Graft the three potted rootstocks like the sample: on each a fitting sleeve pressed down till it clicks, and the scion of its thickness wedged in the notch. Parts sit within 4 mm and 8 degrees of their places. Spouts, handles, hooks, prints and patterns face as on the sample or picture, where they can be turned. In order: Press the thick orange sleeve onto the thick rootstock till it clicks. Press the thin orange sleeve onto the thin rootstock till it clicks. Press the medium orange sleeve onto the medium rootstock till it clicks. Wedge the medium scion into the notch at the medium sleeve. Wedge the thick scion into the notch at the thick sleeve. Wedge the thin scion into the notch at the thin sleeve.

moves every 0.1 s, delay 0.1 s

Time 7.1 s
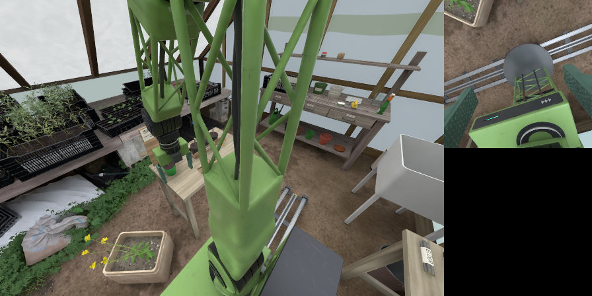C540 R456619349500600500575500566104e503466293

hold
B500498495
B500492484
B500485469
B501478454
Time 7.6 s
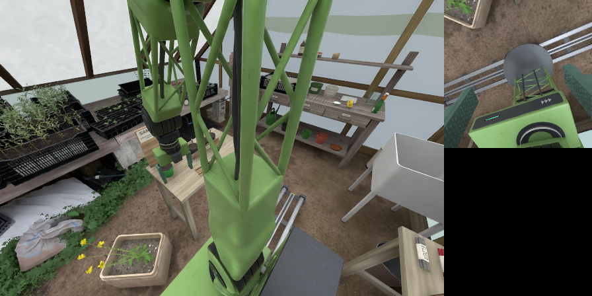C540 R456619349500600500575500566104e503466293

B502473443
B502470435
B504468432
B507469433
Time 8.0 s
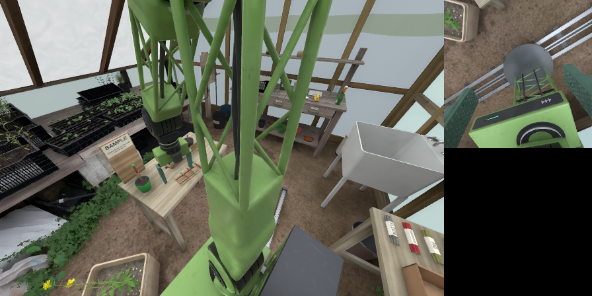C540 R456619349500600500575500566104e502466291

B508472438
B507476446
B506481457
B505488471
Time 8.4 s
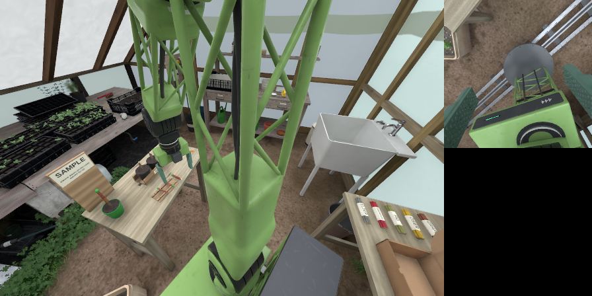C540 R455619349500600499575500566104e502466292

B503495487
hold
hold
hold
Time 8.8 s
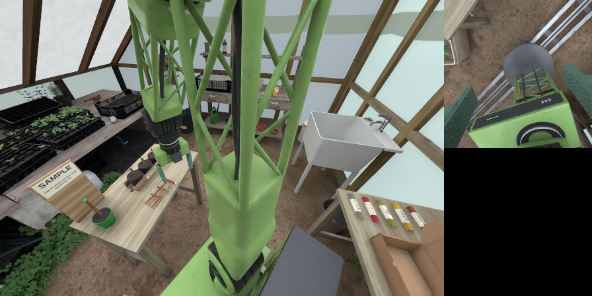C540 R456619349500600500575500566104e503466293

hold
R494501504500501500500
R486503508501503500500
R475508515501506500500
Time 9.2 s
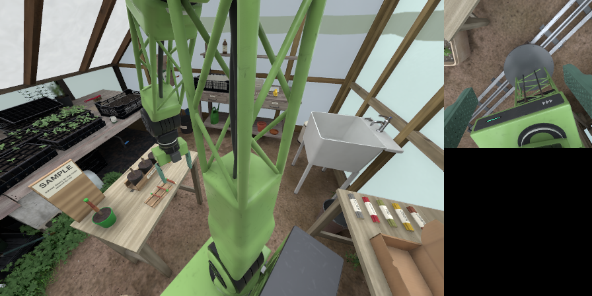C540 R451620351500600501578499563104e501466295

R467511519502508501500
R461513524502509501500
R459515524502510501500
R458516526502510501500
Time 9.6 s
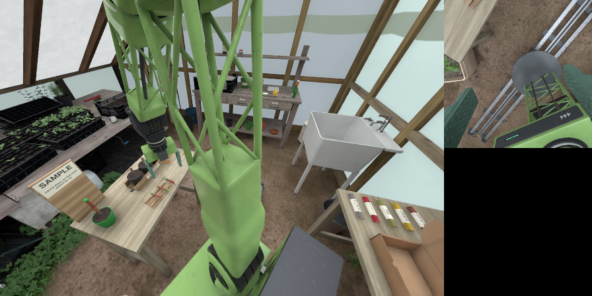C540 R434626362500600503586498551104e486469309

R458516526503510501500
R458516525503510501500
R458517524502510501500
R458518525502510502500
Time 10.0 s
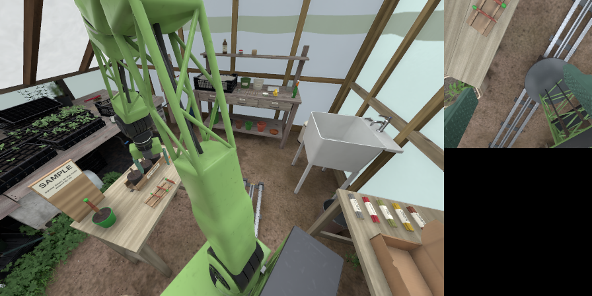C540 R415633373500600506593498537104e468475323

R459517525503510502500
R459516525503510501500
R458517525503510501500
R459518525503510501500
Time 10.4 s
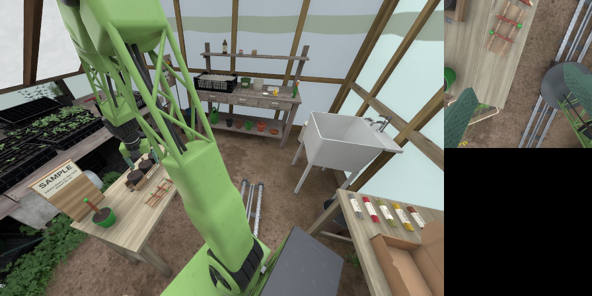C540 R399640383500600510597498524104e451483333

R460518525502510501500
R459518525502510502500
R458518525503510502500
R459517524503510501500
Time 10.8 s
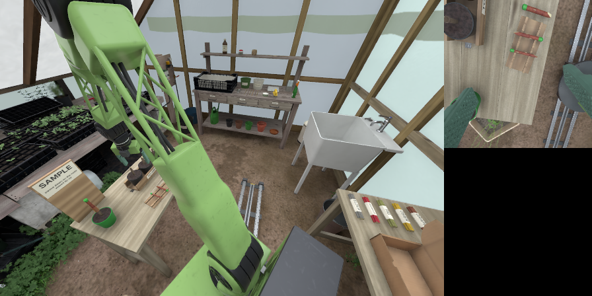C540 R381648394500599513600499508104e436493343

R460518524503510501500
R462518524502509501500
R466516521502508501500
R475512515502506501500
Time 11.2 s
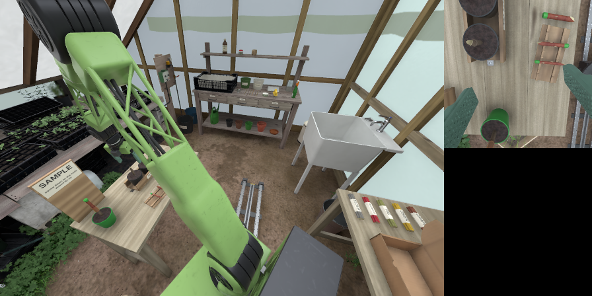C540 R363657405502599516600499492104e422505350

R484508509502504501500
R493503504501502501500
hold
hold
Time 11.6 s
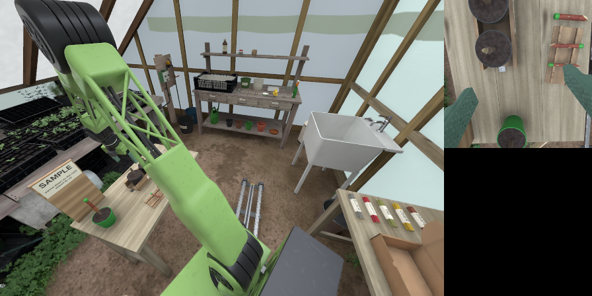C540 R360658407502599517599500489104e419508352

hold
hold
R502502505499502500460
R504505510499505501460
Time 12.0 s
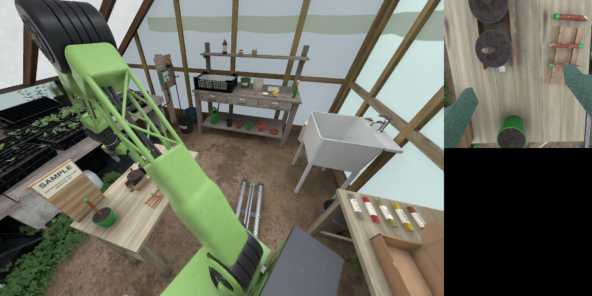C540 R360658408502599517599500488102e419508353

R507511517498509503460
R509515522496513505460
R510519527495516505460
R510521528496516505472
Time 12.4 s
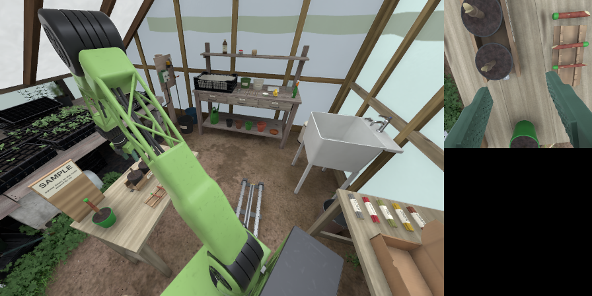C540 R364665417499599511595505470048e420512362

R510522528496516505500
R511522528496517505500
R510524527496517506500
R509524526495516506500
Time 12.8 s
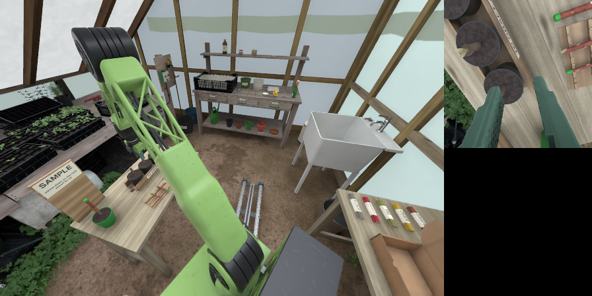C540 R369676430492600505582510443034e422520375

R510523527495516505500
R509524527496516505500
R509525526496516505500
R509524526496517506500
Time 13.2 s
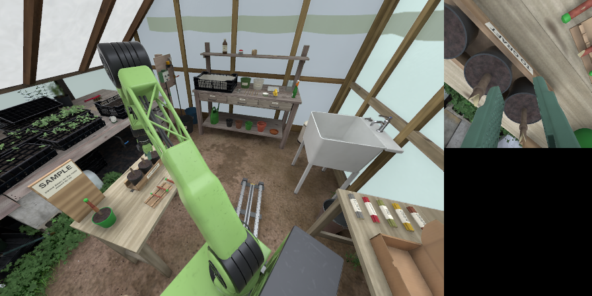C540 R372686441486599501567510426034e424529388

R509524526496517506500
R509525526496516505500
R509525526496516505500
R509525525495516506500
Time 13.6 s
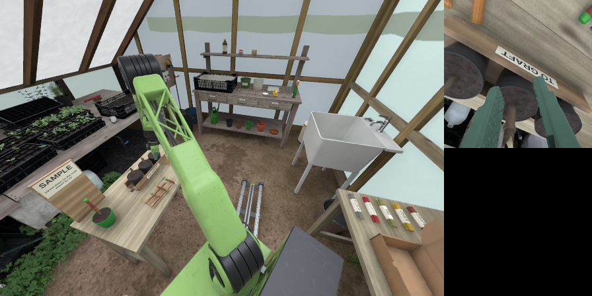C540 R376697453478598499545510411034e428539400

R509525525495516506500
R509526526496517505500
R508527525496517505500
R508526524496516505500
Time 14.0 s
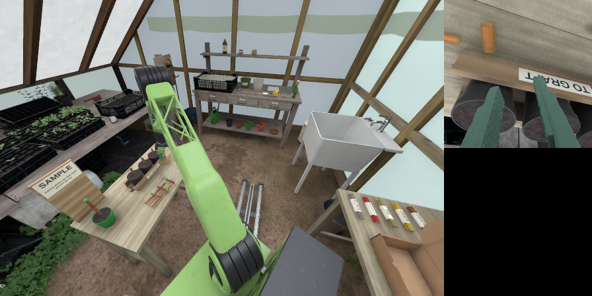C540 R381710465469595499517505402034e432550412

R508526522496515505500
R506525518497514505500
R504519513498511504500
R502513507498507502500
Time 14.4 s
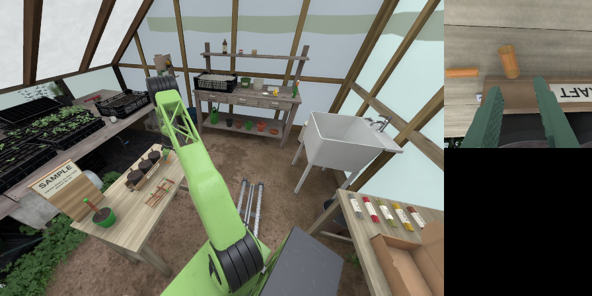C540 R383719472463593501499501400034e435560420

hold
hold
R500500500
hold
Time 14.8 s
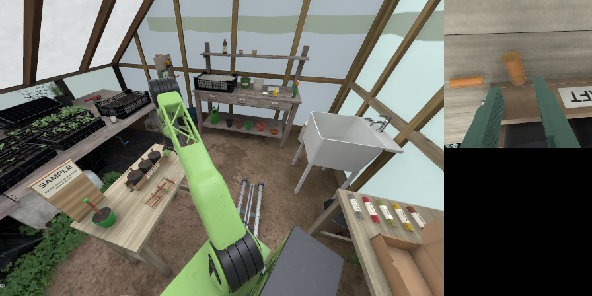C540 R383721473463593501497500400034e435562421

hold
hold
R500500499
R500500499
hold
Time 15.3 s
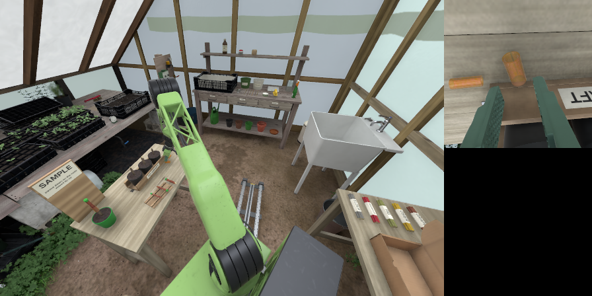C540 R383721472463593501497500400034e435562421

hold
hold
R500505500
R500511500500501501500
R500518501
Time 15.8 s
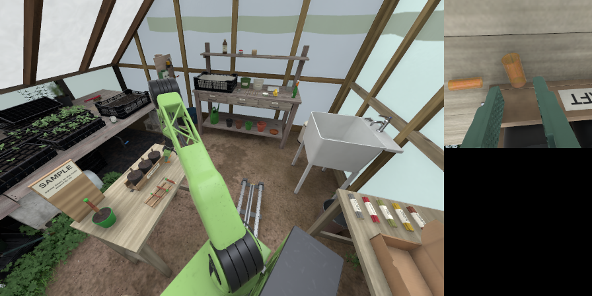C540 R383724472462593501496500400034e435564421

R500521501
R500517501
R500510500
R500505500
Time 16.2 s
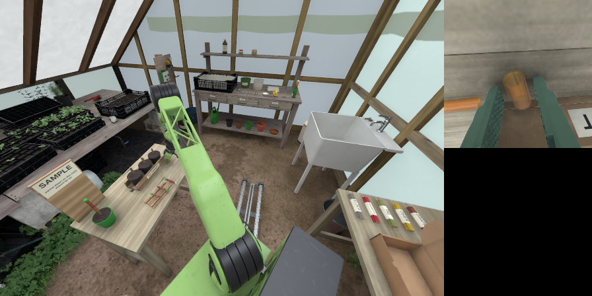C540 R383730473462593501496500400034e434569424

hold
hold
R500500500500500500477
hold
hold
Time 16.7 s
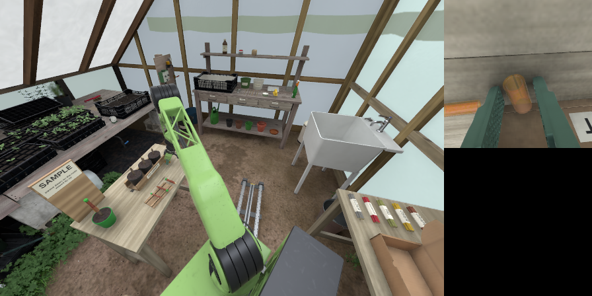C540 R383730473462593501496500400025e433570424

hold
hold
hold
hold
R500495500502498499500
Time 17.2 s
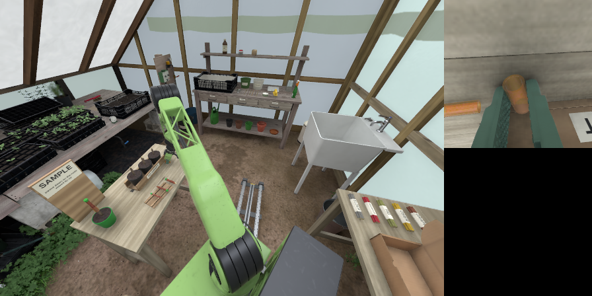C540 R383730473462593502496500400020e433570424

R500489500504496498500
R500484500507493497500
R501483500510490495500
R501482500511488494500
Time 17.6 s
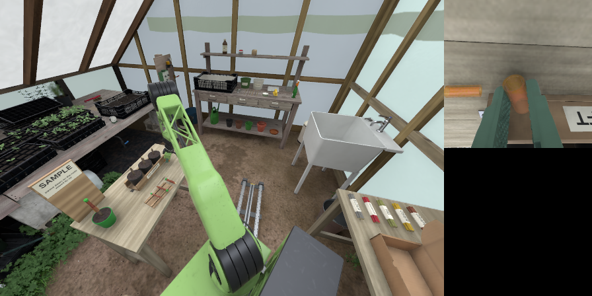C540 R384723473467594509509512401020e433563420

R500481500511487494500
R500482500511487493500
R500481499512487493500
R500481498512487494500
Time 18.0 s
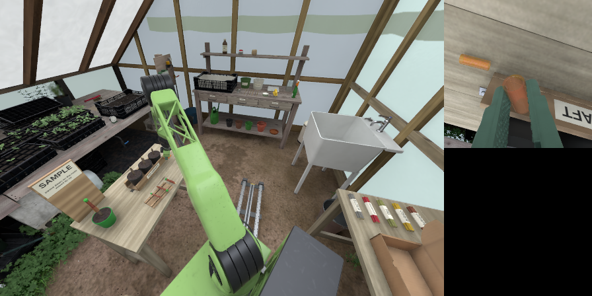C540 R384716473473595518528526408020e430555414

R499481498511487494500
R499482499511486493500
R500482498511487493500
R500484497509489495500
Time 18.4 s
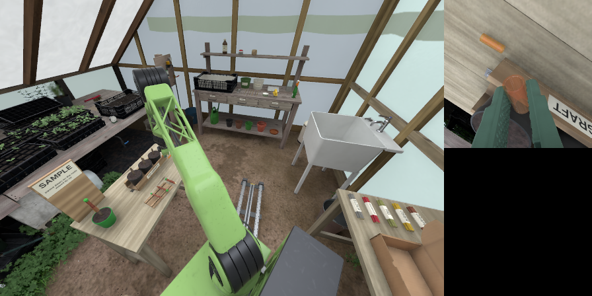C540 R383707472477593529549537421020e429547407

R499487498507491496500
R499488498507491496500
R499486497509490495500
R498483496511488495500
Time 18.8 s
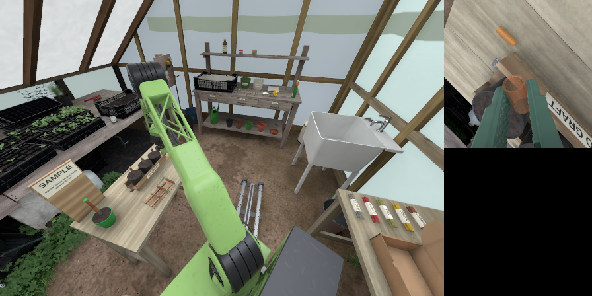C540 R383700471479590538565542437020e428542403

R497481496511486494500
R497481495511486494500
R497482495511487494500
R496481495511486494500
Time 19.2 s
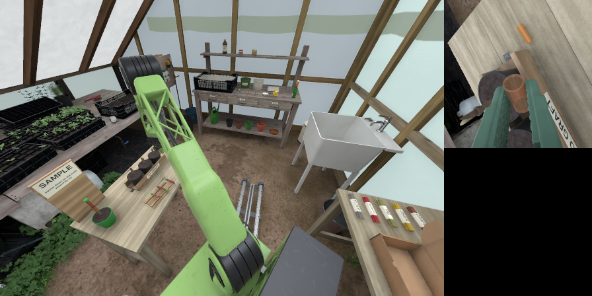C540 R381692469477584549580545460020e427536397

R496481494511486494500
R496482493511486494500
R495481492511486495500
R494481492511487495500
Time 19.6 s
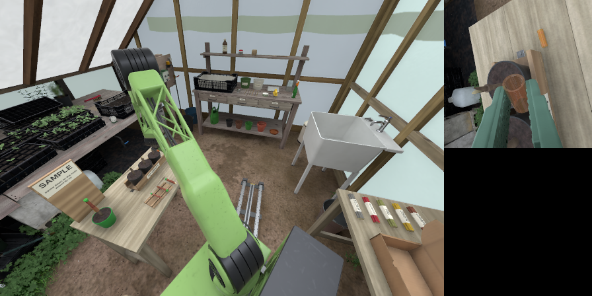C540 R379684466473578556589542483020e427530391

R493482492511487495500
R493483490511486495500
R493483490511486495500
R492484489511486495500
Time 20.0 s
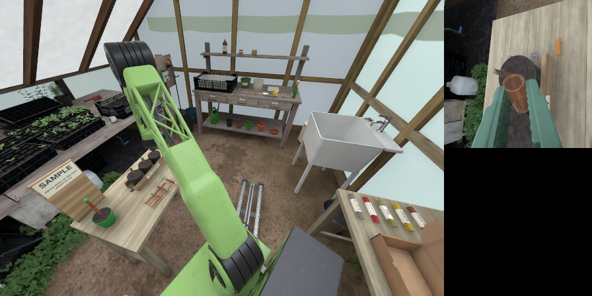C540 R376676462467571563593535510020e427526386

R490484489511486495500
R490484488511486496500
R488486487511486496500
R487489486511486496500
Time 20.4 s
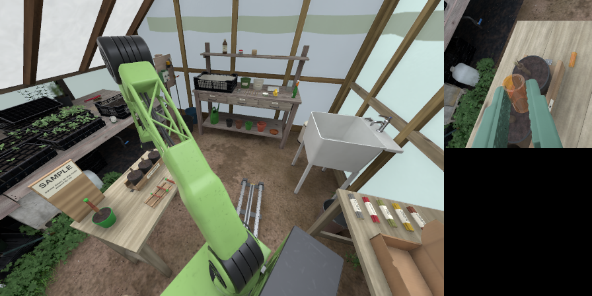C540 R371669456456561566590523538020e426523382

R485491486512485497500
R484493486512485497500
R483497487511486497500
R481500487511486498500
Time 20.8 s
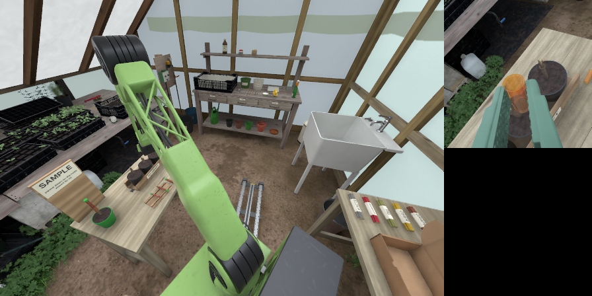C540 R364666450446553565581512557020e424523381

R480506489511485498500
R480511492512485498500
R481515495512485499500
R482517498512486499500
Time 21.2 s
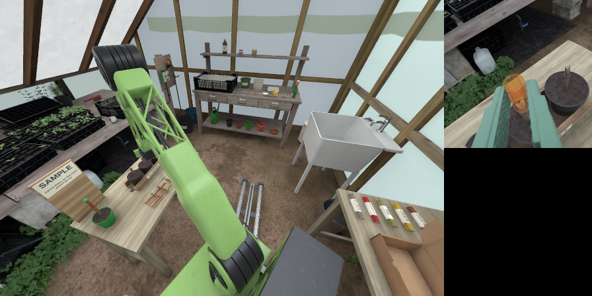C540 R356670446433544560566497575020e419531386

R484519501512487500500
R486518502512488501500
R489515503509491501500
R494510502506494501500
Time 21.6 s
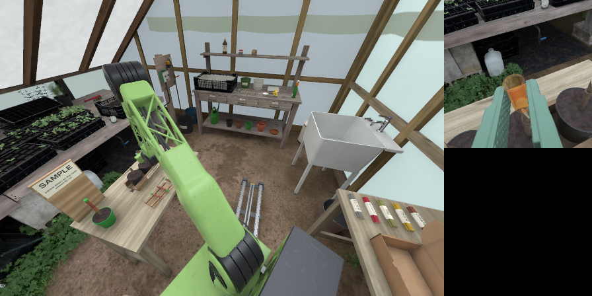C540 R349678447423534554552484584020e415544394

R497505501503497500500
R499502501501499500500
hold
hold
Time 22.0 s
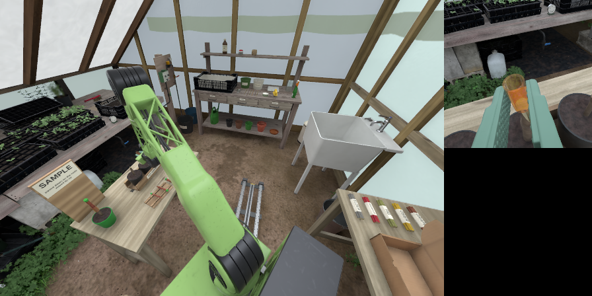C540 R349680447421532553550482585020e414546395

hold
hold
R501504501500499499500
R501508502
R501507503
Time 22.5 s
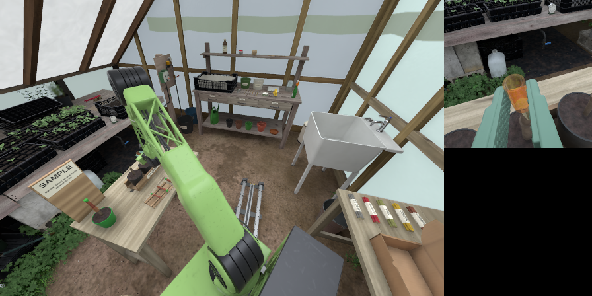C540 R349681448421533552549481585020e414547396

R501503503
R501501503
R501501503
R501502503499500500500
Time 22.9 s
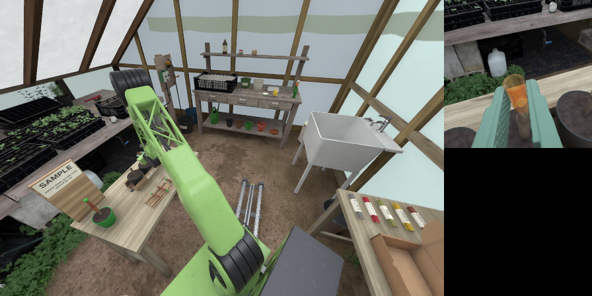C540 R349682449421533552548482586020e415548398

R501502503498500500500
R501503503496501501500
R500504503494501502500
R500507503493501502500
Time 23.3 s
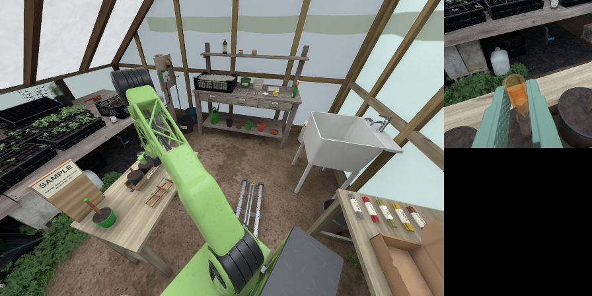C540 R349683449420535549549490587020e416548398

R500510503492500502500
R499510502493500502500
R499510502495501502500
R499511501
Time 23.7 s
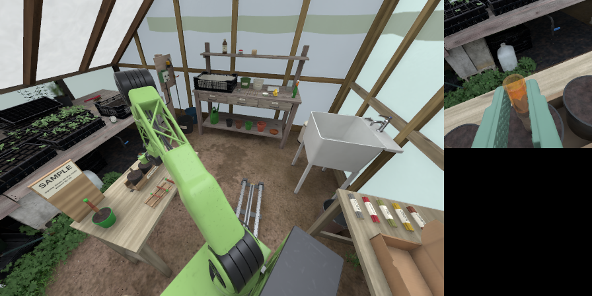C540 R350687449420538546550500587020e416550400

R499510501
R499508501
R499509501
R499511501
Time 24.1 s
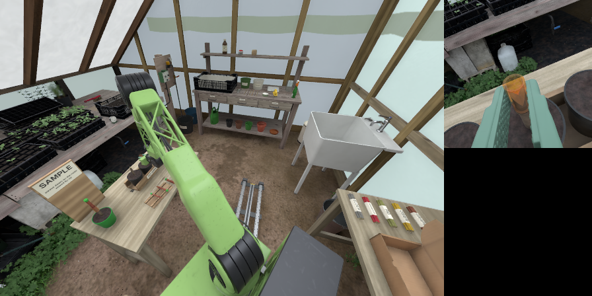C540 R349689449419536546550500587020e415553402

R499512501
hold
hold
R498509501
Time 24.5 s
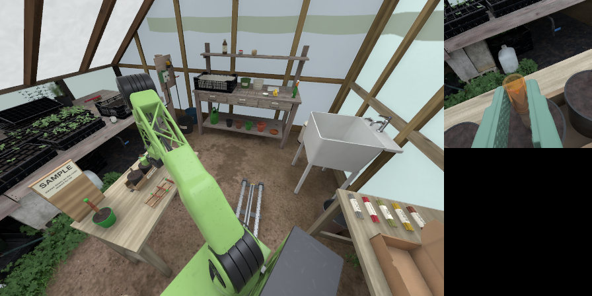C540 R349689449419536546550500587020e415553403

R498506501
R499505501
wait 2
R499502500499500499500
R500499500500500500500
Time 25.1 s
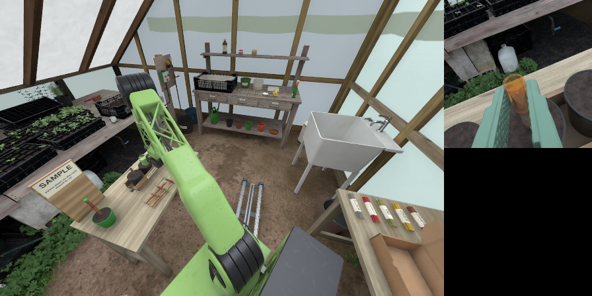C540 R350689449419536546550500587020e415553402

R500498500
hold
hold
R500499500500500500513
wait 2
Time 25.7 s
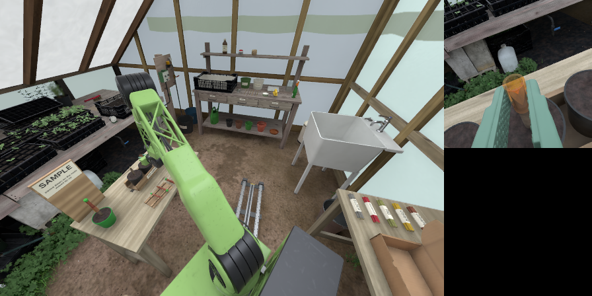C540 R350689449419536547550499587024e416552401

R501501499
R507499496499500499500
R513495493498501498500
R521492489495503495500
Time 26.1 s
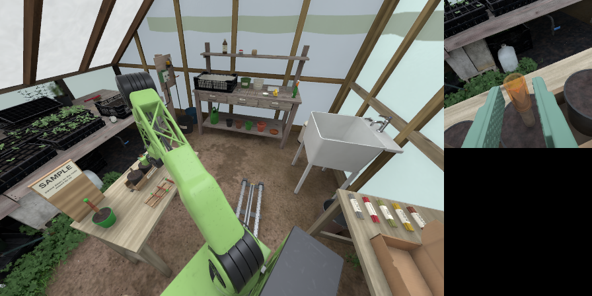C540 R352688448420537546550500587033e417550401

R526491486491505491500
R529489487489507489500
R530489489489508488500
R531490491489509488500
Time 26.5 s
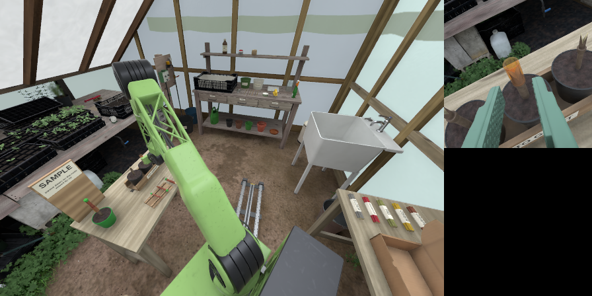C540 R365683442432556547559504581033e424535393

R532488494489510489500
R532487500489511490500
R531487507489512491500
R528489517489514491500
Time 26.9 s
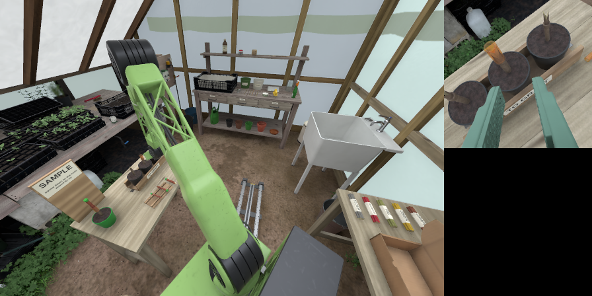C540 R379677442449572546572507569033e432521385

R524492525489514492500
R517497531489514494500
R511501535490514494500
R505506535489514494500
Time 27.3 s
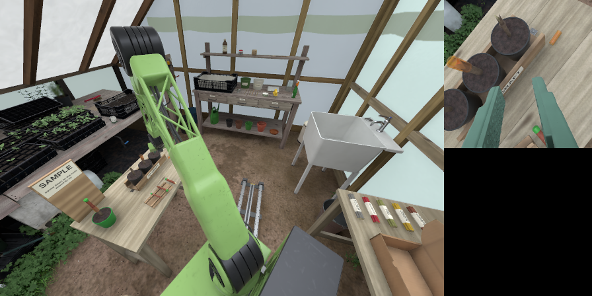C540 R387676455466584542586509551033e438518386

R502510534488513495500
R500514534488513496500
R499516533488512497500
R498519530487512497500
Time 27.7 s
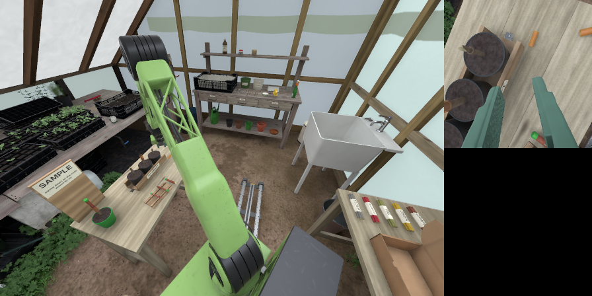C540 R387681469479593531595511531033e437527395

R497521527487512497500
R495523524487511497500
R496525522486511497500
R496527520486511497500
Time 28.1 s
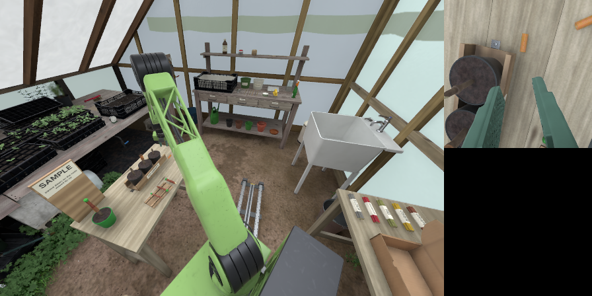C540 R386690479487598516598511513033e434542407

R496528517485510498500
R496529513485509498500
R497531511485509498500
R497532508485508498500
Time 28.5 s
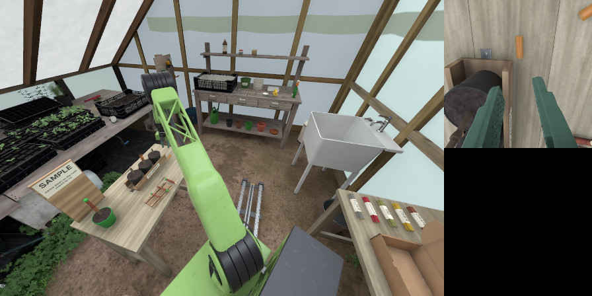C540 R384704487492599491600507494033e432563419

R498532506484508498500
R498530503485507499500
R499527501486506499500
R500520500489504499500
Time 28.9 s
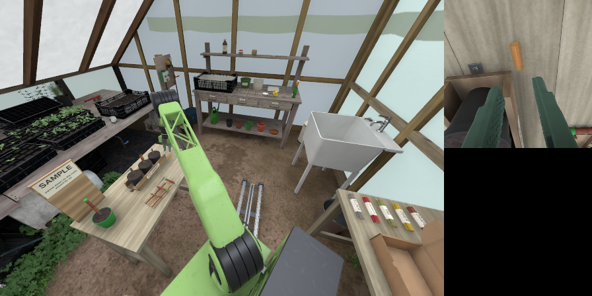C540 R383716488493596472599503483033e431584429

R500513500493503499500
R500506499
hold
hold
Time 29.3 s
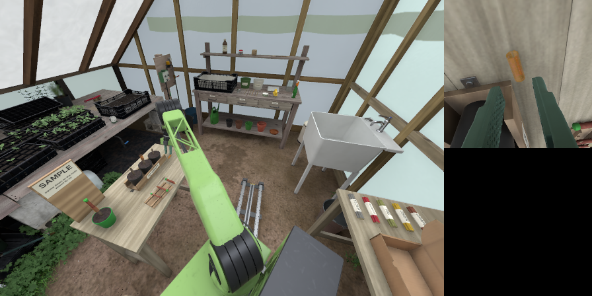C540 R383721488493593463598500479033e431591431

hold
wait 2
R500505500500500501495
R500512500
R500518499
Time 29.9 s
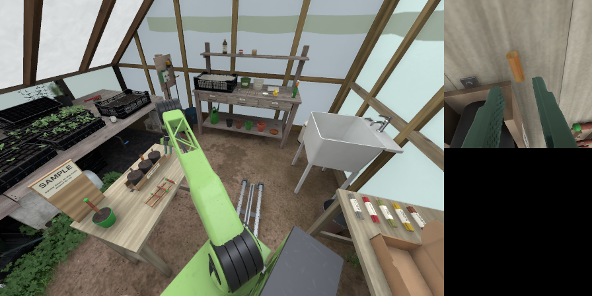C540 R383723488492593464598500479030e431592432

R500519499
R500516499499501500500
R500511500
R500505500500500500500
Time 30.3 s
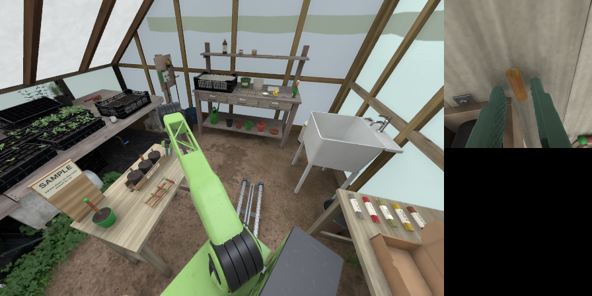C540 R383730488492592463598500478028e431598433

hold
hold
hold
R500501500500500500480
hold
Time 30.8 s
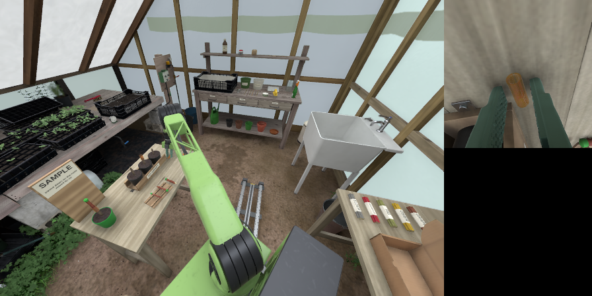C540 R383731488492593463598500479028e430598433

hold
hold
R500498500
R500492500502499501500
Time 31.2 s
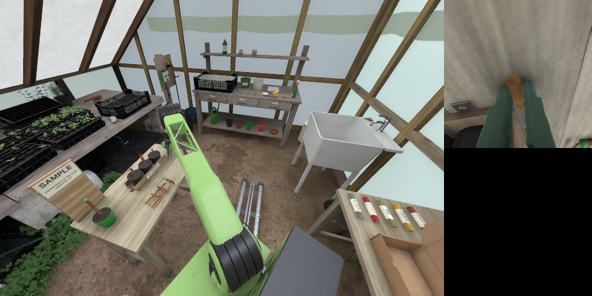C540 R383731488492592463598500479014e430598433

R500485501505498502500
R500475501509496502500
R500469501513493503500
R500464501515492504500
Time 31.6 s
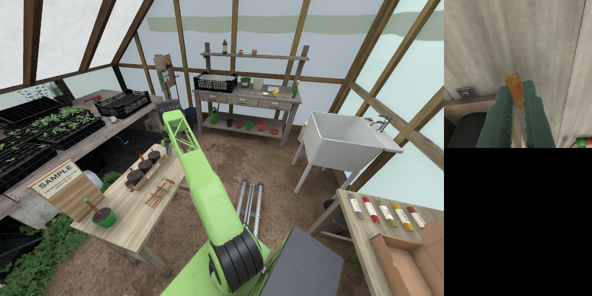C540 R383723488490596472599505484014e431583428

R500464501516492504500
R500465500516491503500
R499464499516491503500
R499464498516491503500
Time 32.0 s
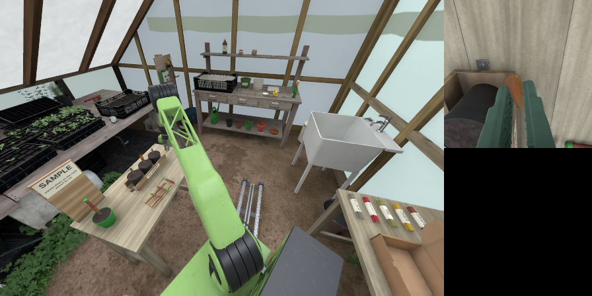C540 R383707488487599495599513499014e433561419

R499465497516490503500
R498466496515490503500
R498466495515491502500
R498466494516491502500
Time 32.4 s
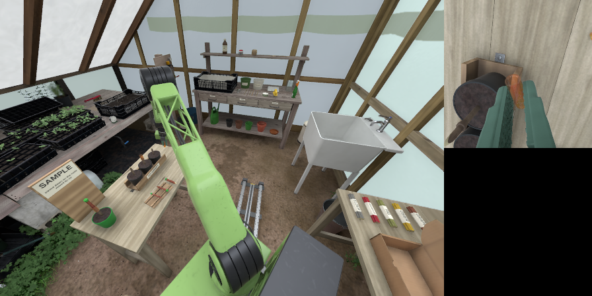C540 R382691487481597516597516518014e435543408

R497466493516490502500
R497466492516490502500
R497468491515491502500
R498476492511493501500
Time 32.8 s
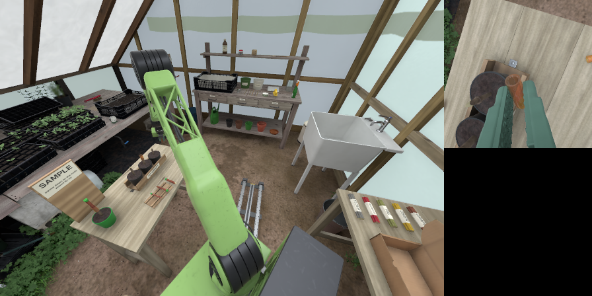C540 R381674483474589538592511537014e438529397

R498486495507496500500
R498491497505497500500
R498490496505497501500
R497488495505496501500
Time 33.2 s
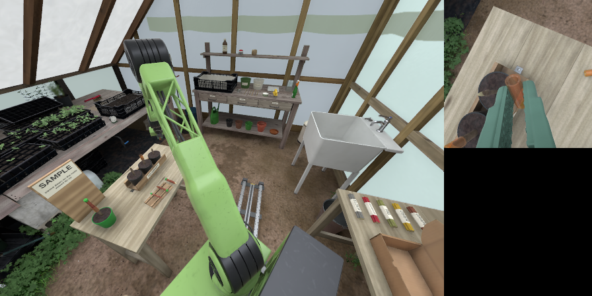C540 R380669481471585544590508543014e438524393

R496487493506495501500
R494481489510493501500
R491477484513491501500
R485481480515489501500
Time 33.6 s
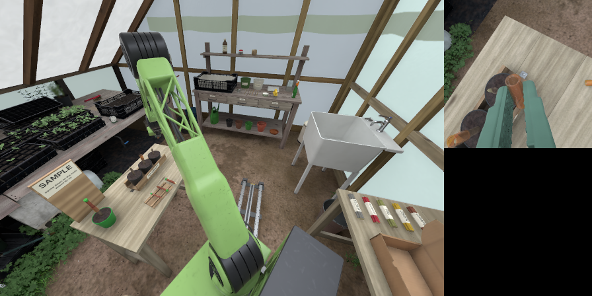C540 R378662477465578552585503552014e439518387

R479493480515488501500
R475509487514488500500
R474523495515489500500
R475533502515489501500
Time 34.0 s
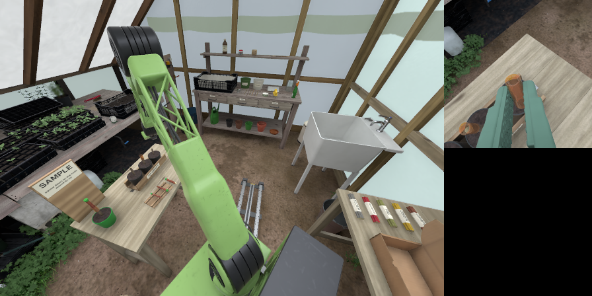C540 R367663470454564562573488567014e431522386

R478534507516490501500
R482532510516491501500
R484530511514493502500
R488522508510495502500
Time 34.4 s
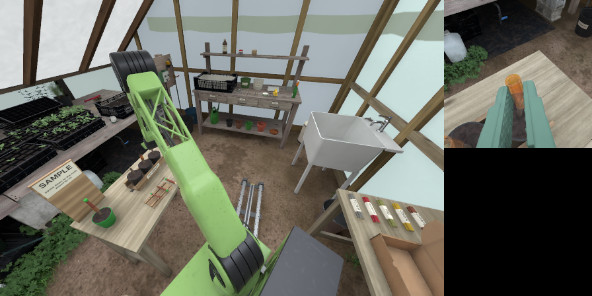C540 R359678474444548568564473572014e422540396

R493513505507497501500
R497505502
hold
hold
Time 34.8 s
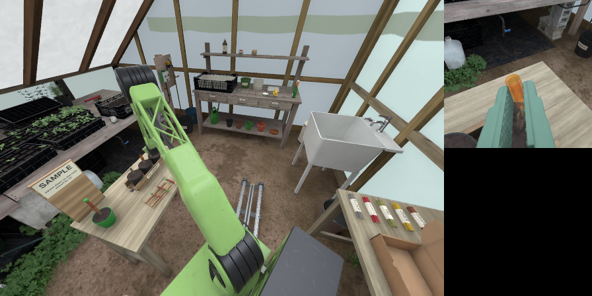C540 R357681475442543569562469572014e419546399

R501500500
R501504500
R502506501
R502505502
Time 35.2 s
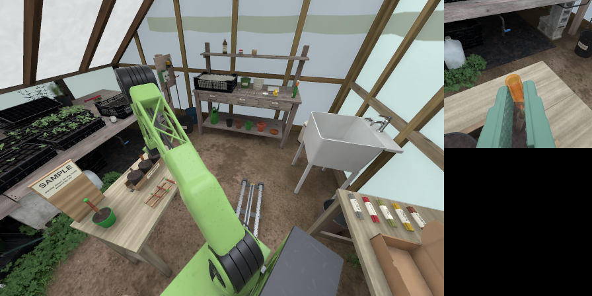C540 R357682475442543569562469572014e419547400

R503502502
R503501501
R502501501
R502501501500500501500
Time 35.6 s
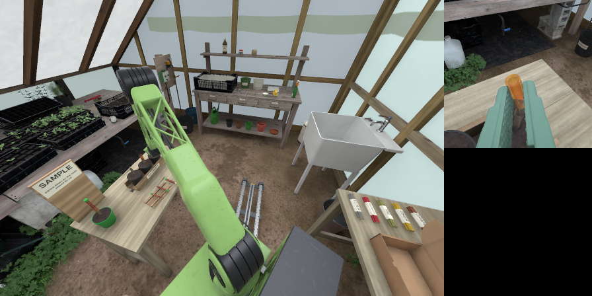C540 R358683476442543569562469572014e419547401

R502501501498500503500
R502503501495500506500
R502504502494501508500
R502506501492501511500
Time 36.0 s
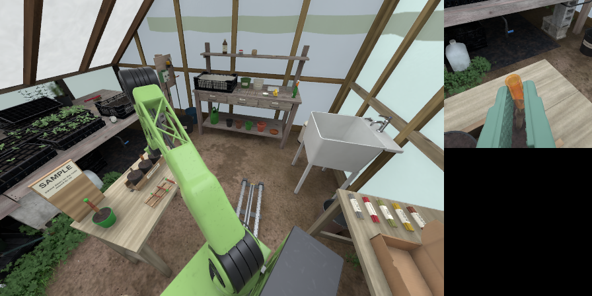C540 R358684476438542566564478574014e421549403

R502507501491501513500
R502510501493500511500
R501510501495500507500
R501509500
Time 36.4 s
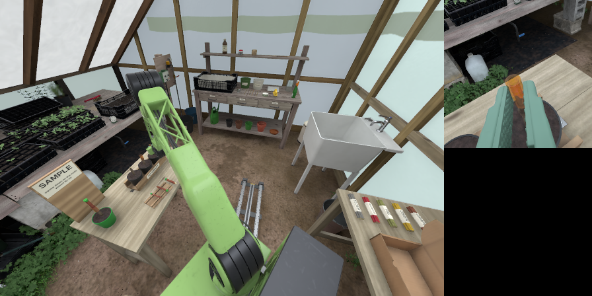C540 R358687476431538562566498575014e423554408

R501509500
R500509500
R501508500
R501510500
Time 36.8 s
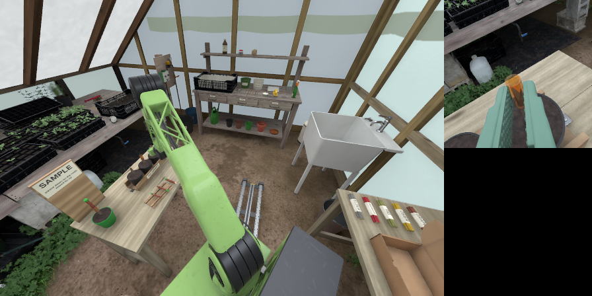C540 R358690477430537561566499575014e422556410

R501512500
R501512500499501499500
hold
R501509500
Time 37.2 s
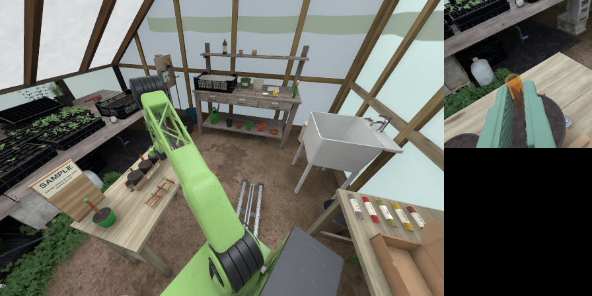C540 R358690477430535562566500575014e422557410

R501505500
hold
hold
R501501500499500499500
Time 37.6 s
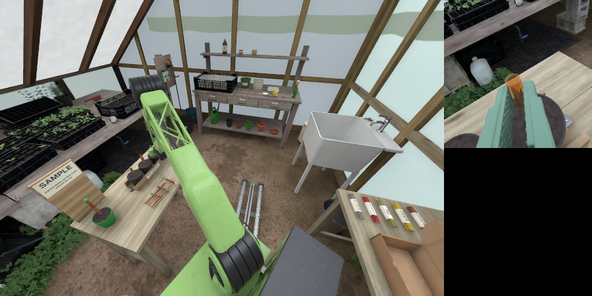C540 R358690476430536562566500575014e422556409

R501498500500500500500
hold
hold
R501498500500500500517
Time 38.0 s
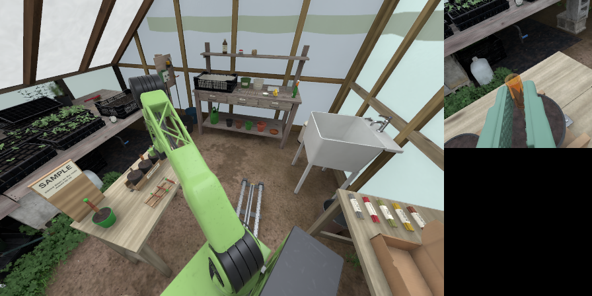C540 R358690476430536562566500575014e422556409

R501499500
hold
R501500499
R505497495
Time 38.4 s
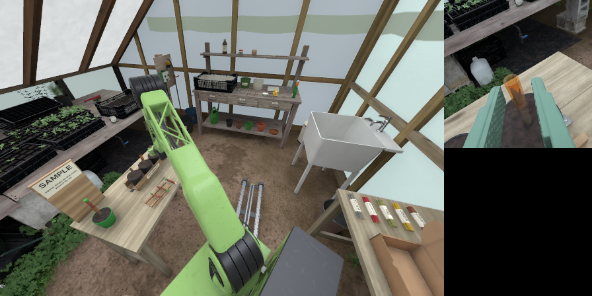C540 R359689476430536562566500575031e423556409

R510495491500500498500
R517496489498499493500
R521498491497497488500
R523502497497496485500
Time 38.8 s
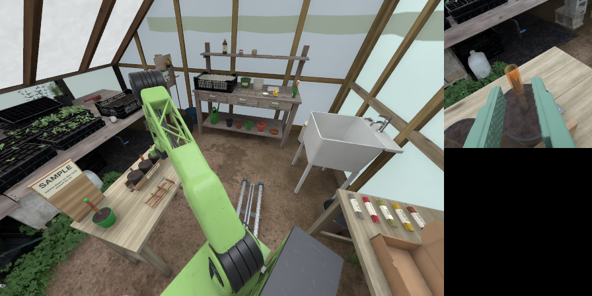C540 R366688472433544559564495576031e427549407

R523507502498495483500
R522509506498494482500
R522508507498494483500
R521510508498494483500
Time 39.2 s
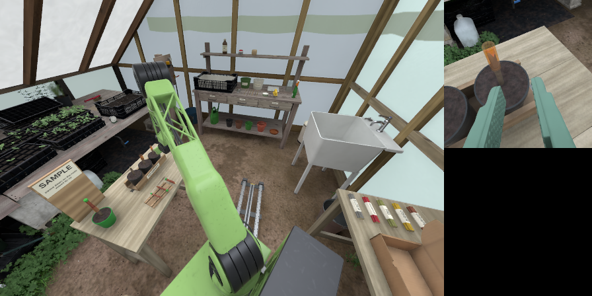C540 R376691474442562553555482582031e433543407

R520511510498494483500
R519510510498494483500
R520510509498494483500
R519511510498493483500
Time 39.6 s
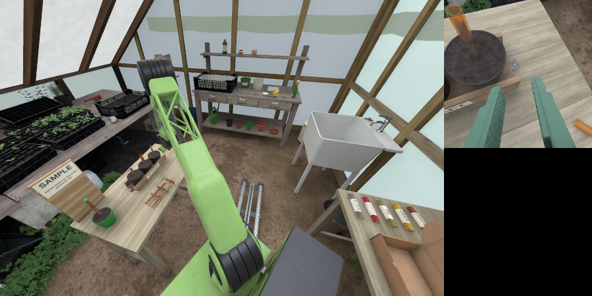C540 R386696478457578545538471588031e437541408

R519511511498493483500
R519511511498493483500
R518510510497493483500
R518511510497493484500
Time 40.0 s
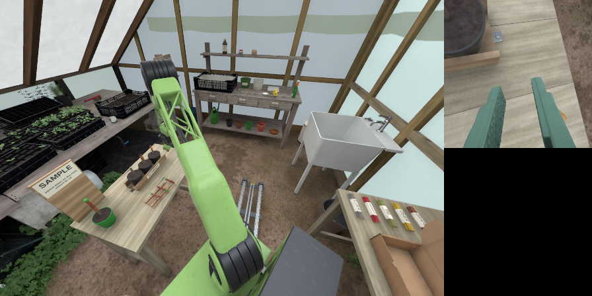C540 R394701483474589538520467592031e438543410

R518511511497493484500
R517511511497493484500
R517511511497493484500
R517511512496493483500
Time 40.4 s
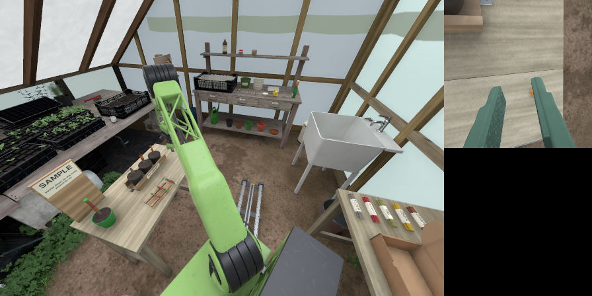C540 R402706488493595531501469595031e437548413

R517510512496494483500
R517511511496494484500
R517511511496493484500
R516512511496493484500
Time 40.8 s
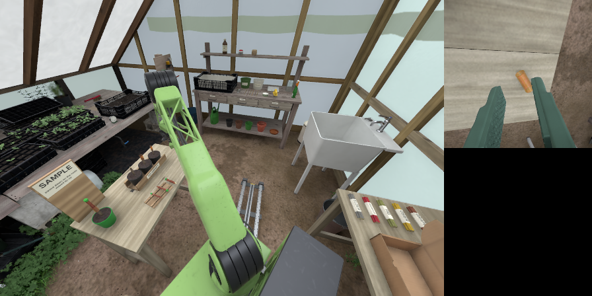C540 R409710492511596526486476596031e435556417

R515512511496494483500
R516512510495494483500
R515513510495495484500
R514513509495495485500
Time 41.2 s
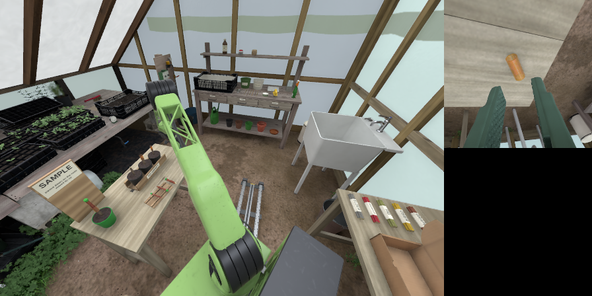C540 R416717497535592520472490595031e431567421

R511512507495495486500
R507509505496497490500
R504507503498498493500
hold
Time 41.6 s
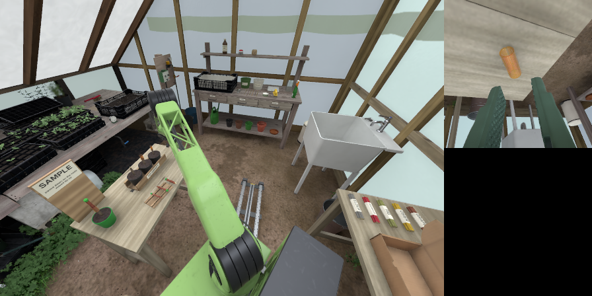C540 R419720499546587517466499594031e428577424

R500501500500500499500
hold
hold
hold
hold
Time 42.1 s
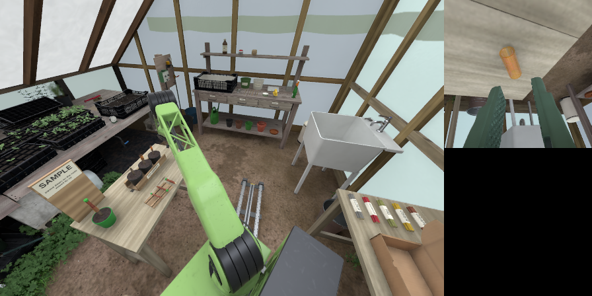C540 R419720499547587517466500594031e427577424

R500505500
R501512499
R501518499500501500500
R500520498
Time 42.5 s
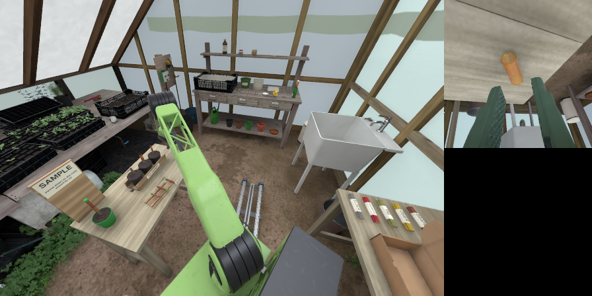C540 R420725499547587517467500594031e427581425

R500516499
R500510500
R500505500
hold
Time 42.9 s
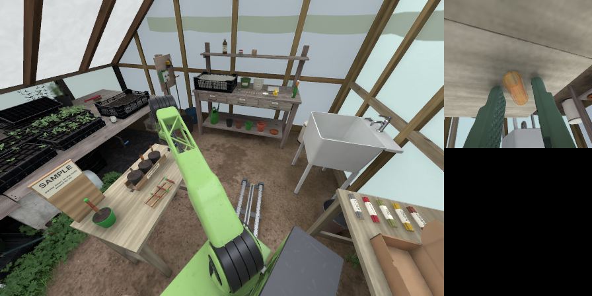C540 R420730499547587517467500595031e426584426

hold
R500501500500500500478
hold
hold
R500500500
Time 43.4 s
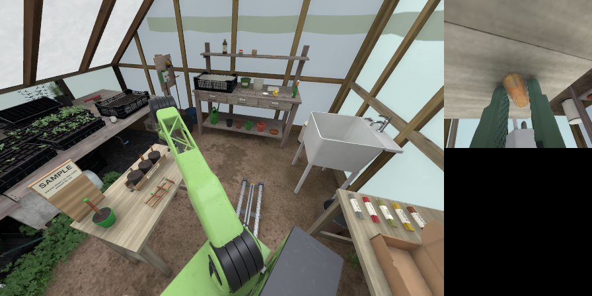C540 R420730499547587517467500594017e426585426

hold
hold
R499496500500500501500
R499488499502499502500
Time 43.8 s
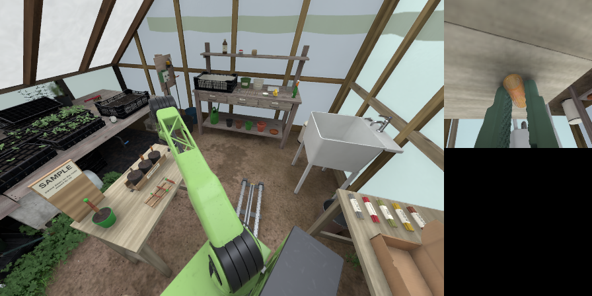C540 R419729498546587517467499594016e426584426

R494480494504498506500
R486472486505496510500
R478469479505494514500
R474471473505493516500
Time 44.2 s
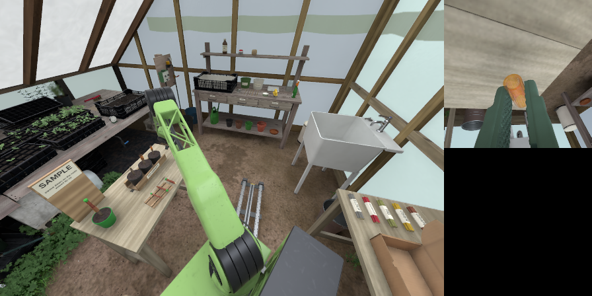C540 R414719493533591526462488592016e428567419

R471475470504493517500
R470477469503493517500
R470478469502494518500
R470480469500494518500
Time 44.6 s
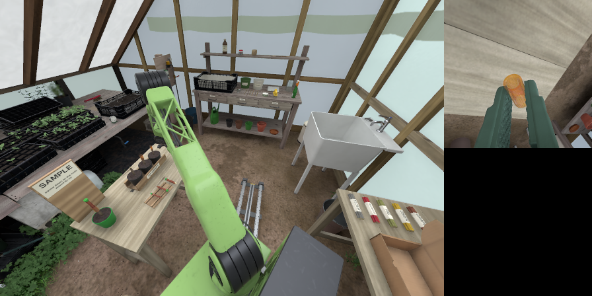C540 R400708480505594533459472587016e429549409

R470481469499494518500
R470482469498494519500
R470483468497495519500
R471484467496495518500
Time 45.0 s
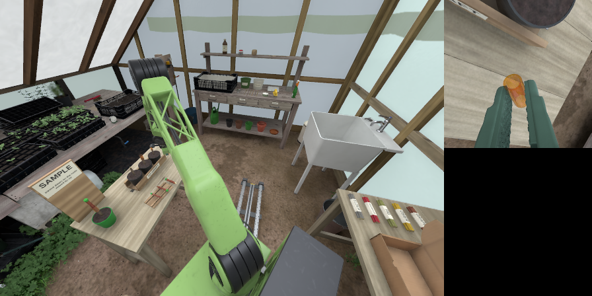C540 R385698464473592530461461584016e431538402

R471486467495495518500
R471485468494495518500
R471486468493494518500
R471486469492494517500
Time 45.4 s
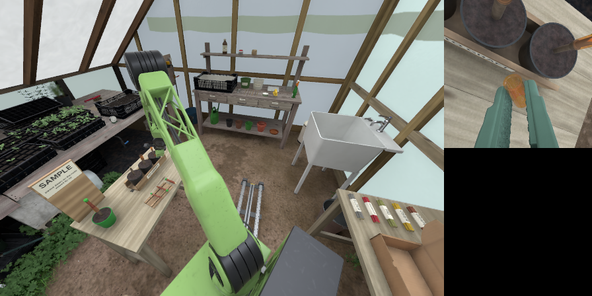C540 R374692451451585520465459584016e432533398

R472486470492495517500
R472487470491495517500
R473488470490494516500
R473488471490493515500
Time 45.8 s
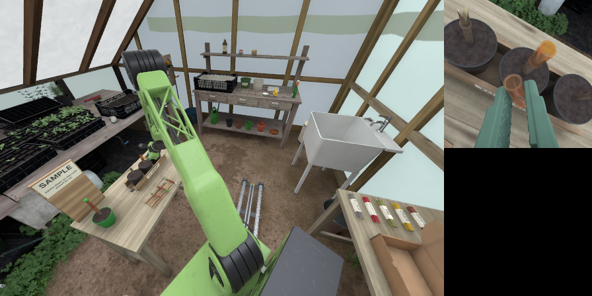C540 R362686437430572505468463587016e431534398

R472489471490493515500
R472491471489493515500
R473493473489493514500
R475494475489493512500
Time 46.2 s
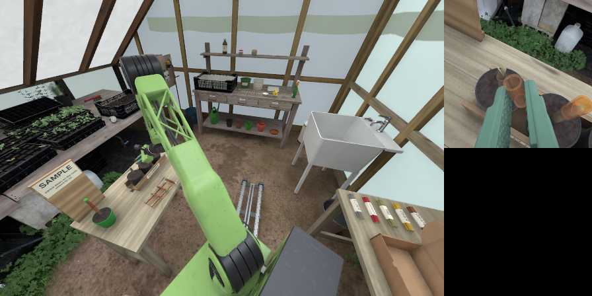C540 R350681424417555487466470589016e427539399

R480498480490494510500
R486502487493495507500
R492503493496497504500
hold
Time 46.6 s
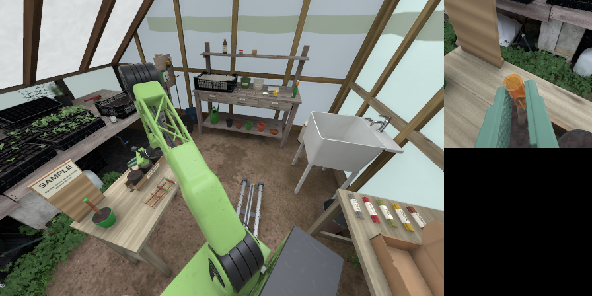C540 R343681417413543475463476590016e422545401

hold
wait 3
R499500501
hold
R500501500
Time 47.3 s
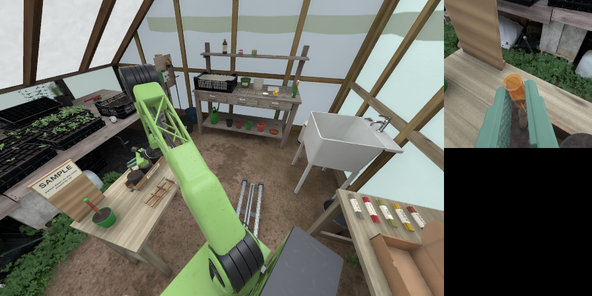C540 R343681417413543475463476590016e422545401

hold
hold
R500503501
R499506502
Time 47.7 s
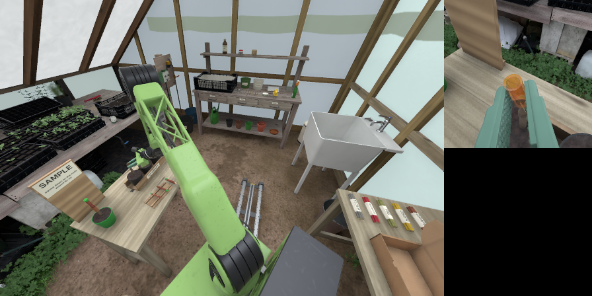C540 R343682417413543475463476590016e422546402

R498506503500500501500
R498503502
R499501502
R499500502
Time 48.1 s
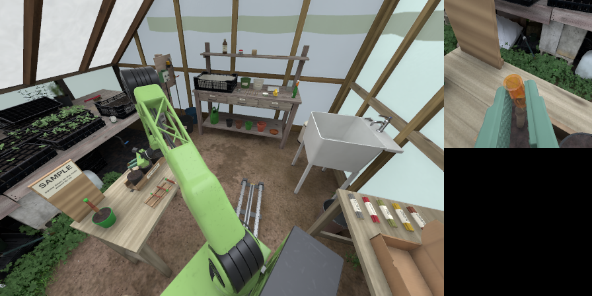C540 R342684418413542475463476590016e421548403

R499501502499501499500
R498501502498501498500
R499503502496500496500
R499504501494500495500
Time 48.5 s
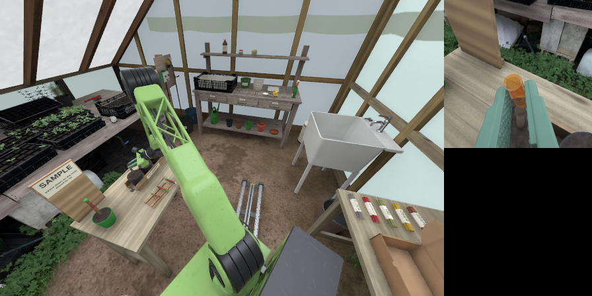C540 R342684419415544473462481590016e421548403

R499506501492501493500
R500508501491501492500
R500509501492500494500
R500510501494500496500
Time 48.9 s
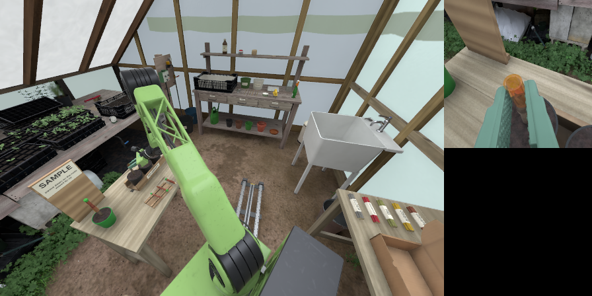C540 R342687419419549467461497592016e420550403

R500510500
R500509500500500499500
R500508500
R500509500
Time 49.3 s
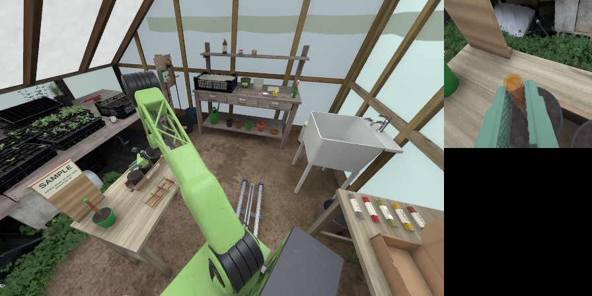C540 R342690419420550466461500592016e419552405

R500510500
R500512500
hold
hold
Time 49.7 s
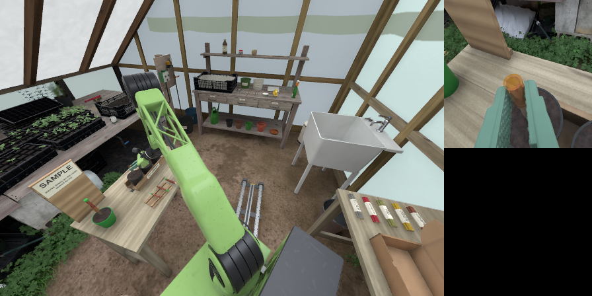C540 R342691419419548466461499592016e419553406

R500509500
R500506500
R500505500
hold
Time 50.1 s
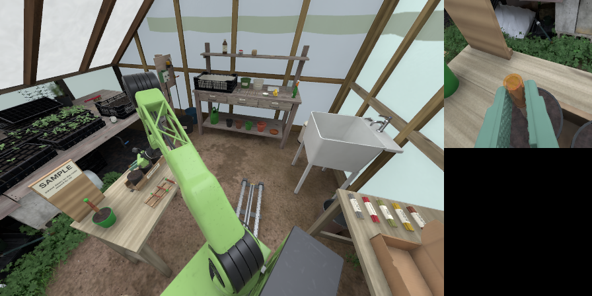C540 R342690419420549466461499592016e419553405

hold
R500502500500500499500
R500499500500500500500
R500498500
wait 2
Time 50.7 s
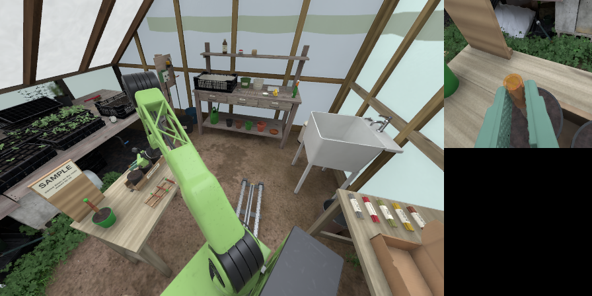C540 R342690419420549466461500592016e420552405

R500499500500500500513
hold
hold
R502500501
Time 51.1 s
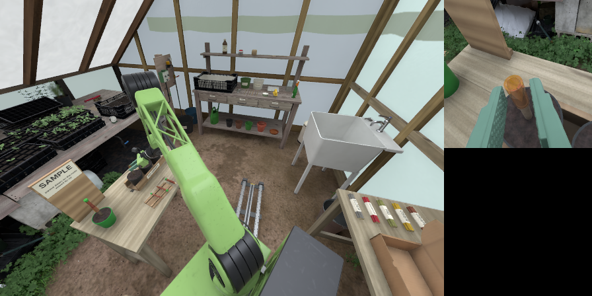C540 R342690419420549466461499592029e420552405

R507497503
R512494505502499501500
R516492506506496502500
R518493505510493503500
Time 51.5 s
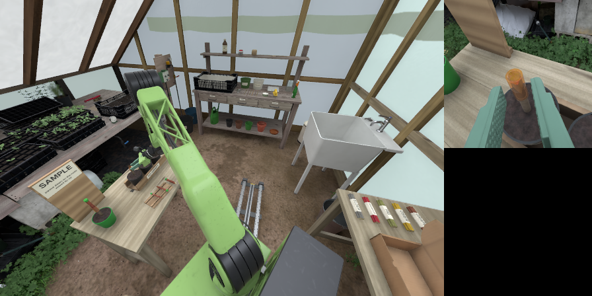C540 R348687421420549466457493590029e424550406

R519497502513491503500
R518501500514490503500
R516504499514489503500
R516504498514489503500
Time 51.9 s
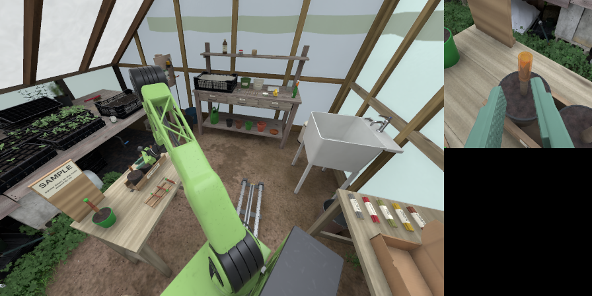C540 R355688421422552465446475580029e428547407

R515505497514489504500
R515506497514490504500
R515508497514490503500
R515507496515490503500
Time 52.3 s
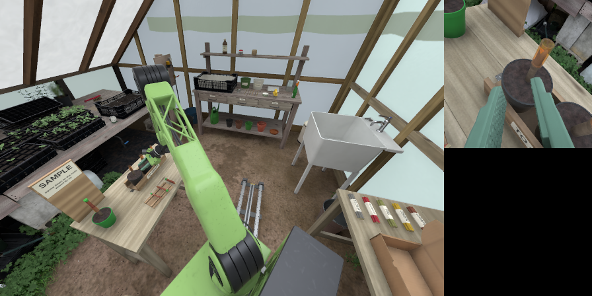C540 R362691419425557465436453561029e431546408

R515507496515489503500
R515508496514489503500
R514509496514490504500
R513509495514490504500
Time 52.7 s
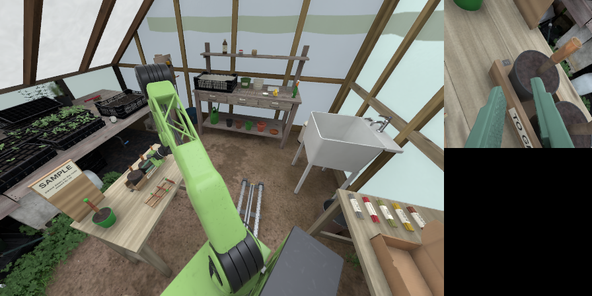C540 R368694418427560466431440540029e433546409

R513509495514489503500
R513509496515489503500
R514509495514490503500
R514509495514490503500
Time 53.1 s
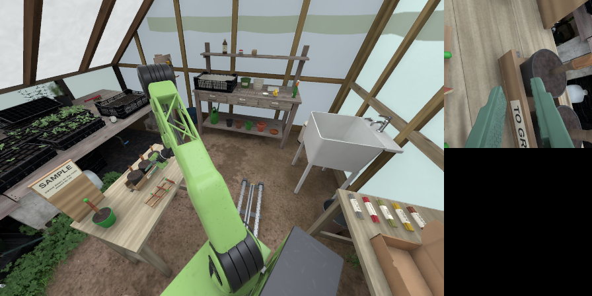C540 R375698415430564468430429511029e434546410

R513509496515490504500
R512510496514490504500
R512510496514489503500
R513510495514489503500
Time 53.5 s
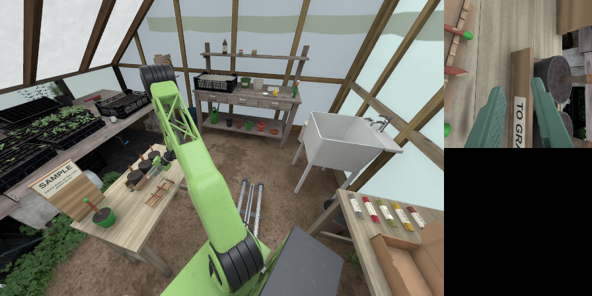C540 R380703413431567471435426483029e436547411

R513510495514490504500
R512511496515490504500
R511511495515490503500
R511510495514490503500
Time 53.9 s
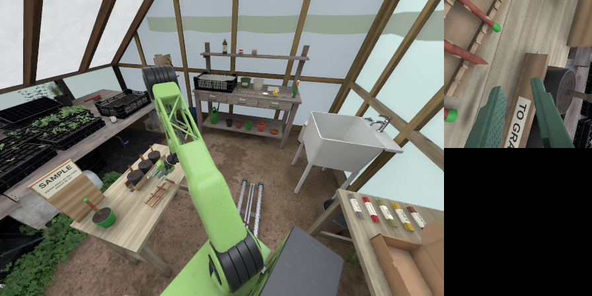C540 R385707412431568476443428460029e436549413

R512511495514489503500
R511512496514489503500
R510512496514490504500
R510512496515490504500
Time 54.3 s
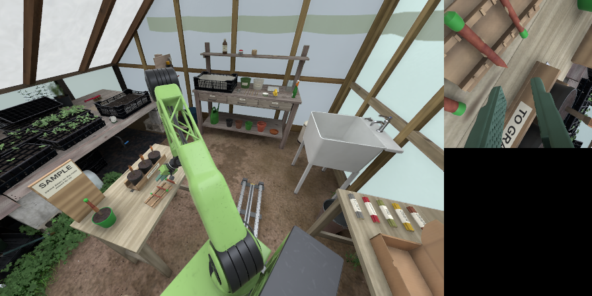C540 R390712410431570480455437437029e437552416

R509512497514490503500
R507511497512491503500
R504509499509494502500
R502507499506496501500
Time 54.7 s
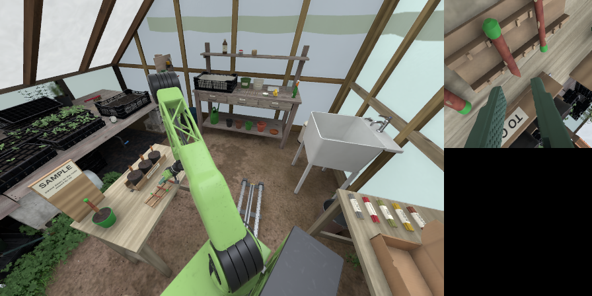C540 R393717408430570484466448421029e437556419

hold
R500501500501499500500
hold
hold
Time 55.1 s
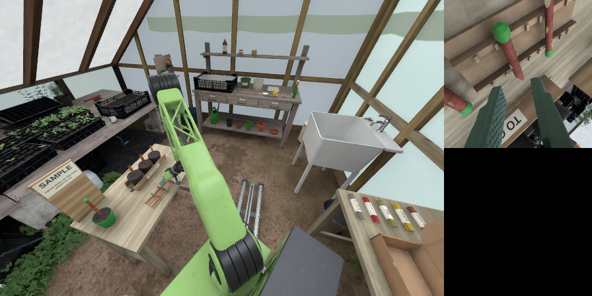C540 R393717408431570484468451419029e437557419

R500505498499500500495
R499509495
R498514492
R497516490
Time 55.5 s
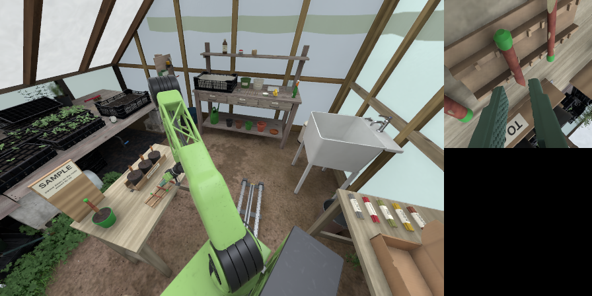C540 R393721406431570483469450419024e435561420

R497513492500500501500
R498509495
hold
R500501500
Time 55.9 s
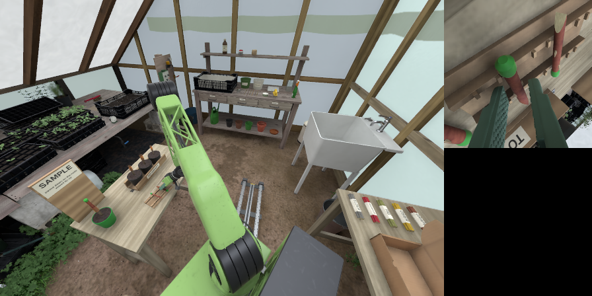C540 R392725404430570483469450419024e432566421

R500500500
hold
R500500500500500500482
hold
hold
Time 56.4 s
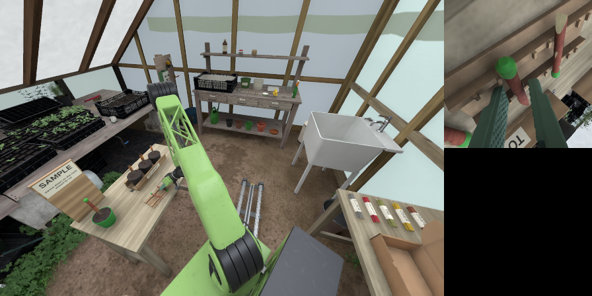C540 R392725404430569483469450419011e432566421

hold
R500499500
R499494500498502500500
R499489500496505500500
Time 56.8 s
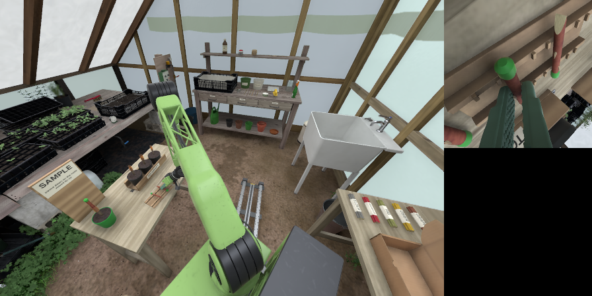C540 R392724404430569483468449421010e432565421

R498484500493508500500
R496483501491511500500
R493482502490513500500
R492481503489514500500
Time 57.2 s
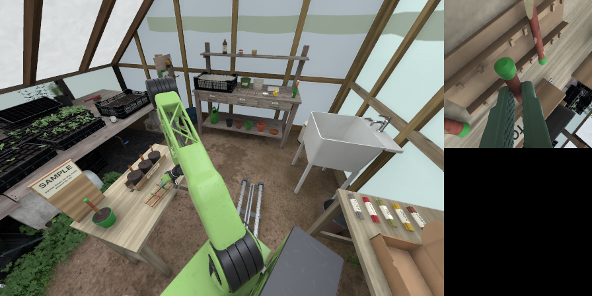C540 R390718404428568486458441431010e433559418

R491482503488514501500
R490483503488514501500
R489483504488514501500
R489483503488514500500
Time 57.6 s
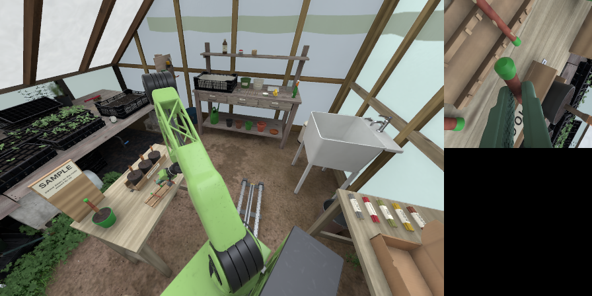C540 R386710406425565490446430454010e433552413

R489484504489514500500
R488484504489514501500
R488485504488514501500
R487485504488514500500
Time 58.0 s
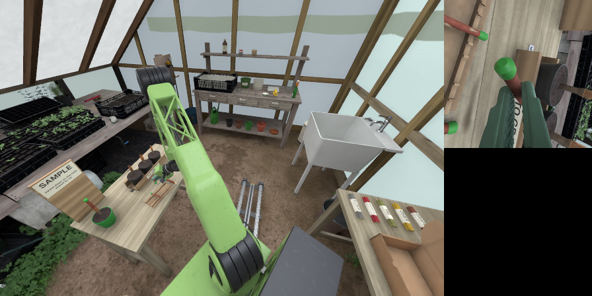C540 R380702408422563495439423484010e431547408

R487484504489514500500
R487485504489514500500
R487486504488514501500
R487486504488514501500
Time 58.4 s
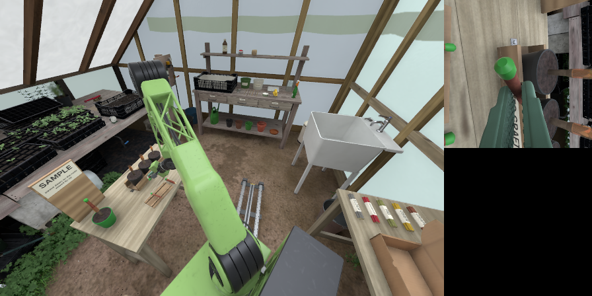C540 R375695409422562501438422511010e429541402

R487486505489514500500
R486486504489514500500
R486486504489514500500
R487486505488514500500
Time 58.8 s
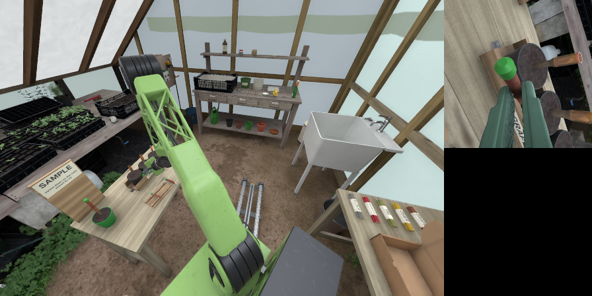C540 R369690411422562506443425535010e427535395

R486487505488514500500
R486487505489514501500
R486487504489514501500
R486488504488514500500
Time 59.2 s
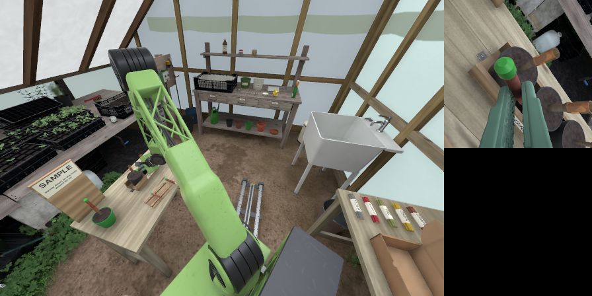C540 R362683413424564512456435562010e425529389

R485488504488514500500
R485487505489514500500
R485488505489514500500
R485489504489514500500
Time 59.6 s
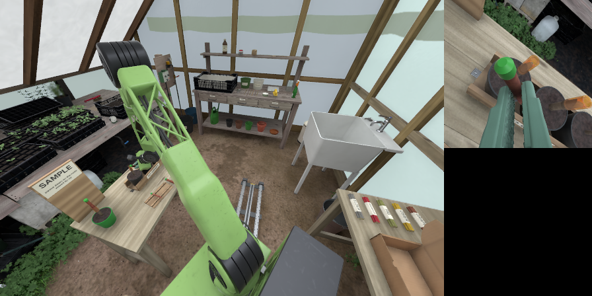C540 R356678415426566516469446579010e423525382

R485489505488514500500
R484490504488514500500
R484491505489514501500
R483492505489514501500
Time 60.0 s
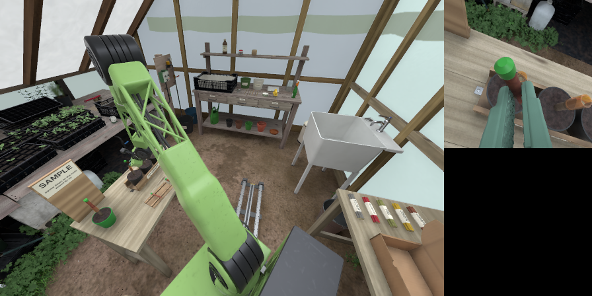C540 R349673418430569520491464593010e421521376

R484494504489513500500
R485497503490512500500
R489500503493509500500
R493502502495506500500
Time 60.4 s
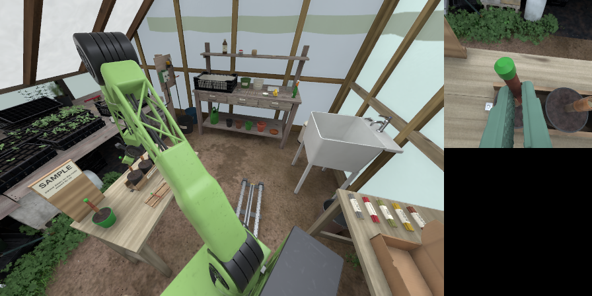C540 R343672419434572521506477597010e418521373

R497501501
R499501500500501500500
hold
R500500500500500500500
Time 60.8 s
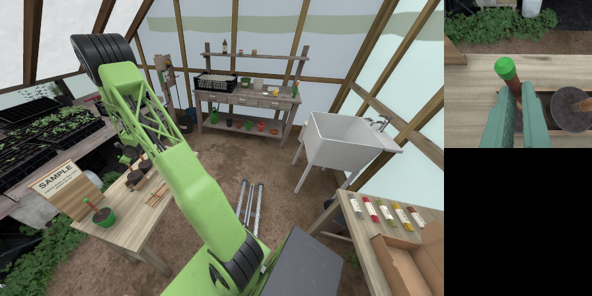C540 R341672419434572522511480597010e418521372

hold
hold
R500502500
R500504501500499500500
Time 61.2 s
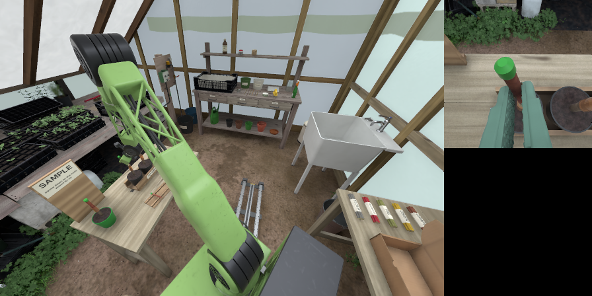C540 R341672419434572522511480597010e418522373

R499503500
R498501499
R498501498
R499501499
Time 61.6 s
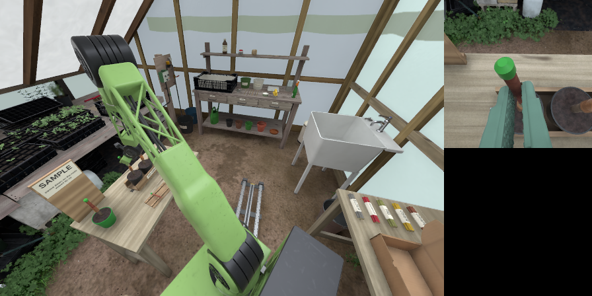C540 R341674419434572521510480598010e417522373

R500501500498500503500
R502500501495500506500
R503501503492500509500
R504502503491500511500
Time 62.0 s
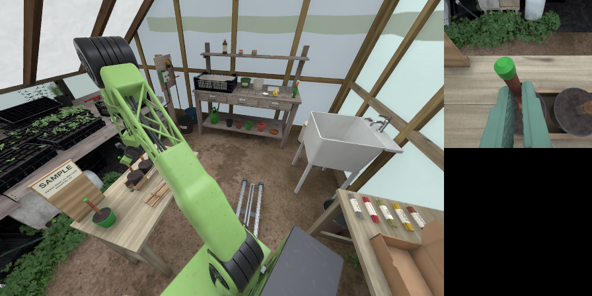C540 R341674419430569518511486598010e418524377

R504503503492500510500
R503505502493500509500
R502508502496500506500
R501511501498500503500
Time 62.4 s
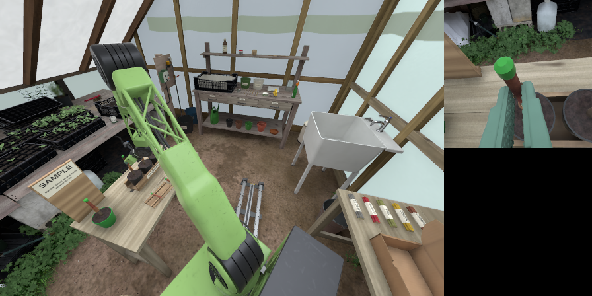C540 R343675421421560511512499599010e420530385

R500511500
R500511500
R500510500
R500508500
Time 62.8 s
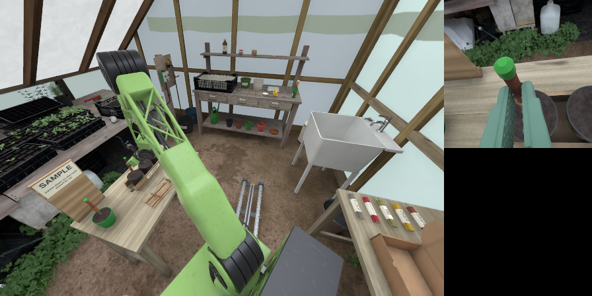C540 R343680421419558510512500599011e418533387

hold
hold
R500503500
R500500500
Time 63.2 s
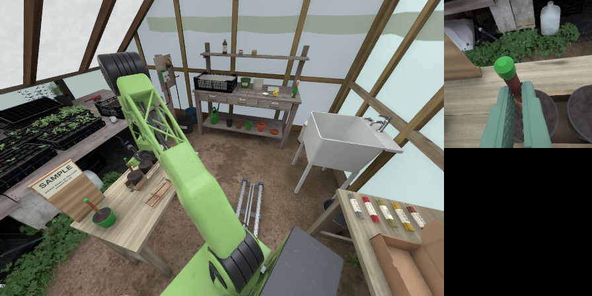C540 R343680421419558510512500599010e418534387

R500498500
R500496500
hold
hold
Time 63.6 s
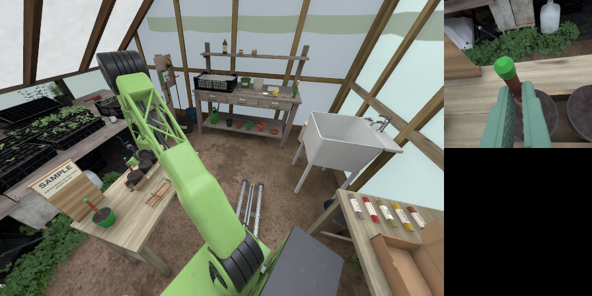C540 R343679421420559510512500599010e419533387

hold
R500501500
R500503500
R500505500
R500505500
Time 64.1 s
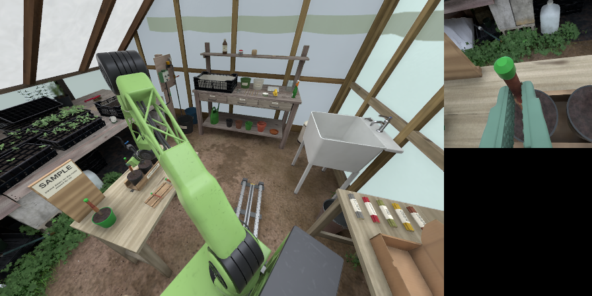C540 R343680421420559510512500599010e418533387

hold
hold
hold
R500501500500500499521
R501500500
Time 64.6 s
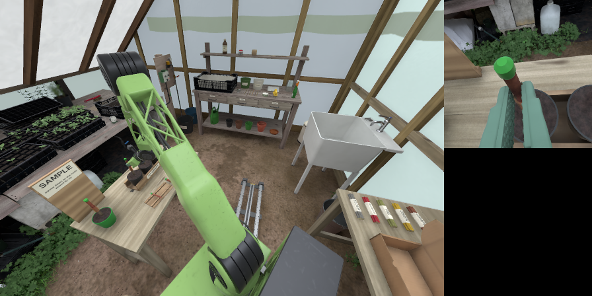C540 R343680421420559510512500599011e418533387

R501499500
R502498500
R506495500
R512492499500501499500
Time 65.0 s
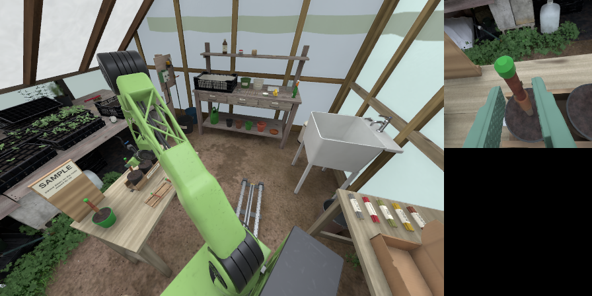C540 R345679420420559510513500599031e419532387

R521492499501502494500
R527495499502504488500
R530502500502505485500
R530509501502505483500
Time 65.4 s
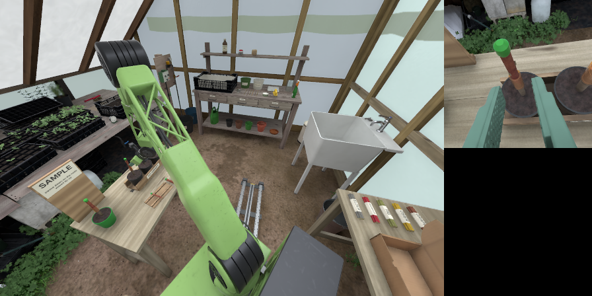C540 R355677420430570516517495598031e424524383

R529515503501506482500
R529517501500505482500
R528518501499505482500
R527518502499505482500
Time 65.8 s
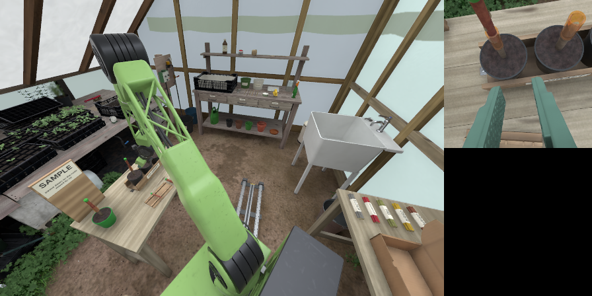C540 R369685421455587521524489597031e425521379

R527519502498504482500
R526520501497504482500
R523518501497504484500
R519516501498504486500
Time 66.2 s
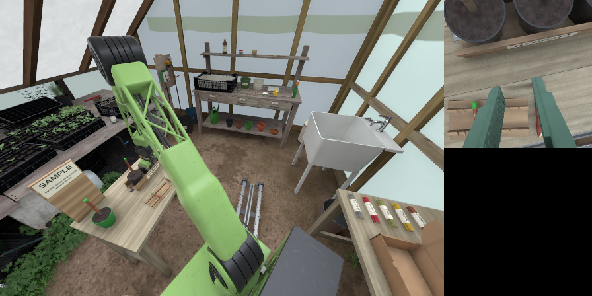C540 R379692422476595519526487596031e422524380

R519515502497503486500
R521517501496504485500
R524519501494505484500
R525521501493504484500
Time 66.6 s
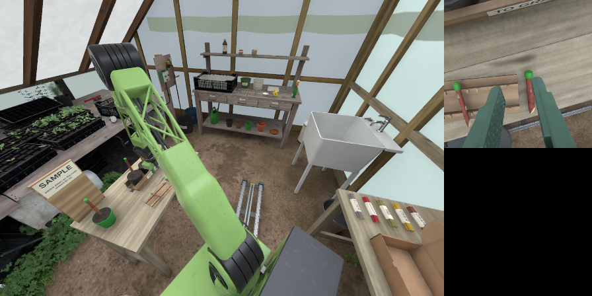C540 R389700422499599514529487595031e418529383

R523521501493504484500
R523520500492505484500
R522520500491505484500
R522521500491505485500
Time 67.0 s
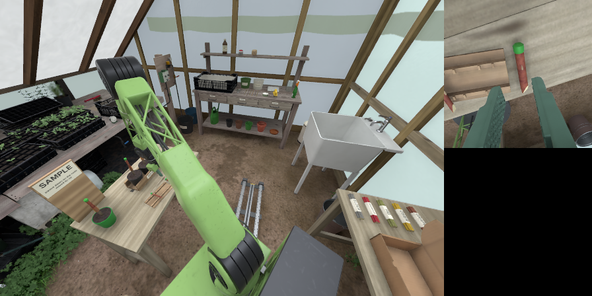C540 R399709422523597500533492594031e414540390

R520521500491506486500
R517520500490505488500
R514518500491504489500
R509514499493503492500
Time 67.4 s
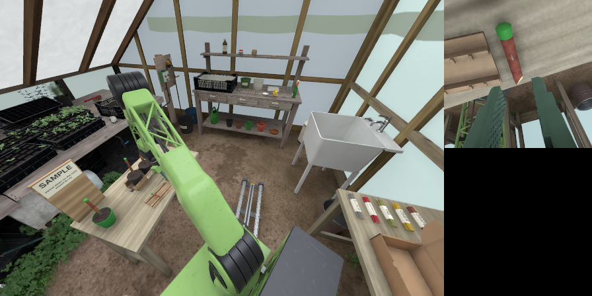C540 R407718422541590484539498592031e410554398

R504509499496502495500
hold
hold
hold
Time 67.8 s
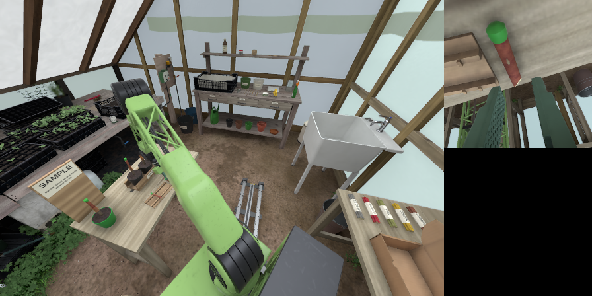C540 R408720422544587481541500591031e409558400

hold
R500506499500501500500
R500512498
R500518498
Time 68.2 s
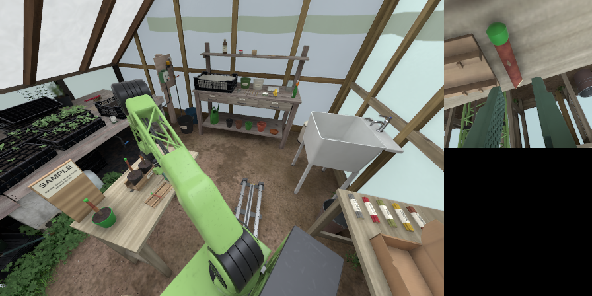C540 R408724421544587480541500591031e409560401

R499520498500501501500
R499517498
R500512499500500500500
R500506500
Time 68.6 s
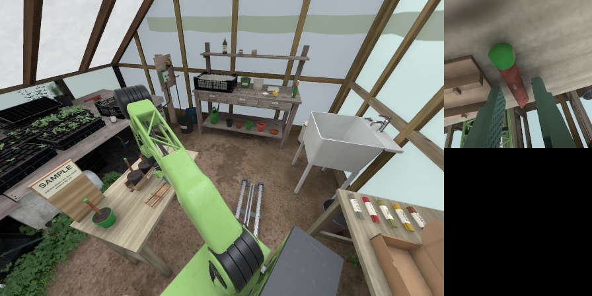C540 R408729421544588479542500591030e407565403

hold
hold
R500506500501500500478
hold
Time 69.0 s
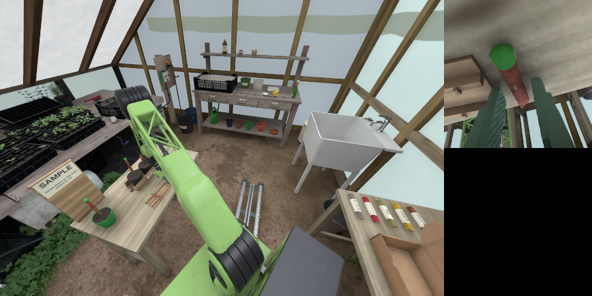C540 R408729421543587478542502591026e407566404

hold
R501504501
hold
hold
R501502501
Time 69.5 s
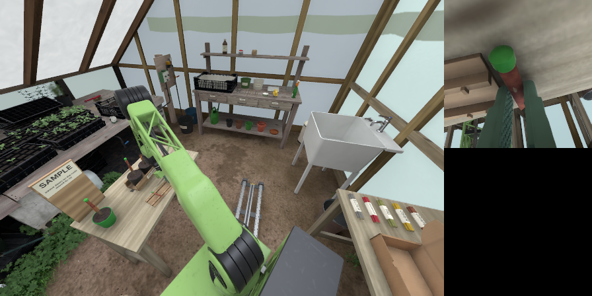C540 R408730421543588479542501591014e407566404

R501496501501500501500
R499488501501499503500
R495478502499496508500
R491473504498494512500
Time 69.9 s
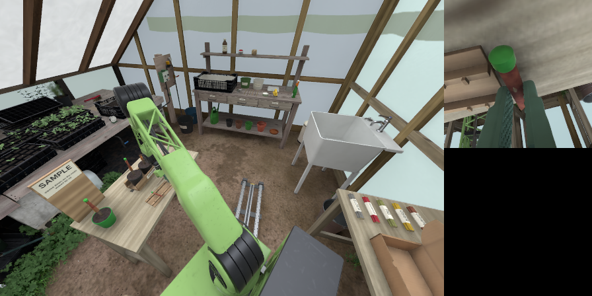C540 R406723421537591480538505592014e410560402

R486472508498493515500
R483473509498493516500
R481474509498493516500
R480475510498493517500
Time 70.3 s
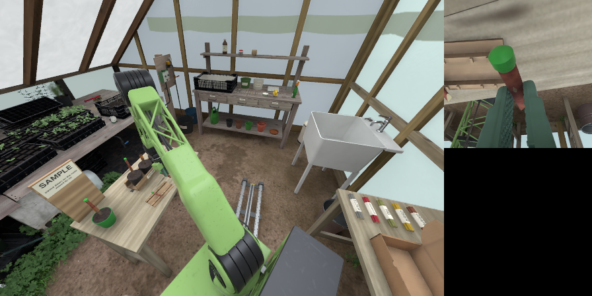C540 R399711425516597481525515596014e418546399

R478476511498493517500
R478476511498492517500
R477477511498492517500
R476477511498493517500
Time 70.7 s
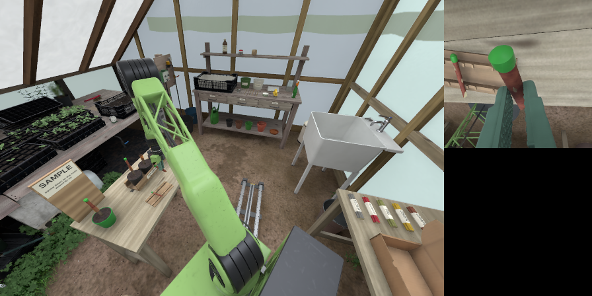C540 R389700430494597478509522597014e426539398

R475478511498493517500
R476478511498492517500
R476478511498492517500
R475479511498493517500
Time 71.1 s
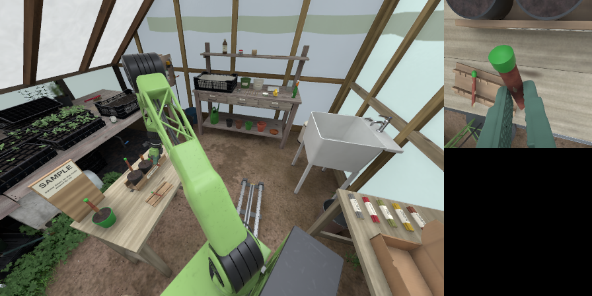C540 R378690435472592474491525597014e431535399

R474479511498493516500
R475480511497492516500
R474480511497492517500
R474481511498493517500
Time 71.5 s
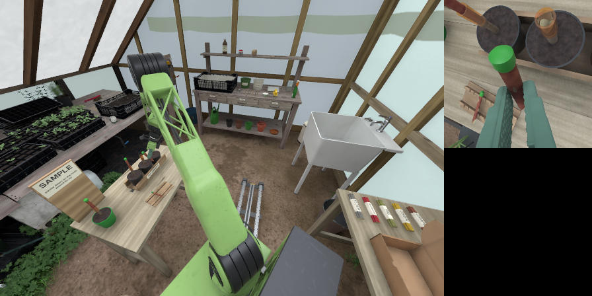C540 R366681440454582466474524594014e433537402

R473481511498493517500
R473482511498493517500
R473485510498493516500
R475489508498494515500
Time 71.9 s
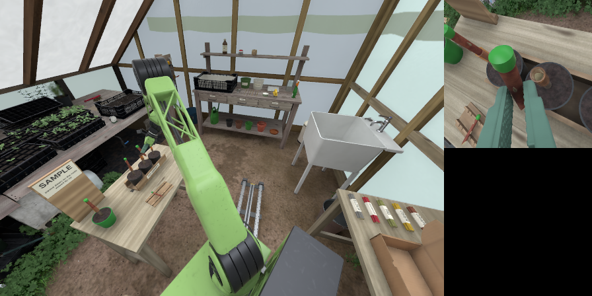C540 R354674445440568458459518589014e433542406

R481496504498495511500
R488501501499497507500
R494501500
R499500500500500501500
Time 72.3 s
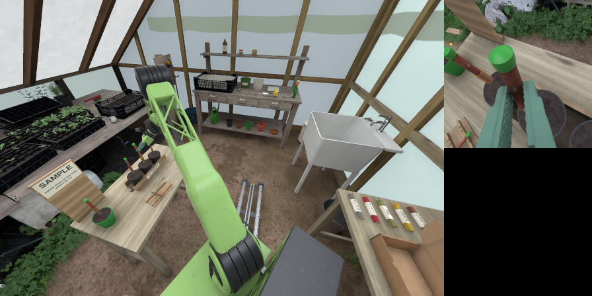C540 R349673445435562455454515587014e431547409

hold
R500501500
hold
hold
R500502499499498500500
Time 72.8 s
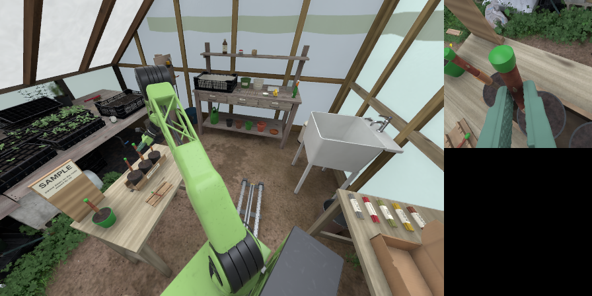C540 R349674445435562455454515587014e431548409

R499504499499497500500
R498504500499498500500
R497502500
R498501501
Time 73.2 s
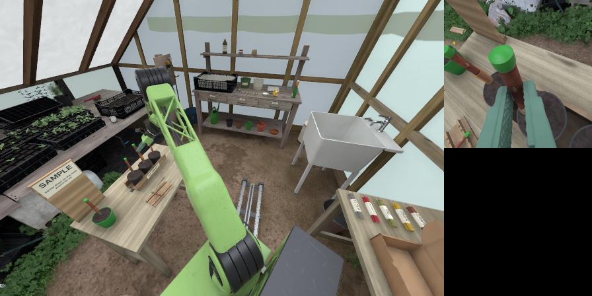C540 R349675445437561452451516586014e430550410

R498501501500500501500
R499501500501500503500
R500501500502500505500
R502501499503500509500
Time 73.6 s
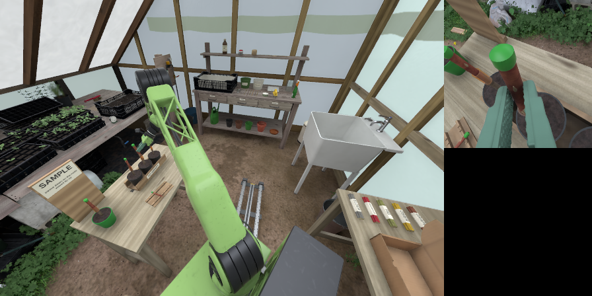C540 R349675445435560453450513586014e431550411

R503502499503500511500
R503503499503501510500
R502505500503501508500
R501508499502500505500
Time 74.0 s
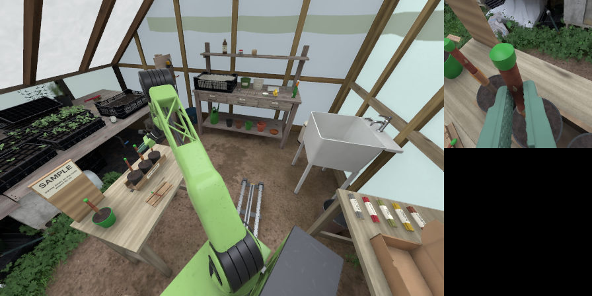C540 R350676445426551456450501587014e433552413

R501512499
R500512500
R500511500
R499510500
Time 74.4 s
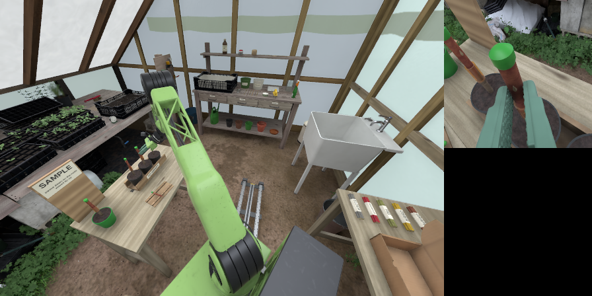C540 R350681445425550456450500586014e432555415

R499510499
hold
R499507499500500499500
R499505499
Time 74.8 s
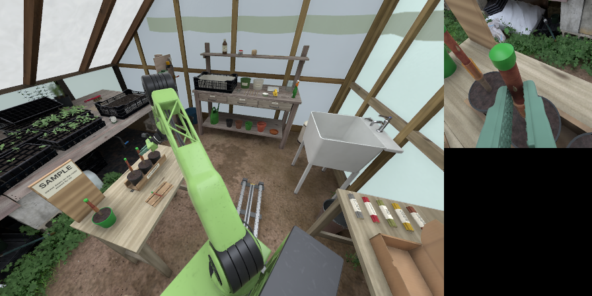C540 R350681445424549456450500586014e432556416

R499502499
R498499499
R498498499
R499497499
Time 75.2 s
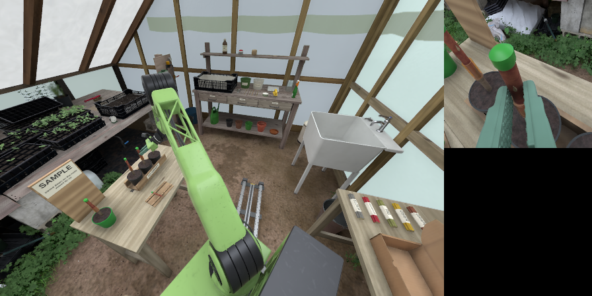C540 R350681445425550456450500586014e432555415

R499498499
hold
hold
R499501499
R499503499
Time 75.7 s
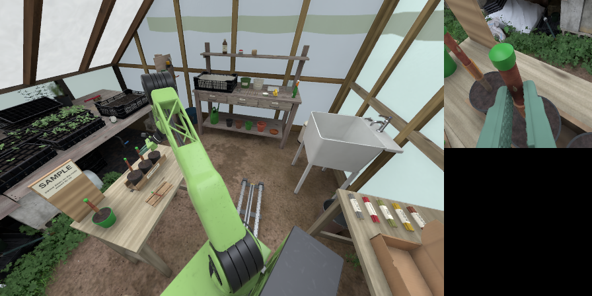C540 R350681445425550456450500586014e432555415

R499505499
R499506499
R499505499
hold
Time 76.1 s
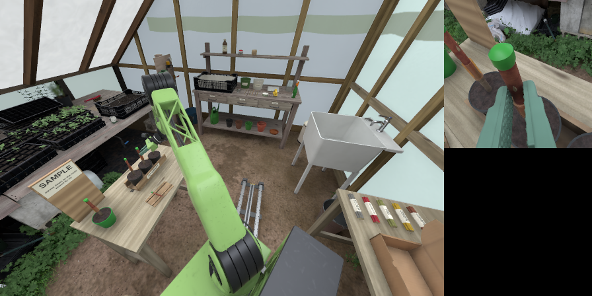C540 R350681445425549456450500586014e432556416

R499504499
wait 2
R499502499501499499513
R499500499
hold
R501498501500500499500
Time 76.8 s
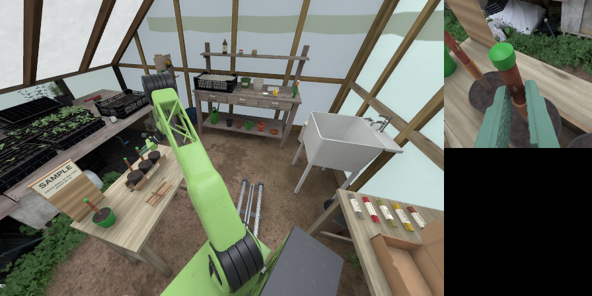C540 R350681445425550456449500586026e432556415

R506495504
R512493506500501498500
R520494503501503494500
R525497497501505488500
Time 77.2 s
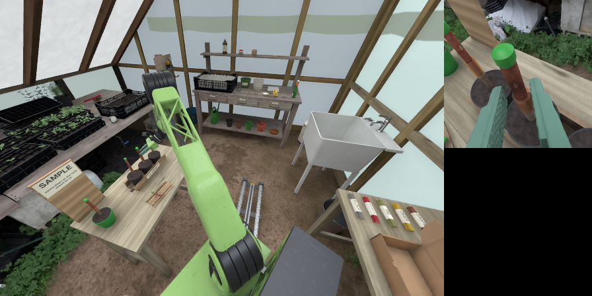C540 R356679446427553458451502587027e436552414

R524503488501506485500
R520509482502507483500
R516513479502507483500
R516513477501507483500
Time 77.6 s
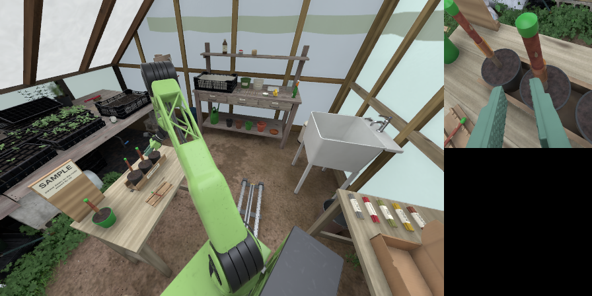C540 R364682441436568465461510591027e437541407

R516514478501507482500
R515514478502507482500
R513514477502507483500
R514515477501507483500
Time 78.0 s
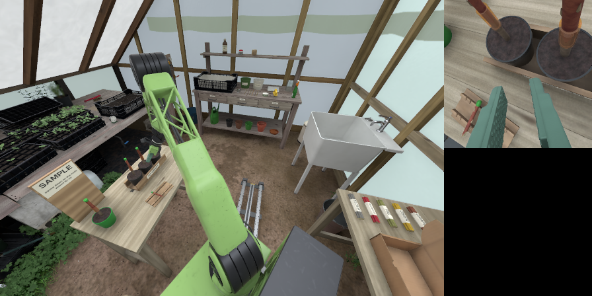C540 R371688430454585474477517596027e432534399

R513515477501507483500
R513514477502507483500
R513513478502507483500
R512514479501506484500
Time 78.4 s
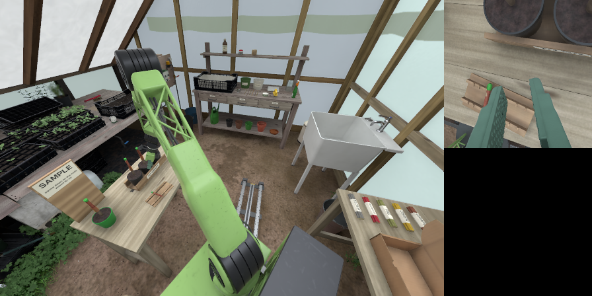C540 R377694421472594479490519598027e426531391

R510513481501506485500
R510512481501506486500
R510512481501506486500
R510512481501506486500
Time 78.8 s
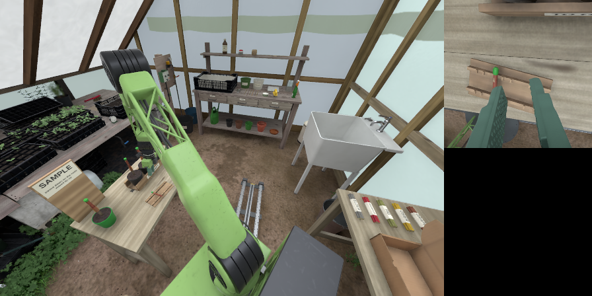C540 R382700411494598483505517598027e418533386

R510512481501506486500
R511512480501506486500
R511514479501507484500
R511516478501507483500
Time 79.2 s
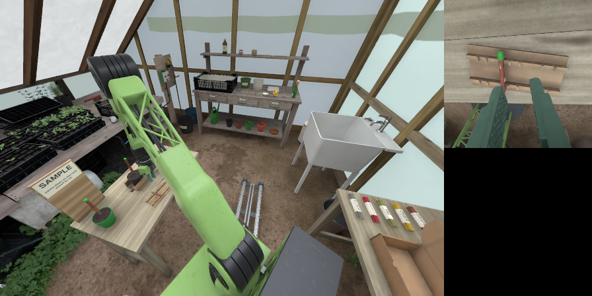C540 R387706402514598484518513597027e409537382

R511516478501507483500
R512515478502508483500
R510516479502507484500
R508516482501506485500
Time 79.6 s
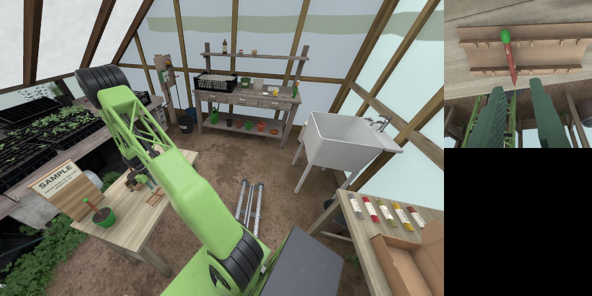C540 R391713392536592484531505595027e398546378

R506513488501505489500
R503509494500503493500
R502504497
R500502499500501499500
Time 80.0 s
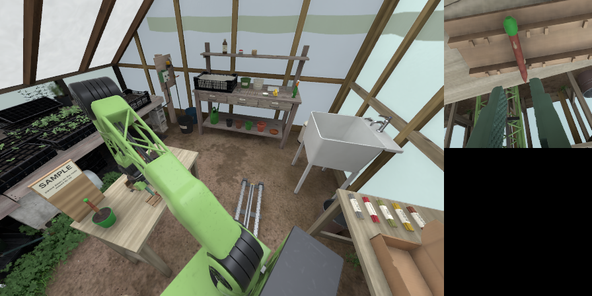C540 R393717389546587482536500593027e392552378

hold
hold
R500499501501500502500
R500499502502500504500
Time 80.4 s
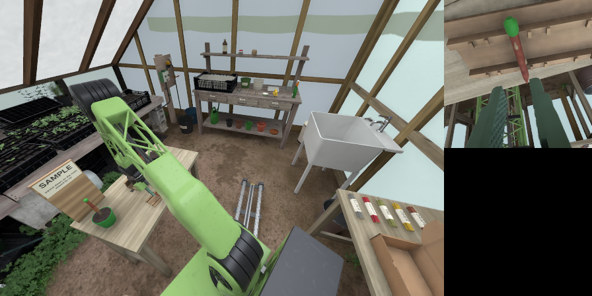C540 R393717389545587482537500593027e393552378

R500499504502500507500
R500501506503500509500
R500501506503500508500
R500502503502500505500
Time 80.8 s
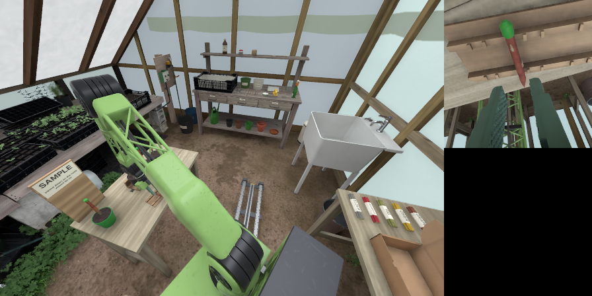C540 R393717391536592486537500593027e396548379

hold
hold
hold
hold
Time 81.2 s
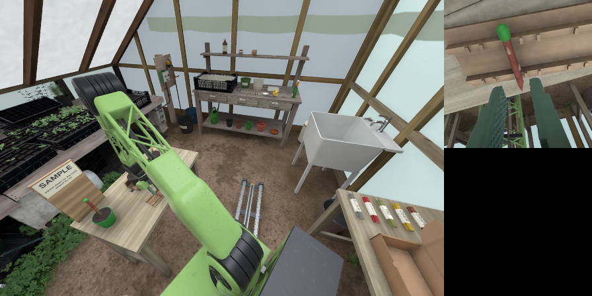C540 R393718391534593487537500593027e397548379

R500505500500500500495
R500511500
R500517501
R501519501
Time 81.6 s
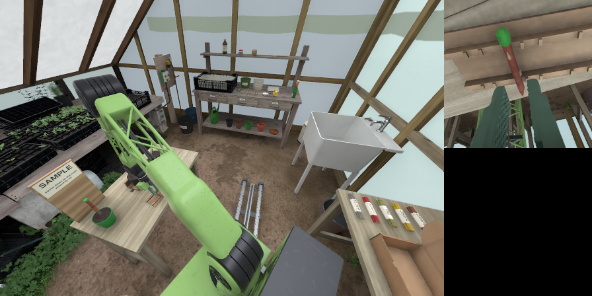C540 R393722391534593487537500593022e395552381

R500516500
R500511500
R500505500501500501500
hold
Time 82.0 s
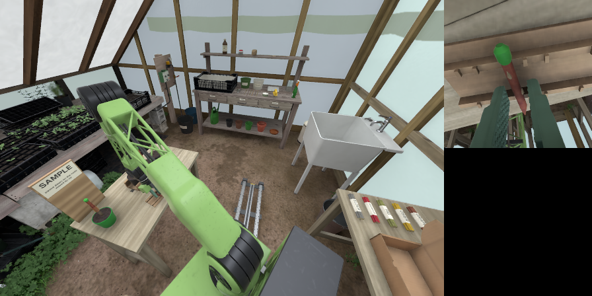C540 R393728391533593487537500593022e393556382

hold
hold
R500500500500500500478
hold
hold
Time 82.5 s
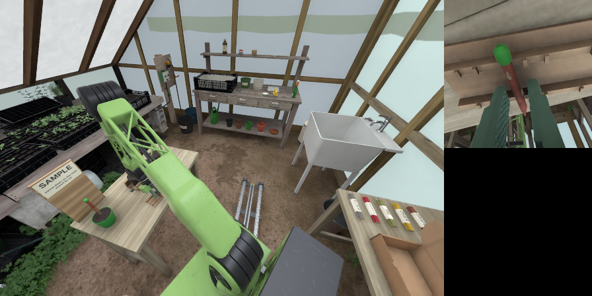C540 R393727391533594487537500593014e393556382

hold
R500499500
R499493501501501501500
R498485504502501503500
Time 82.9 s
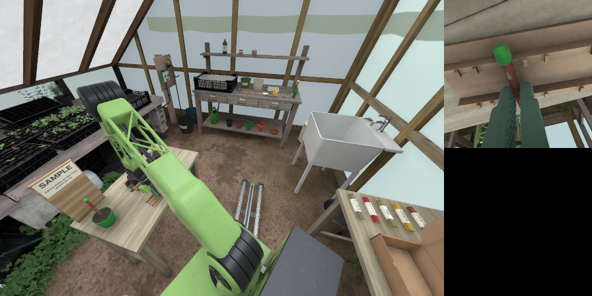C540 R393726391532594488537499593008e394554381

R496476512505502507500
R492470521508504510500
R488467528509505513500
R485469534510506514500
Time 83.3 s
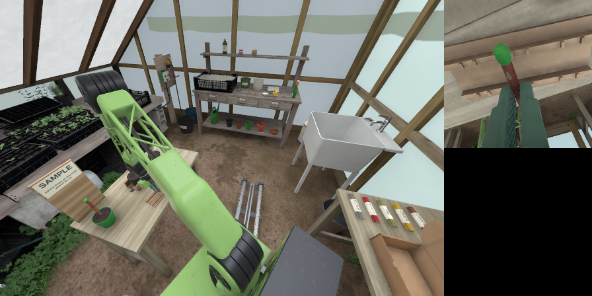C540 R389714400518598496542495590008e403541380

R485471538510506514500
R484472539510506514500
R484473541510506514500
R483474542510506515500
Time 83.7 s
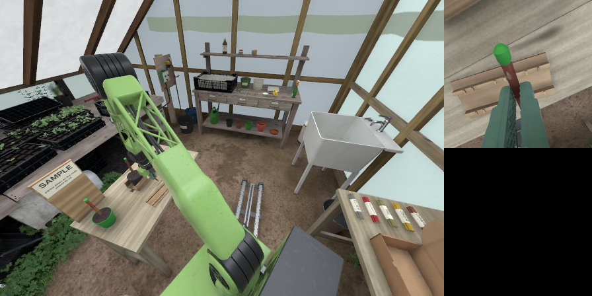C540 R383702415500600509551492586008e414531381

R483475543509506515500
R482474544509506515500
R482475546510505515500
R481476546509505516500
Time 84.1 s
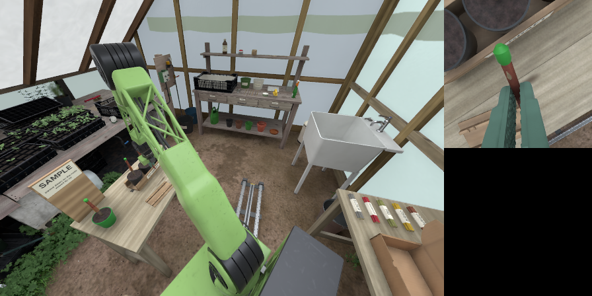C540 R376691434479595524560493579008e423526383

R480476548508505516500
R480476548508504516500
R480477549508504517500
R480479549508504517500
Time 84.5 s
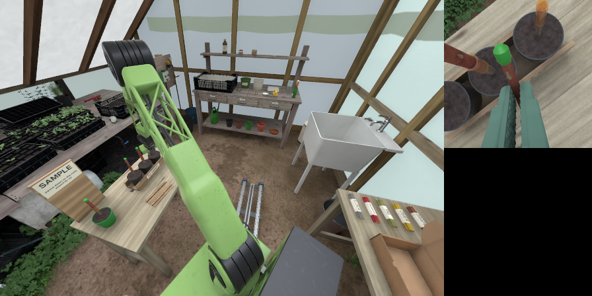C540 R366679458458582539567500574008e428527389

R480483547507503515500
R481488543507502514500
R485495532505501511500
R490501519503500507500
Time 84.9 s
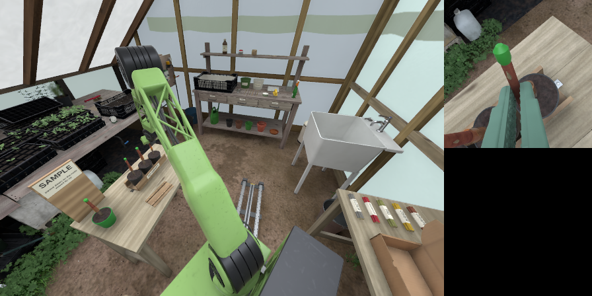C540 R359673475445569547569507572008e430533396

R495503508501500503500
hold
R500500500
hold
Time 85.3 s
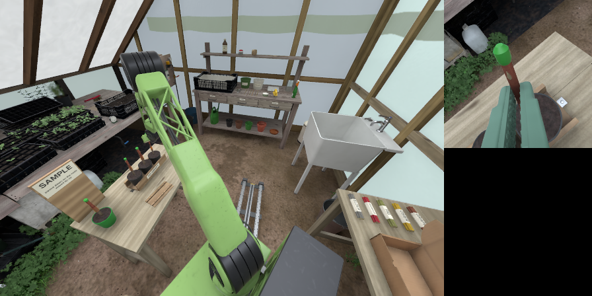C540 R357674478442566548569509572008e430534398

R500501500
R500502499500499501500
R500504499500498501500
R499503500500498500500
R498501502
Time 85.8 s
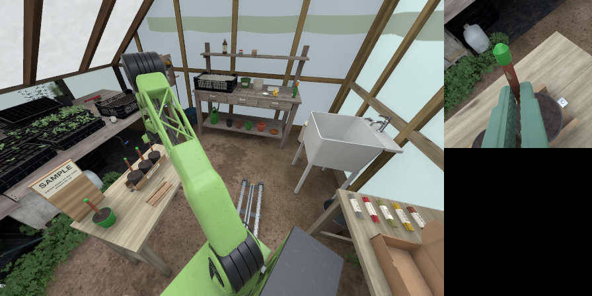C540 R357675478441566546567509573008e430535398

R499501502
R499501501500500501500
R500500500503500503500
R501499498507500505500
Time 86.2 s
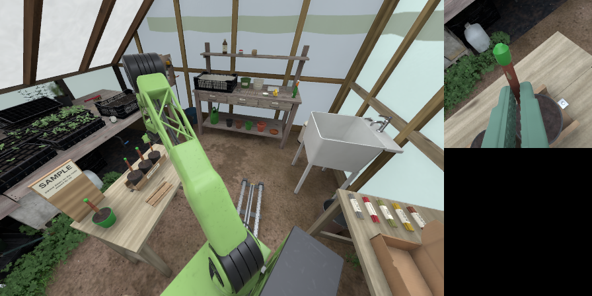C540 R357675479440565547567509574008e430536399

R501500498509500505500
R502500498509500505500
R502499498508500506500
R502500498508500506500
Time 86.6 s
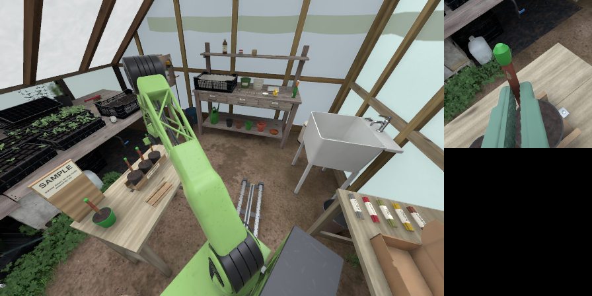C540 R357675478435552555566505575008e429539400

R502502496510500506500
R502504496511500507500
R501508498508500505500
R501511499
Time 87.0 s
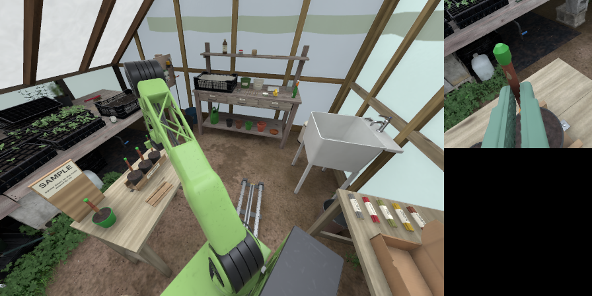C540 R358676476431539561566500575008e426544404

R500512499501500501500
R500511500
R500509500
R500507500
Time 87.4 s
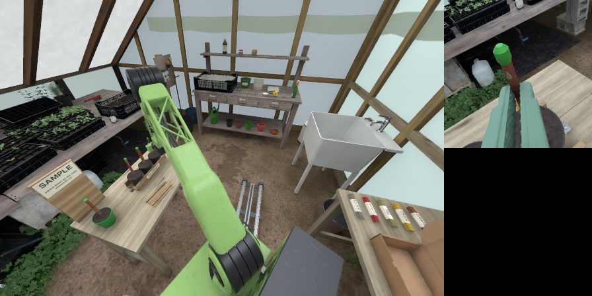C540 R358681476430537562566500575008e425549406

R500506500
hold
R500503500
R500501501
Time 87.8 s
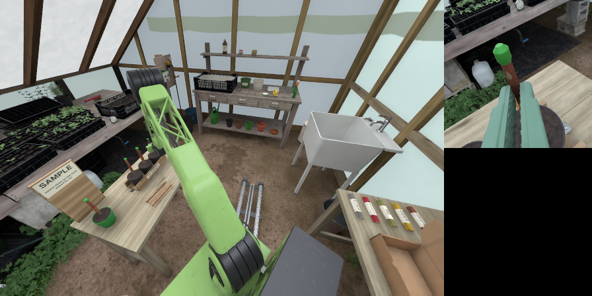C540 R358681476430536562566500575008e425549406

R500498501
R500497500
R500497500
hold
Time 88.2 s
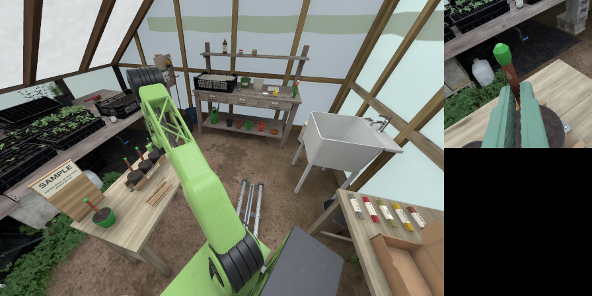C540 R358680476430537562566500575008e425548405

hold
hold
R500501500
R500503500
R500505500
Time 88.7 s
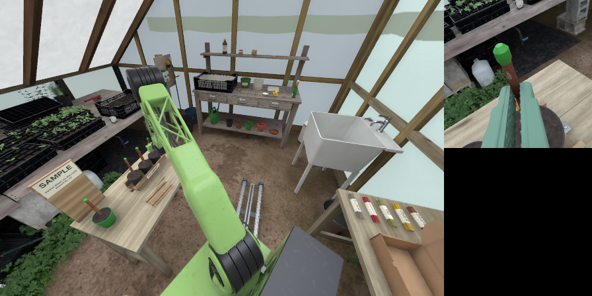C540 R358681476430537562566500575008e425548405

R500505500
hold
hold
R500503500
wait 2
R500501500499500499540
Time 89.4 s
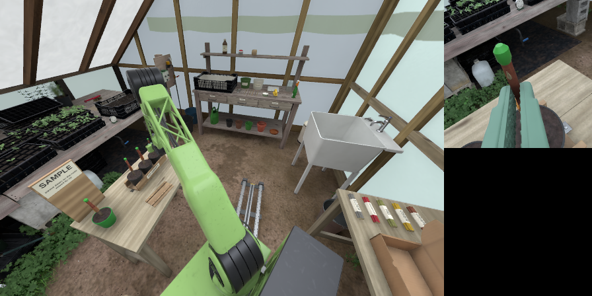C540 R358681476430536562566500575008e425549406

R500500500499500499540
R500499500500500500540
R501499499500500500539
R505498496
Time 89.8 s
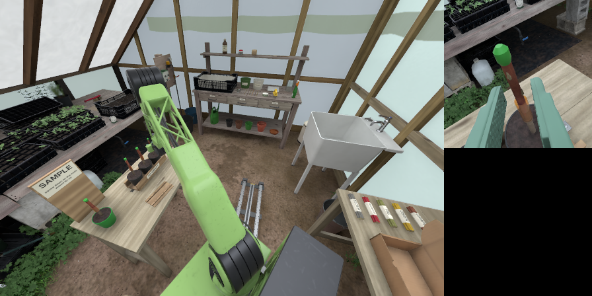C540 R358681476430537562566500575043e425548406

R509494491
R517489485
R523483480
R526475478
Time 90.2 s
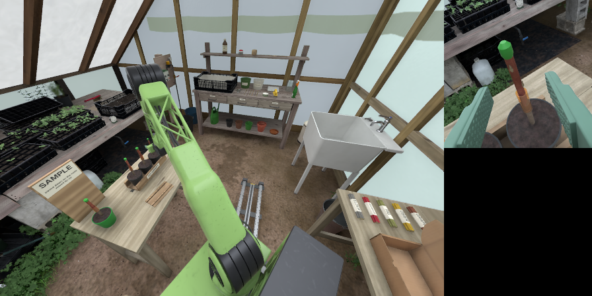C540 R364677471430537562566500575061e429542403

R525470479
R522470481
R519471484
R513478488
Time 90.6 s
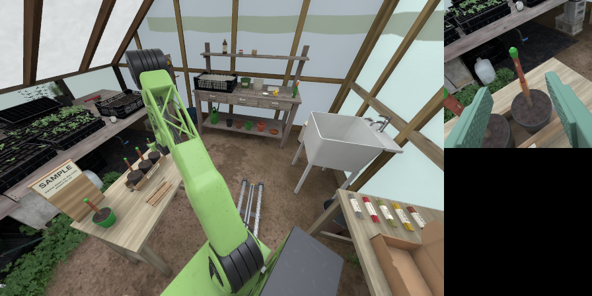C540 R375664462430537562566500575061e437528396

R508486493
R503495497
hold
hold
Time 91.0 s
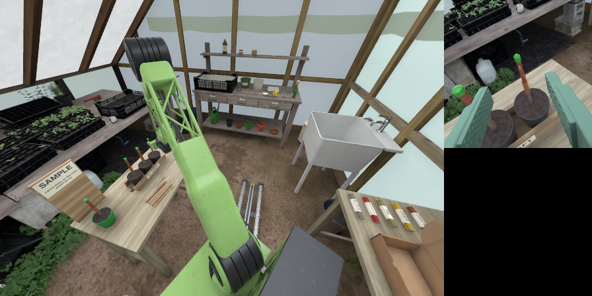C540 R378659459430537562566500575061e439524394

hold
hold
hold
hold
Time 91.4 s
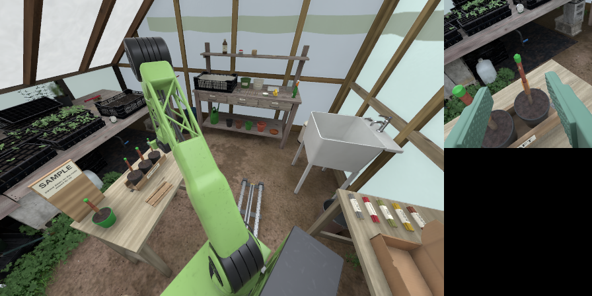C540 R378659459430537562566500575061e439524394

hold
hold
hold
hold
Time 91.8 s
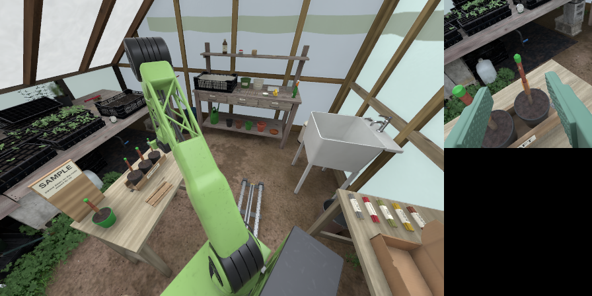C540 R378659459430537562566500575061e439524394

done
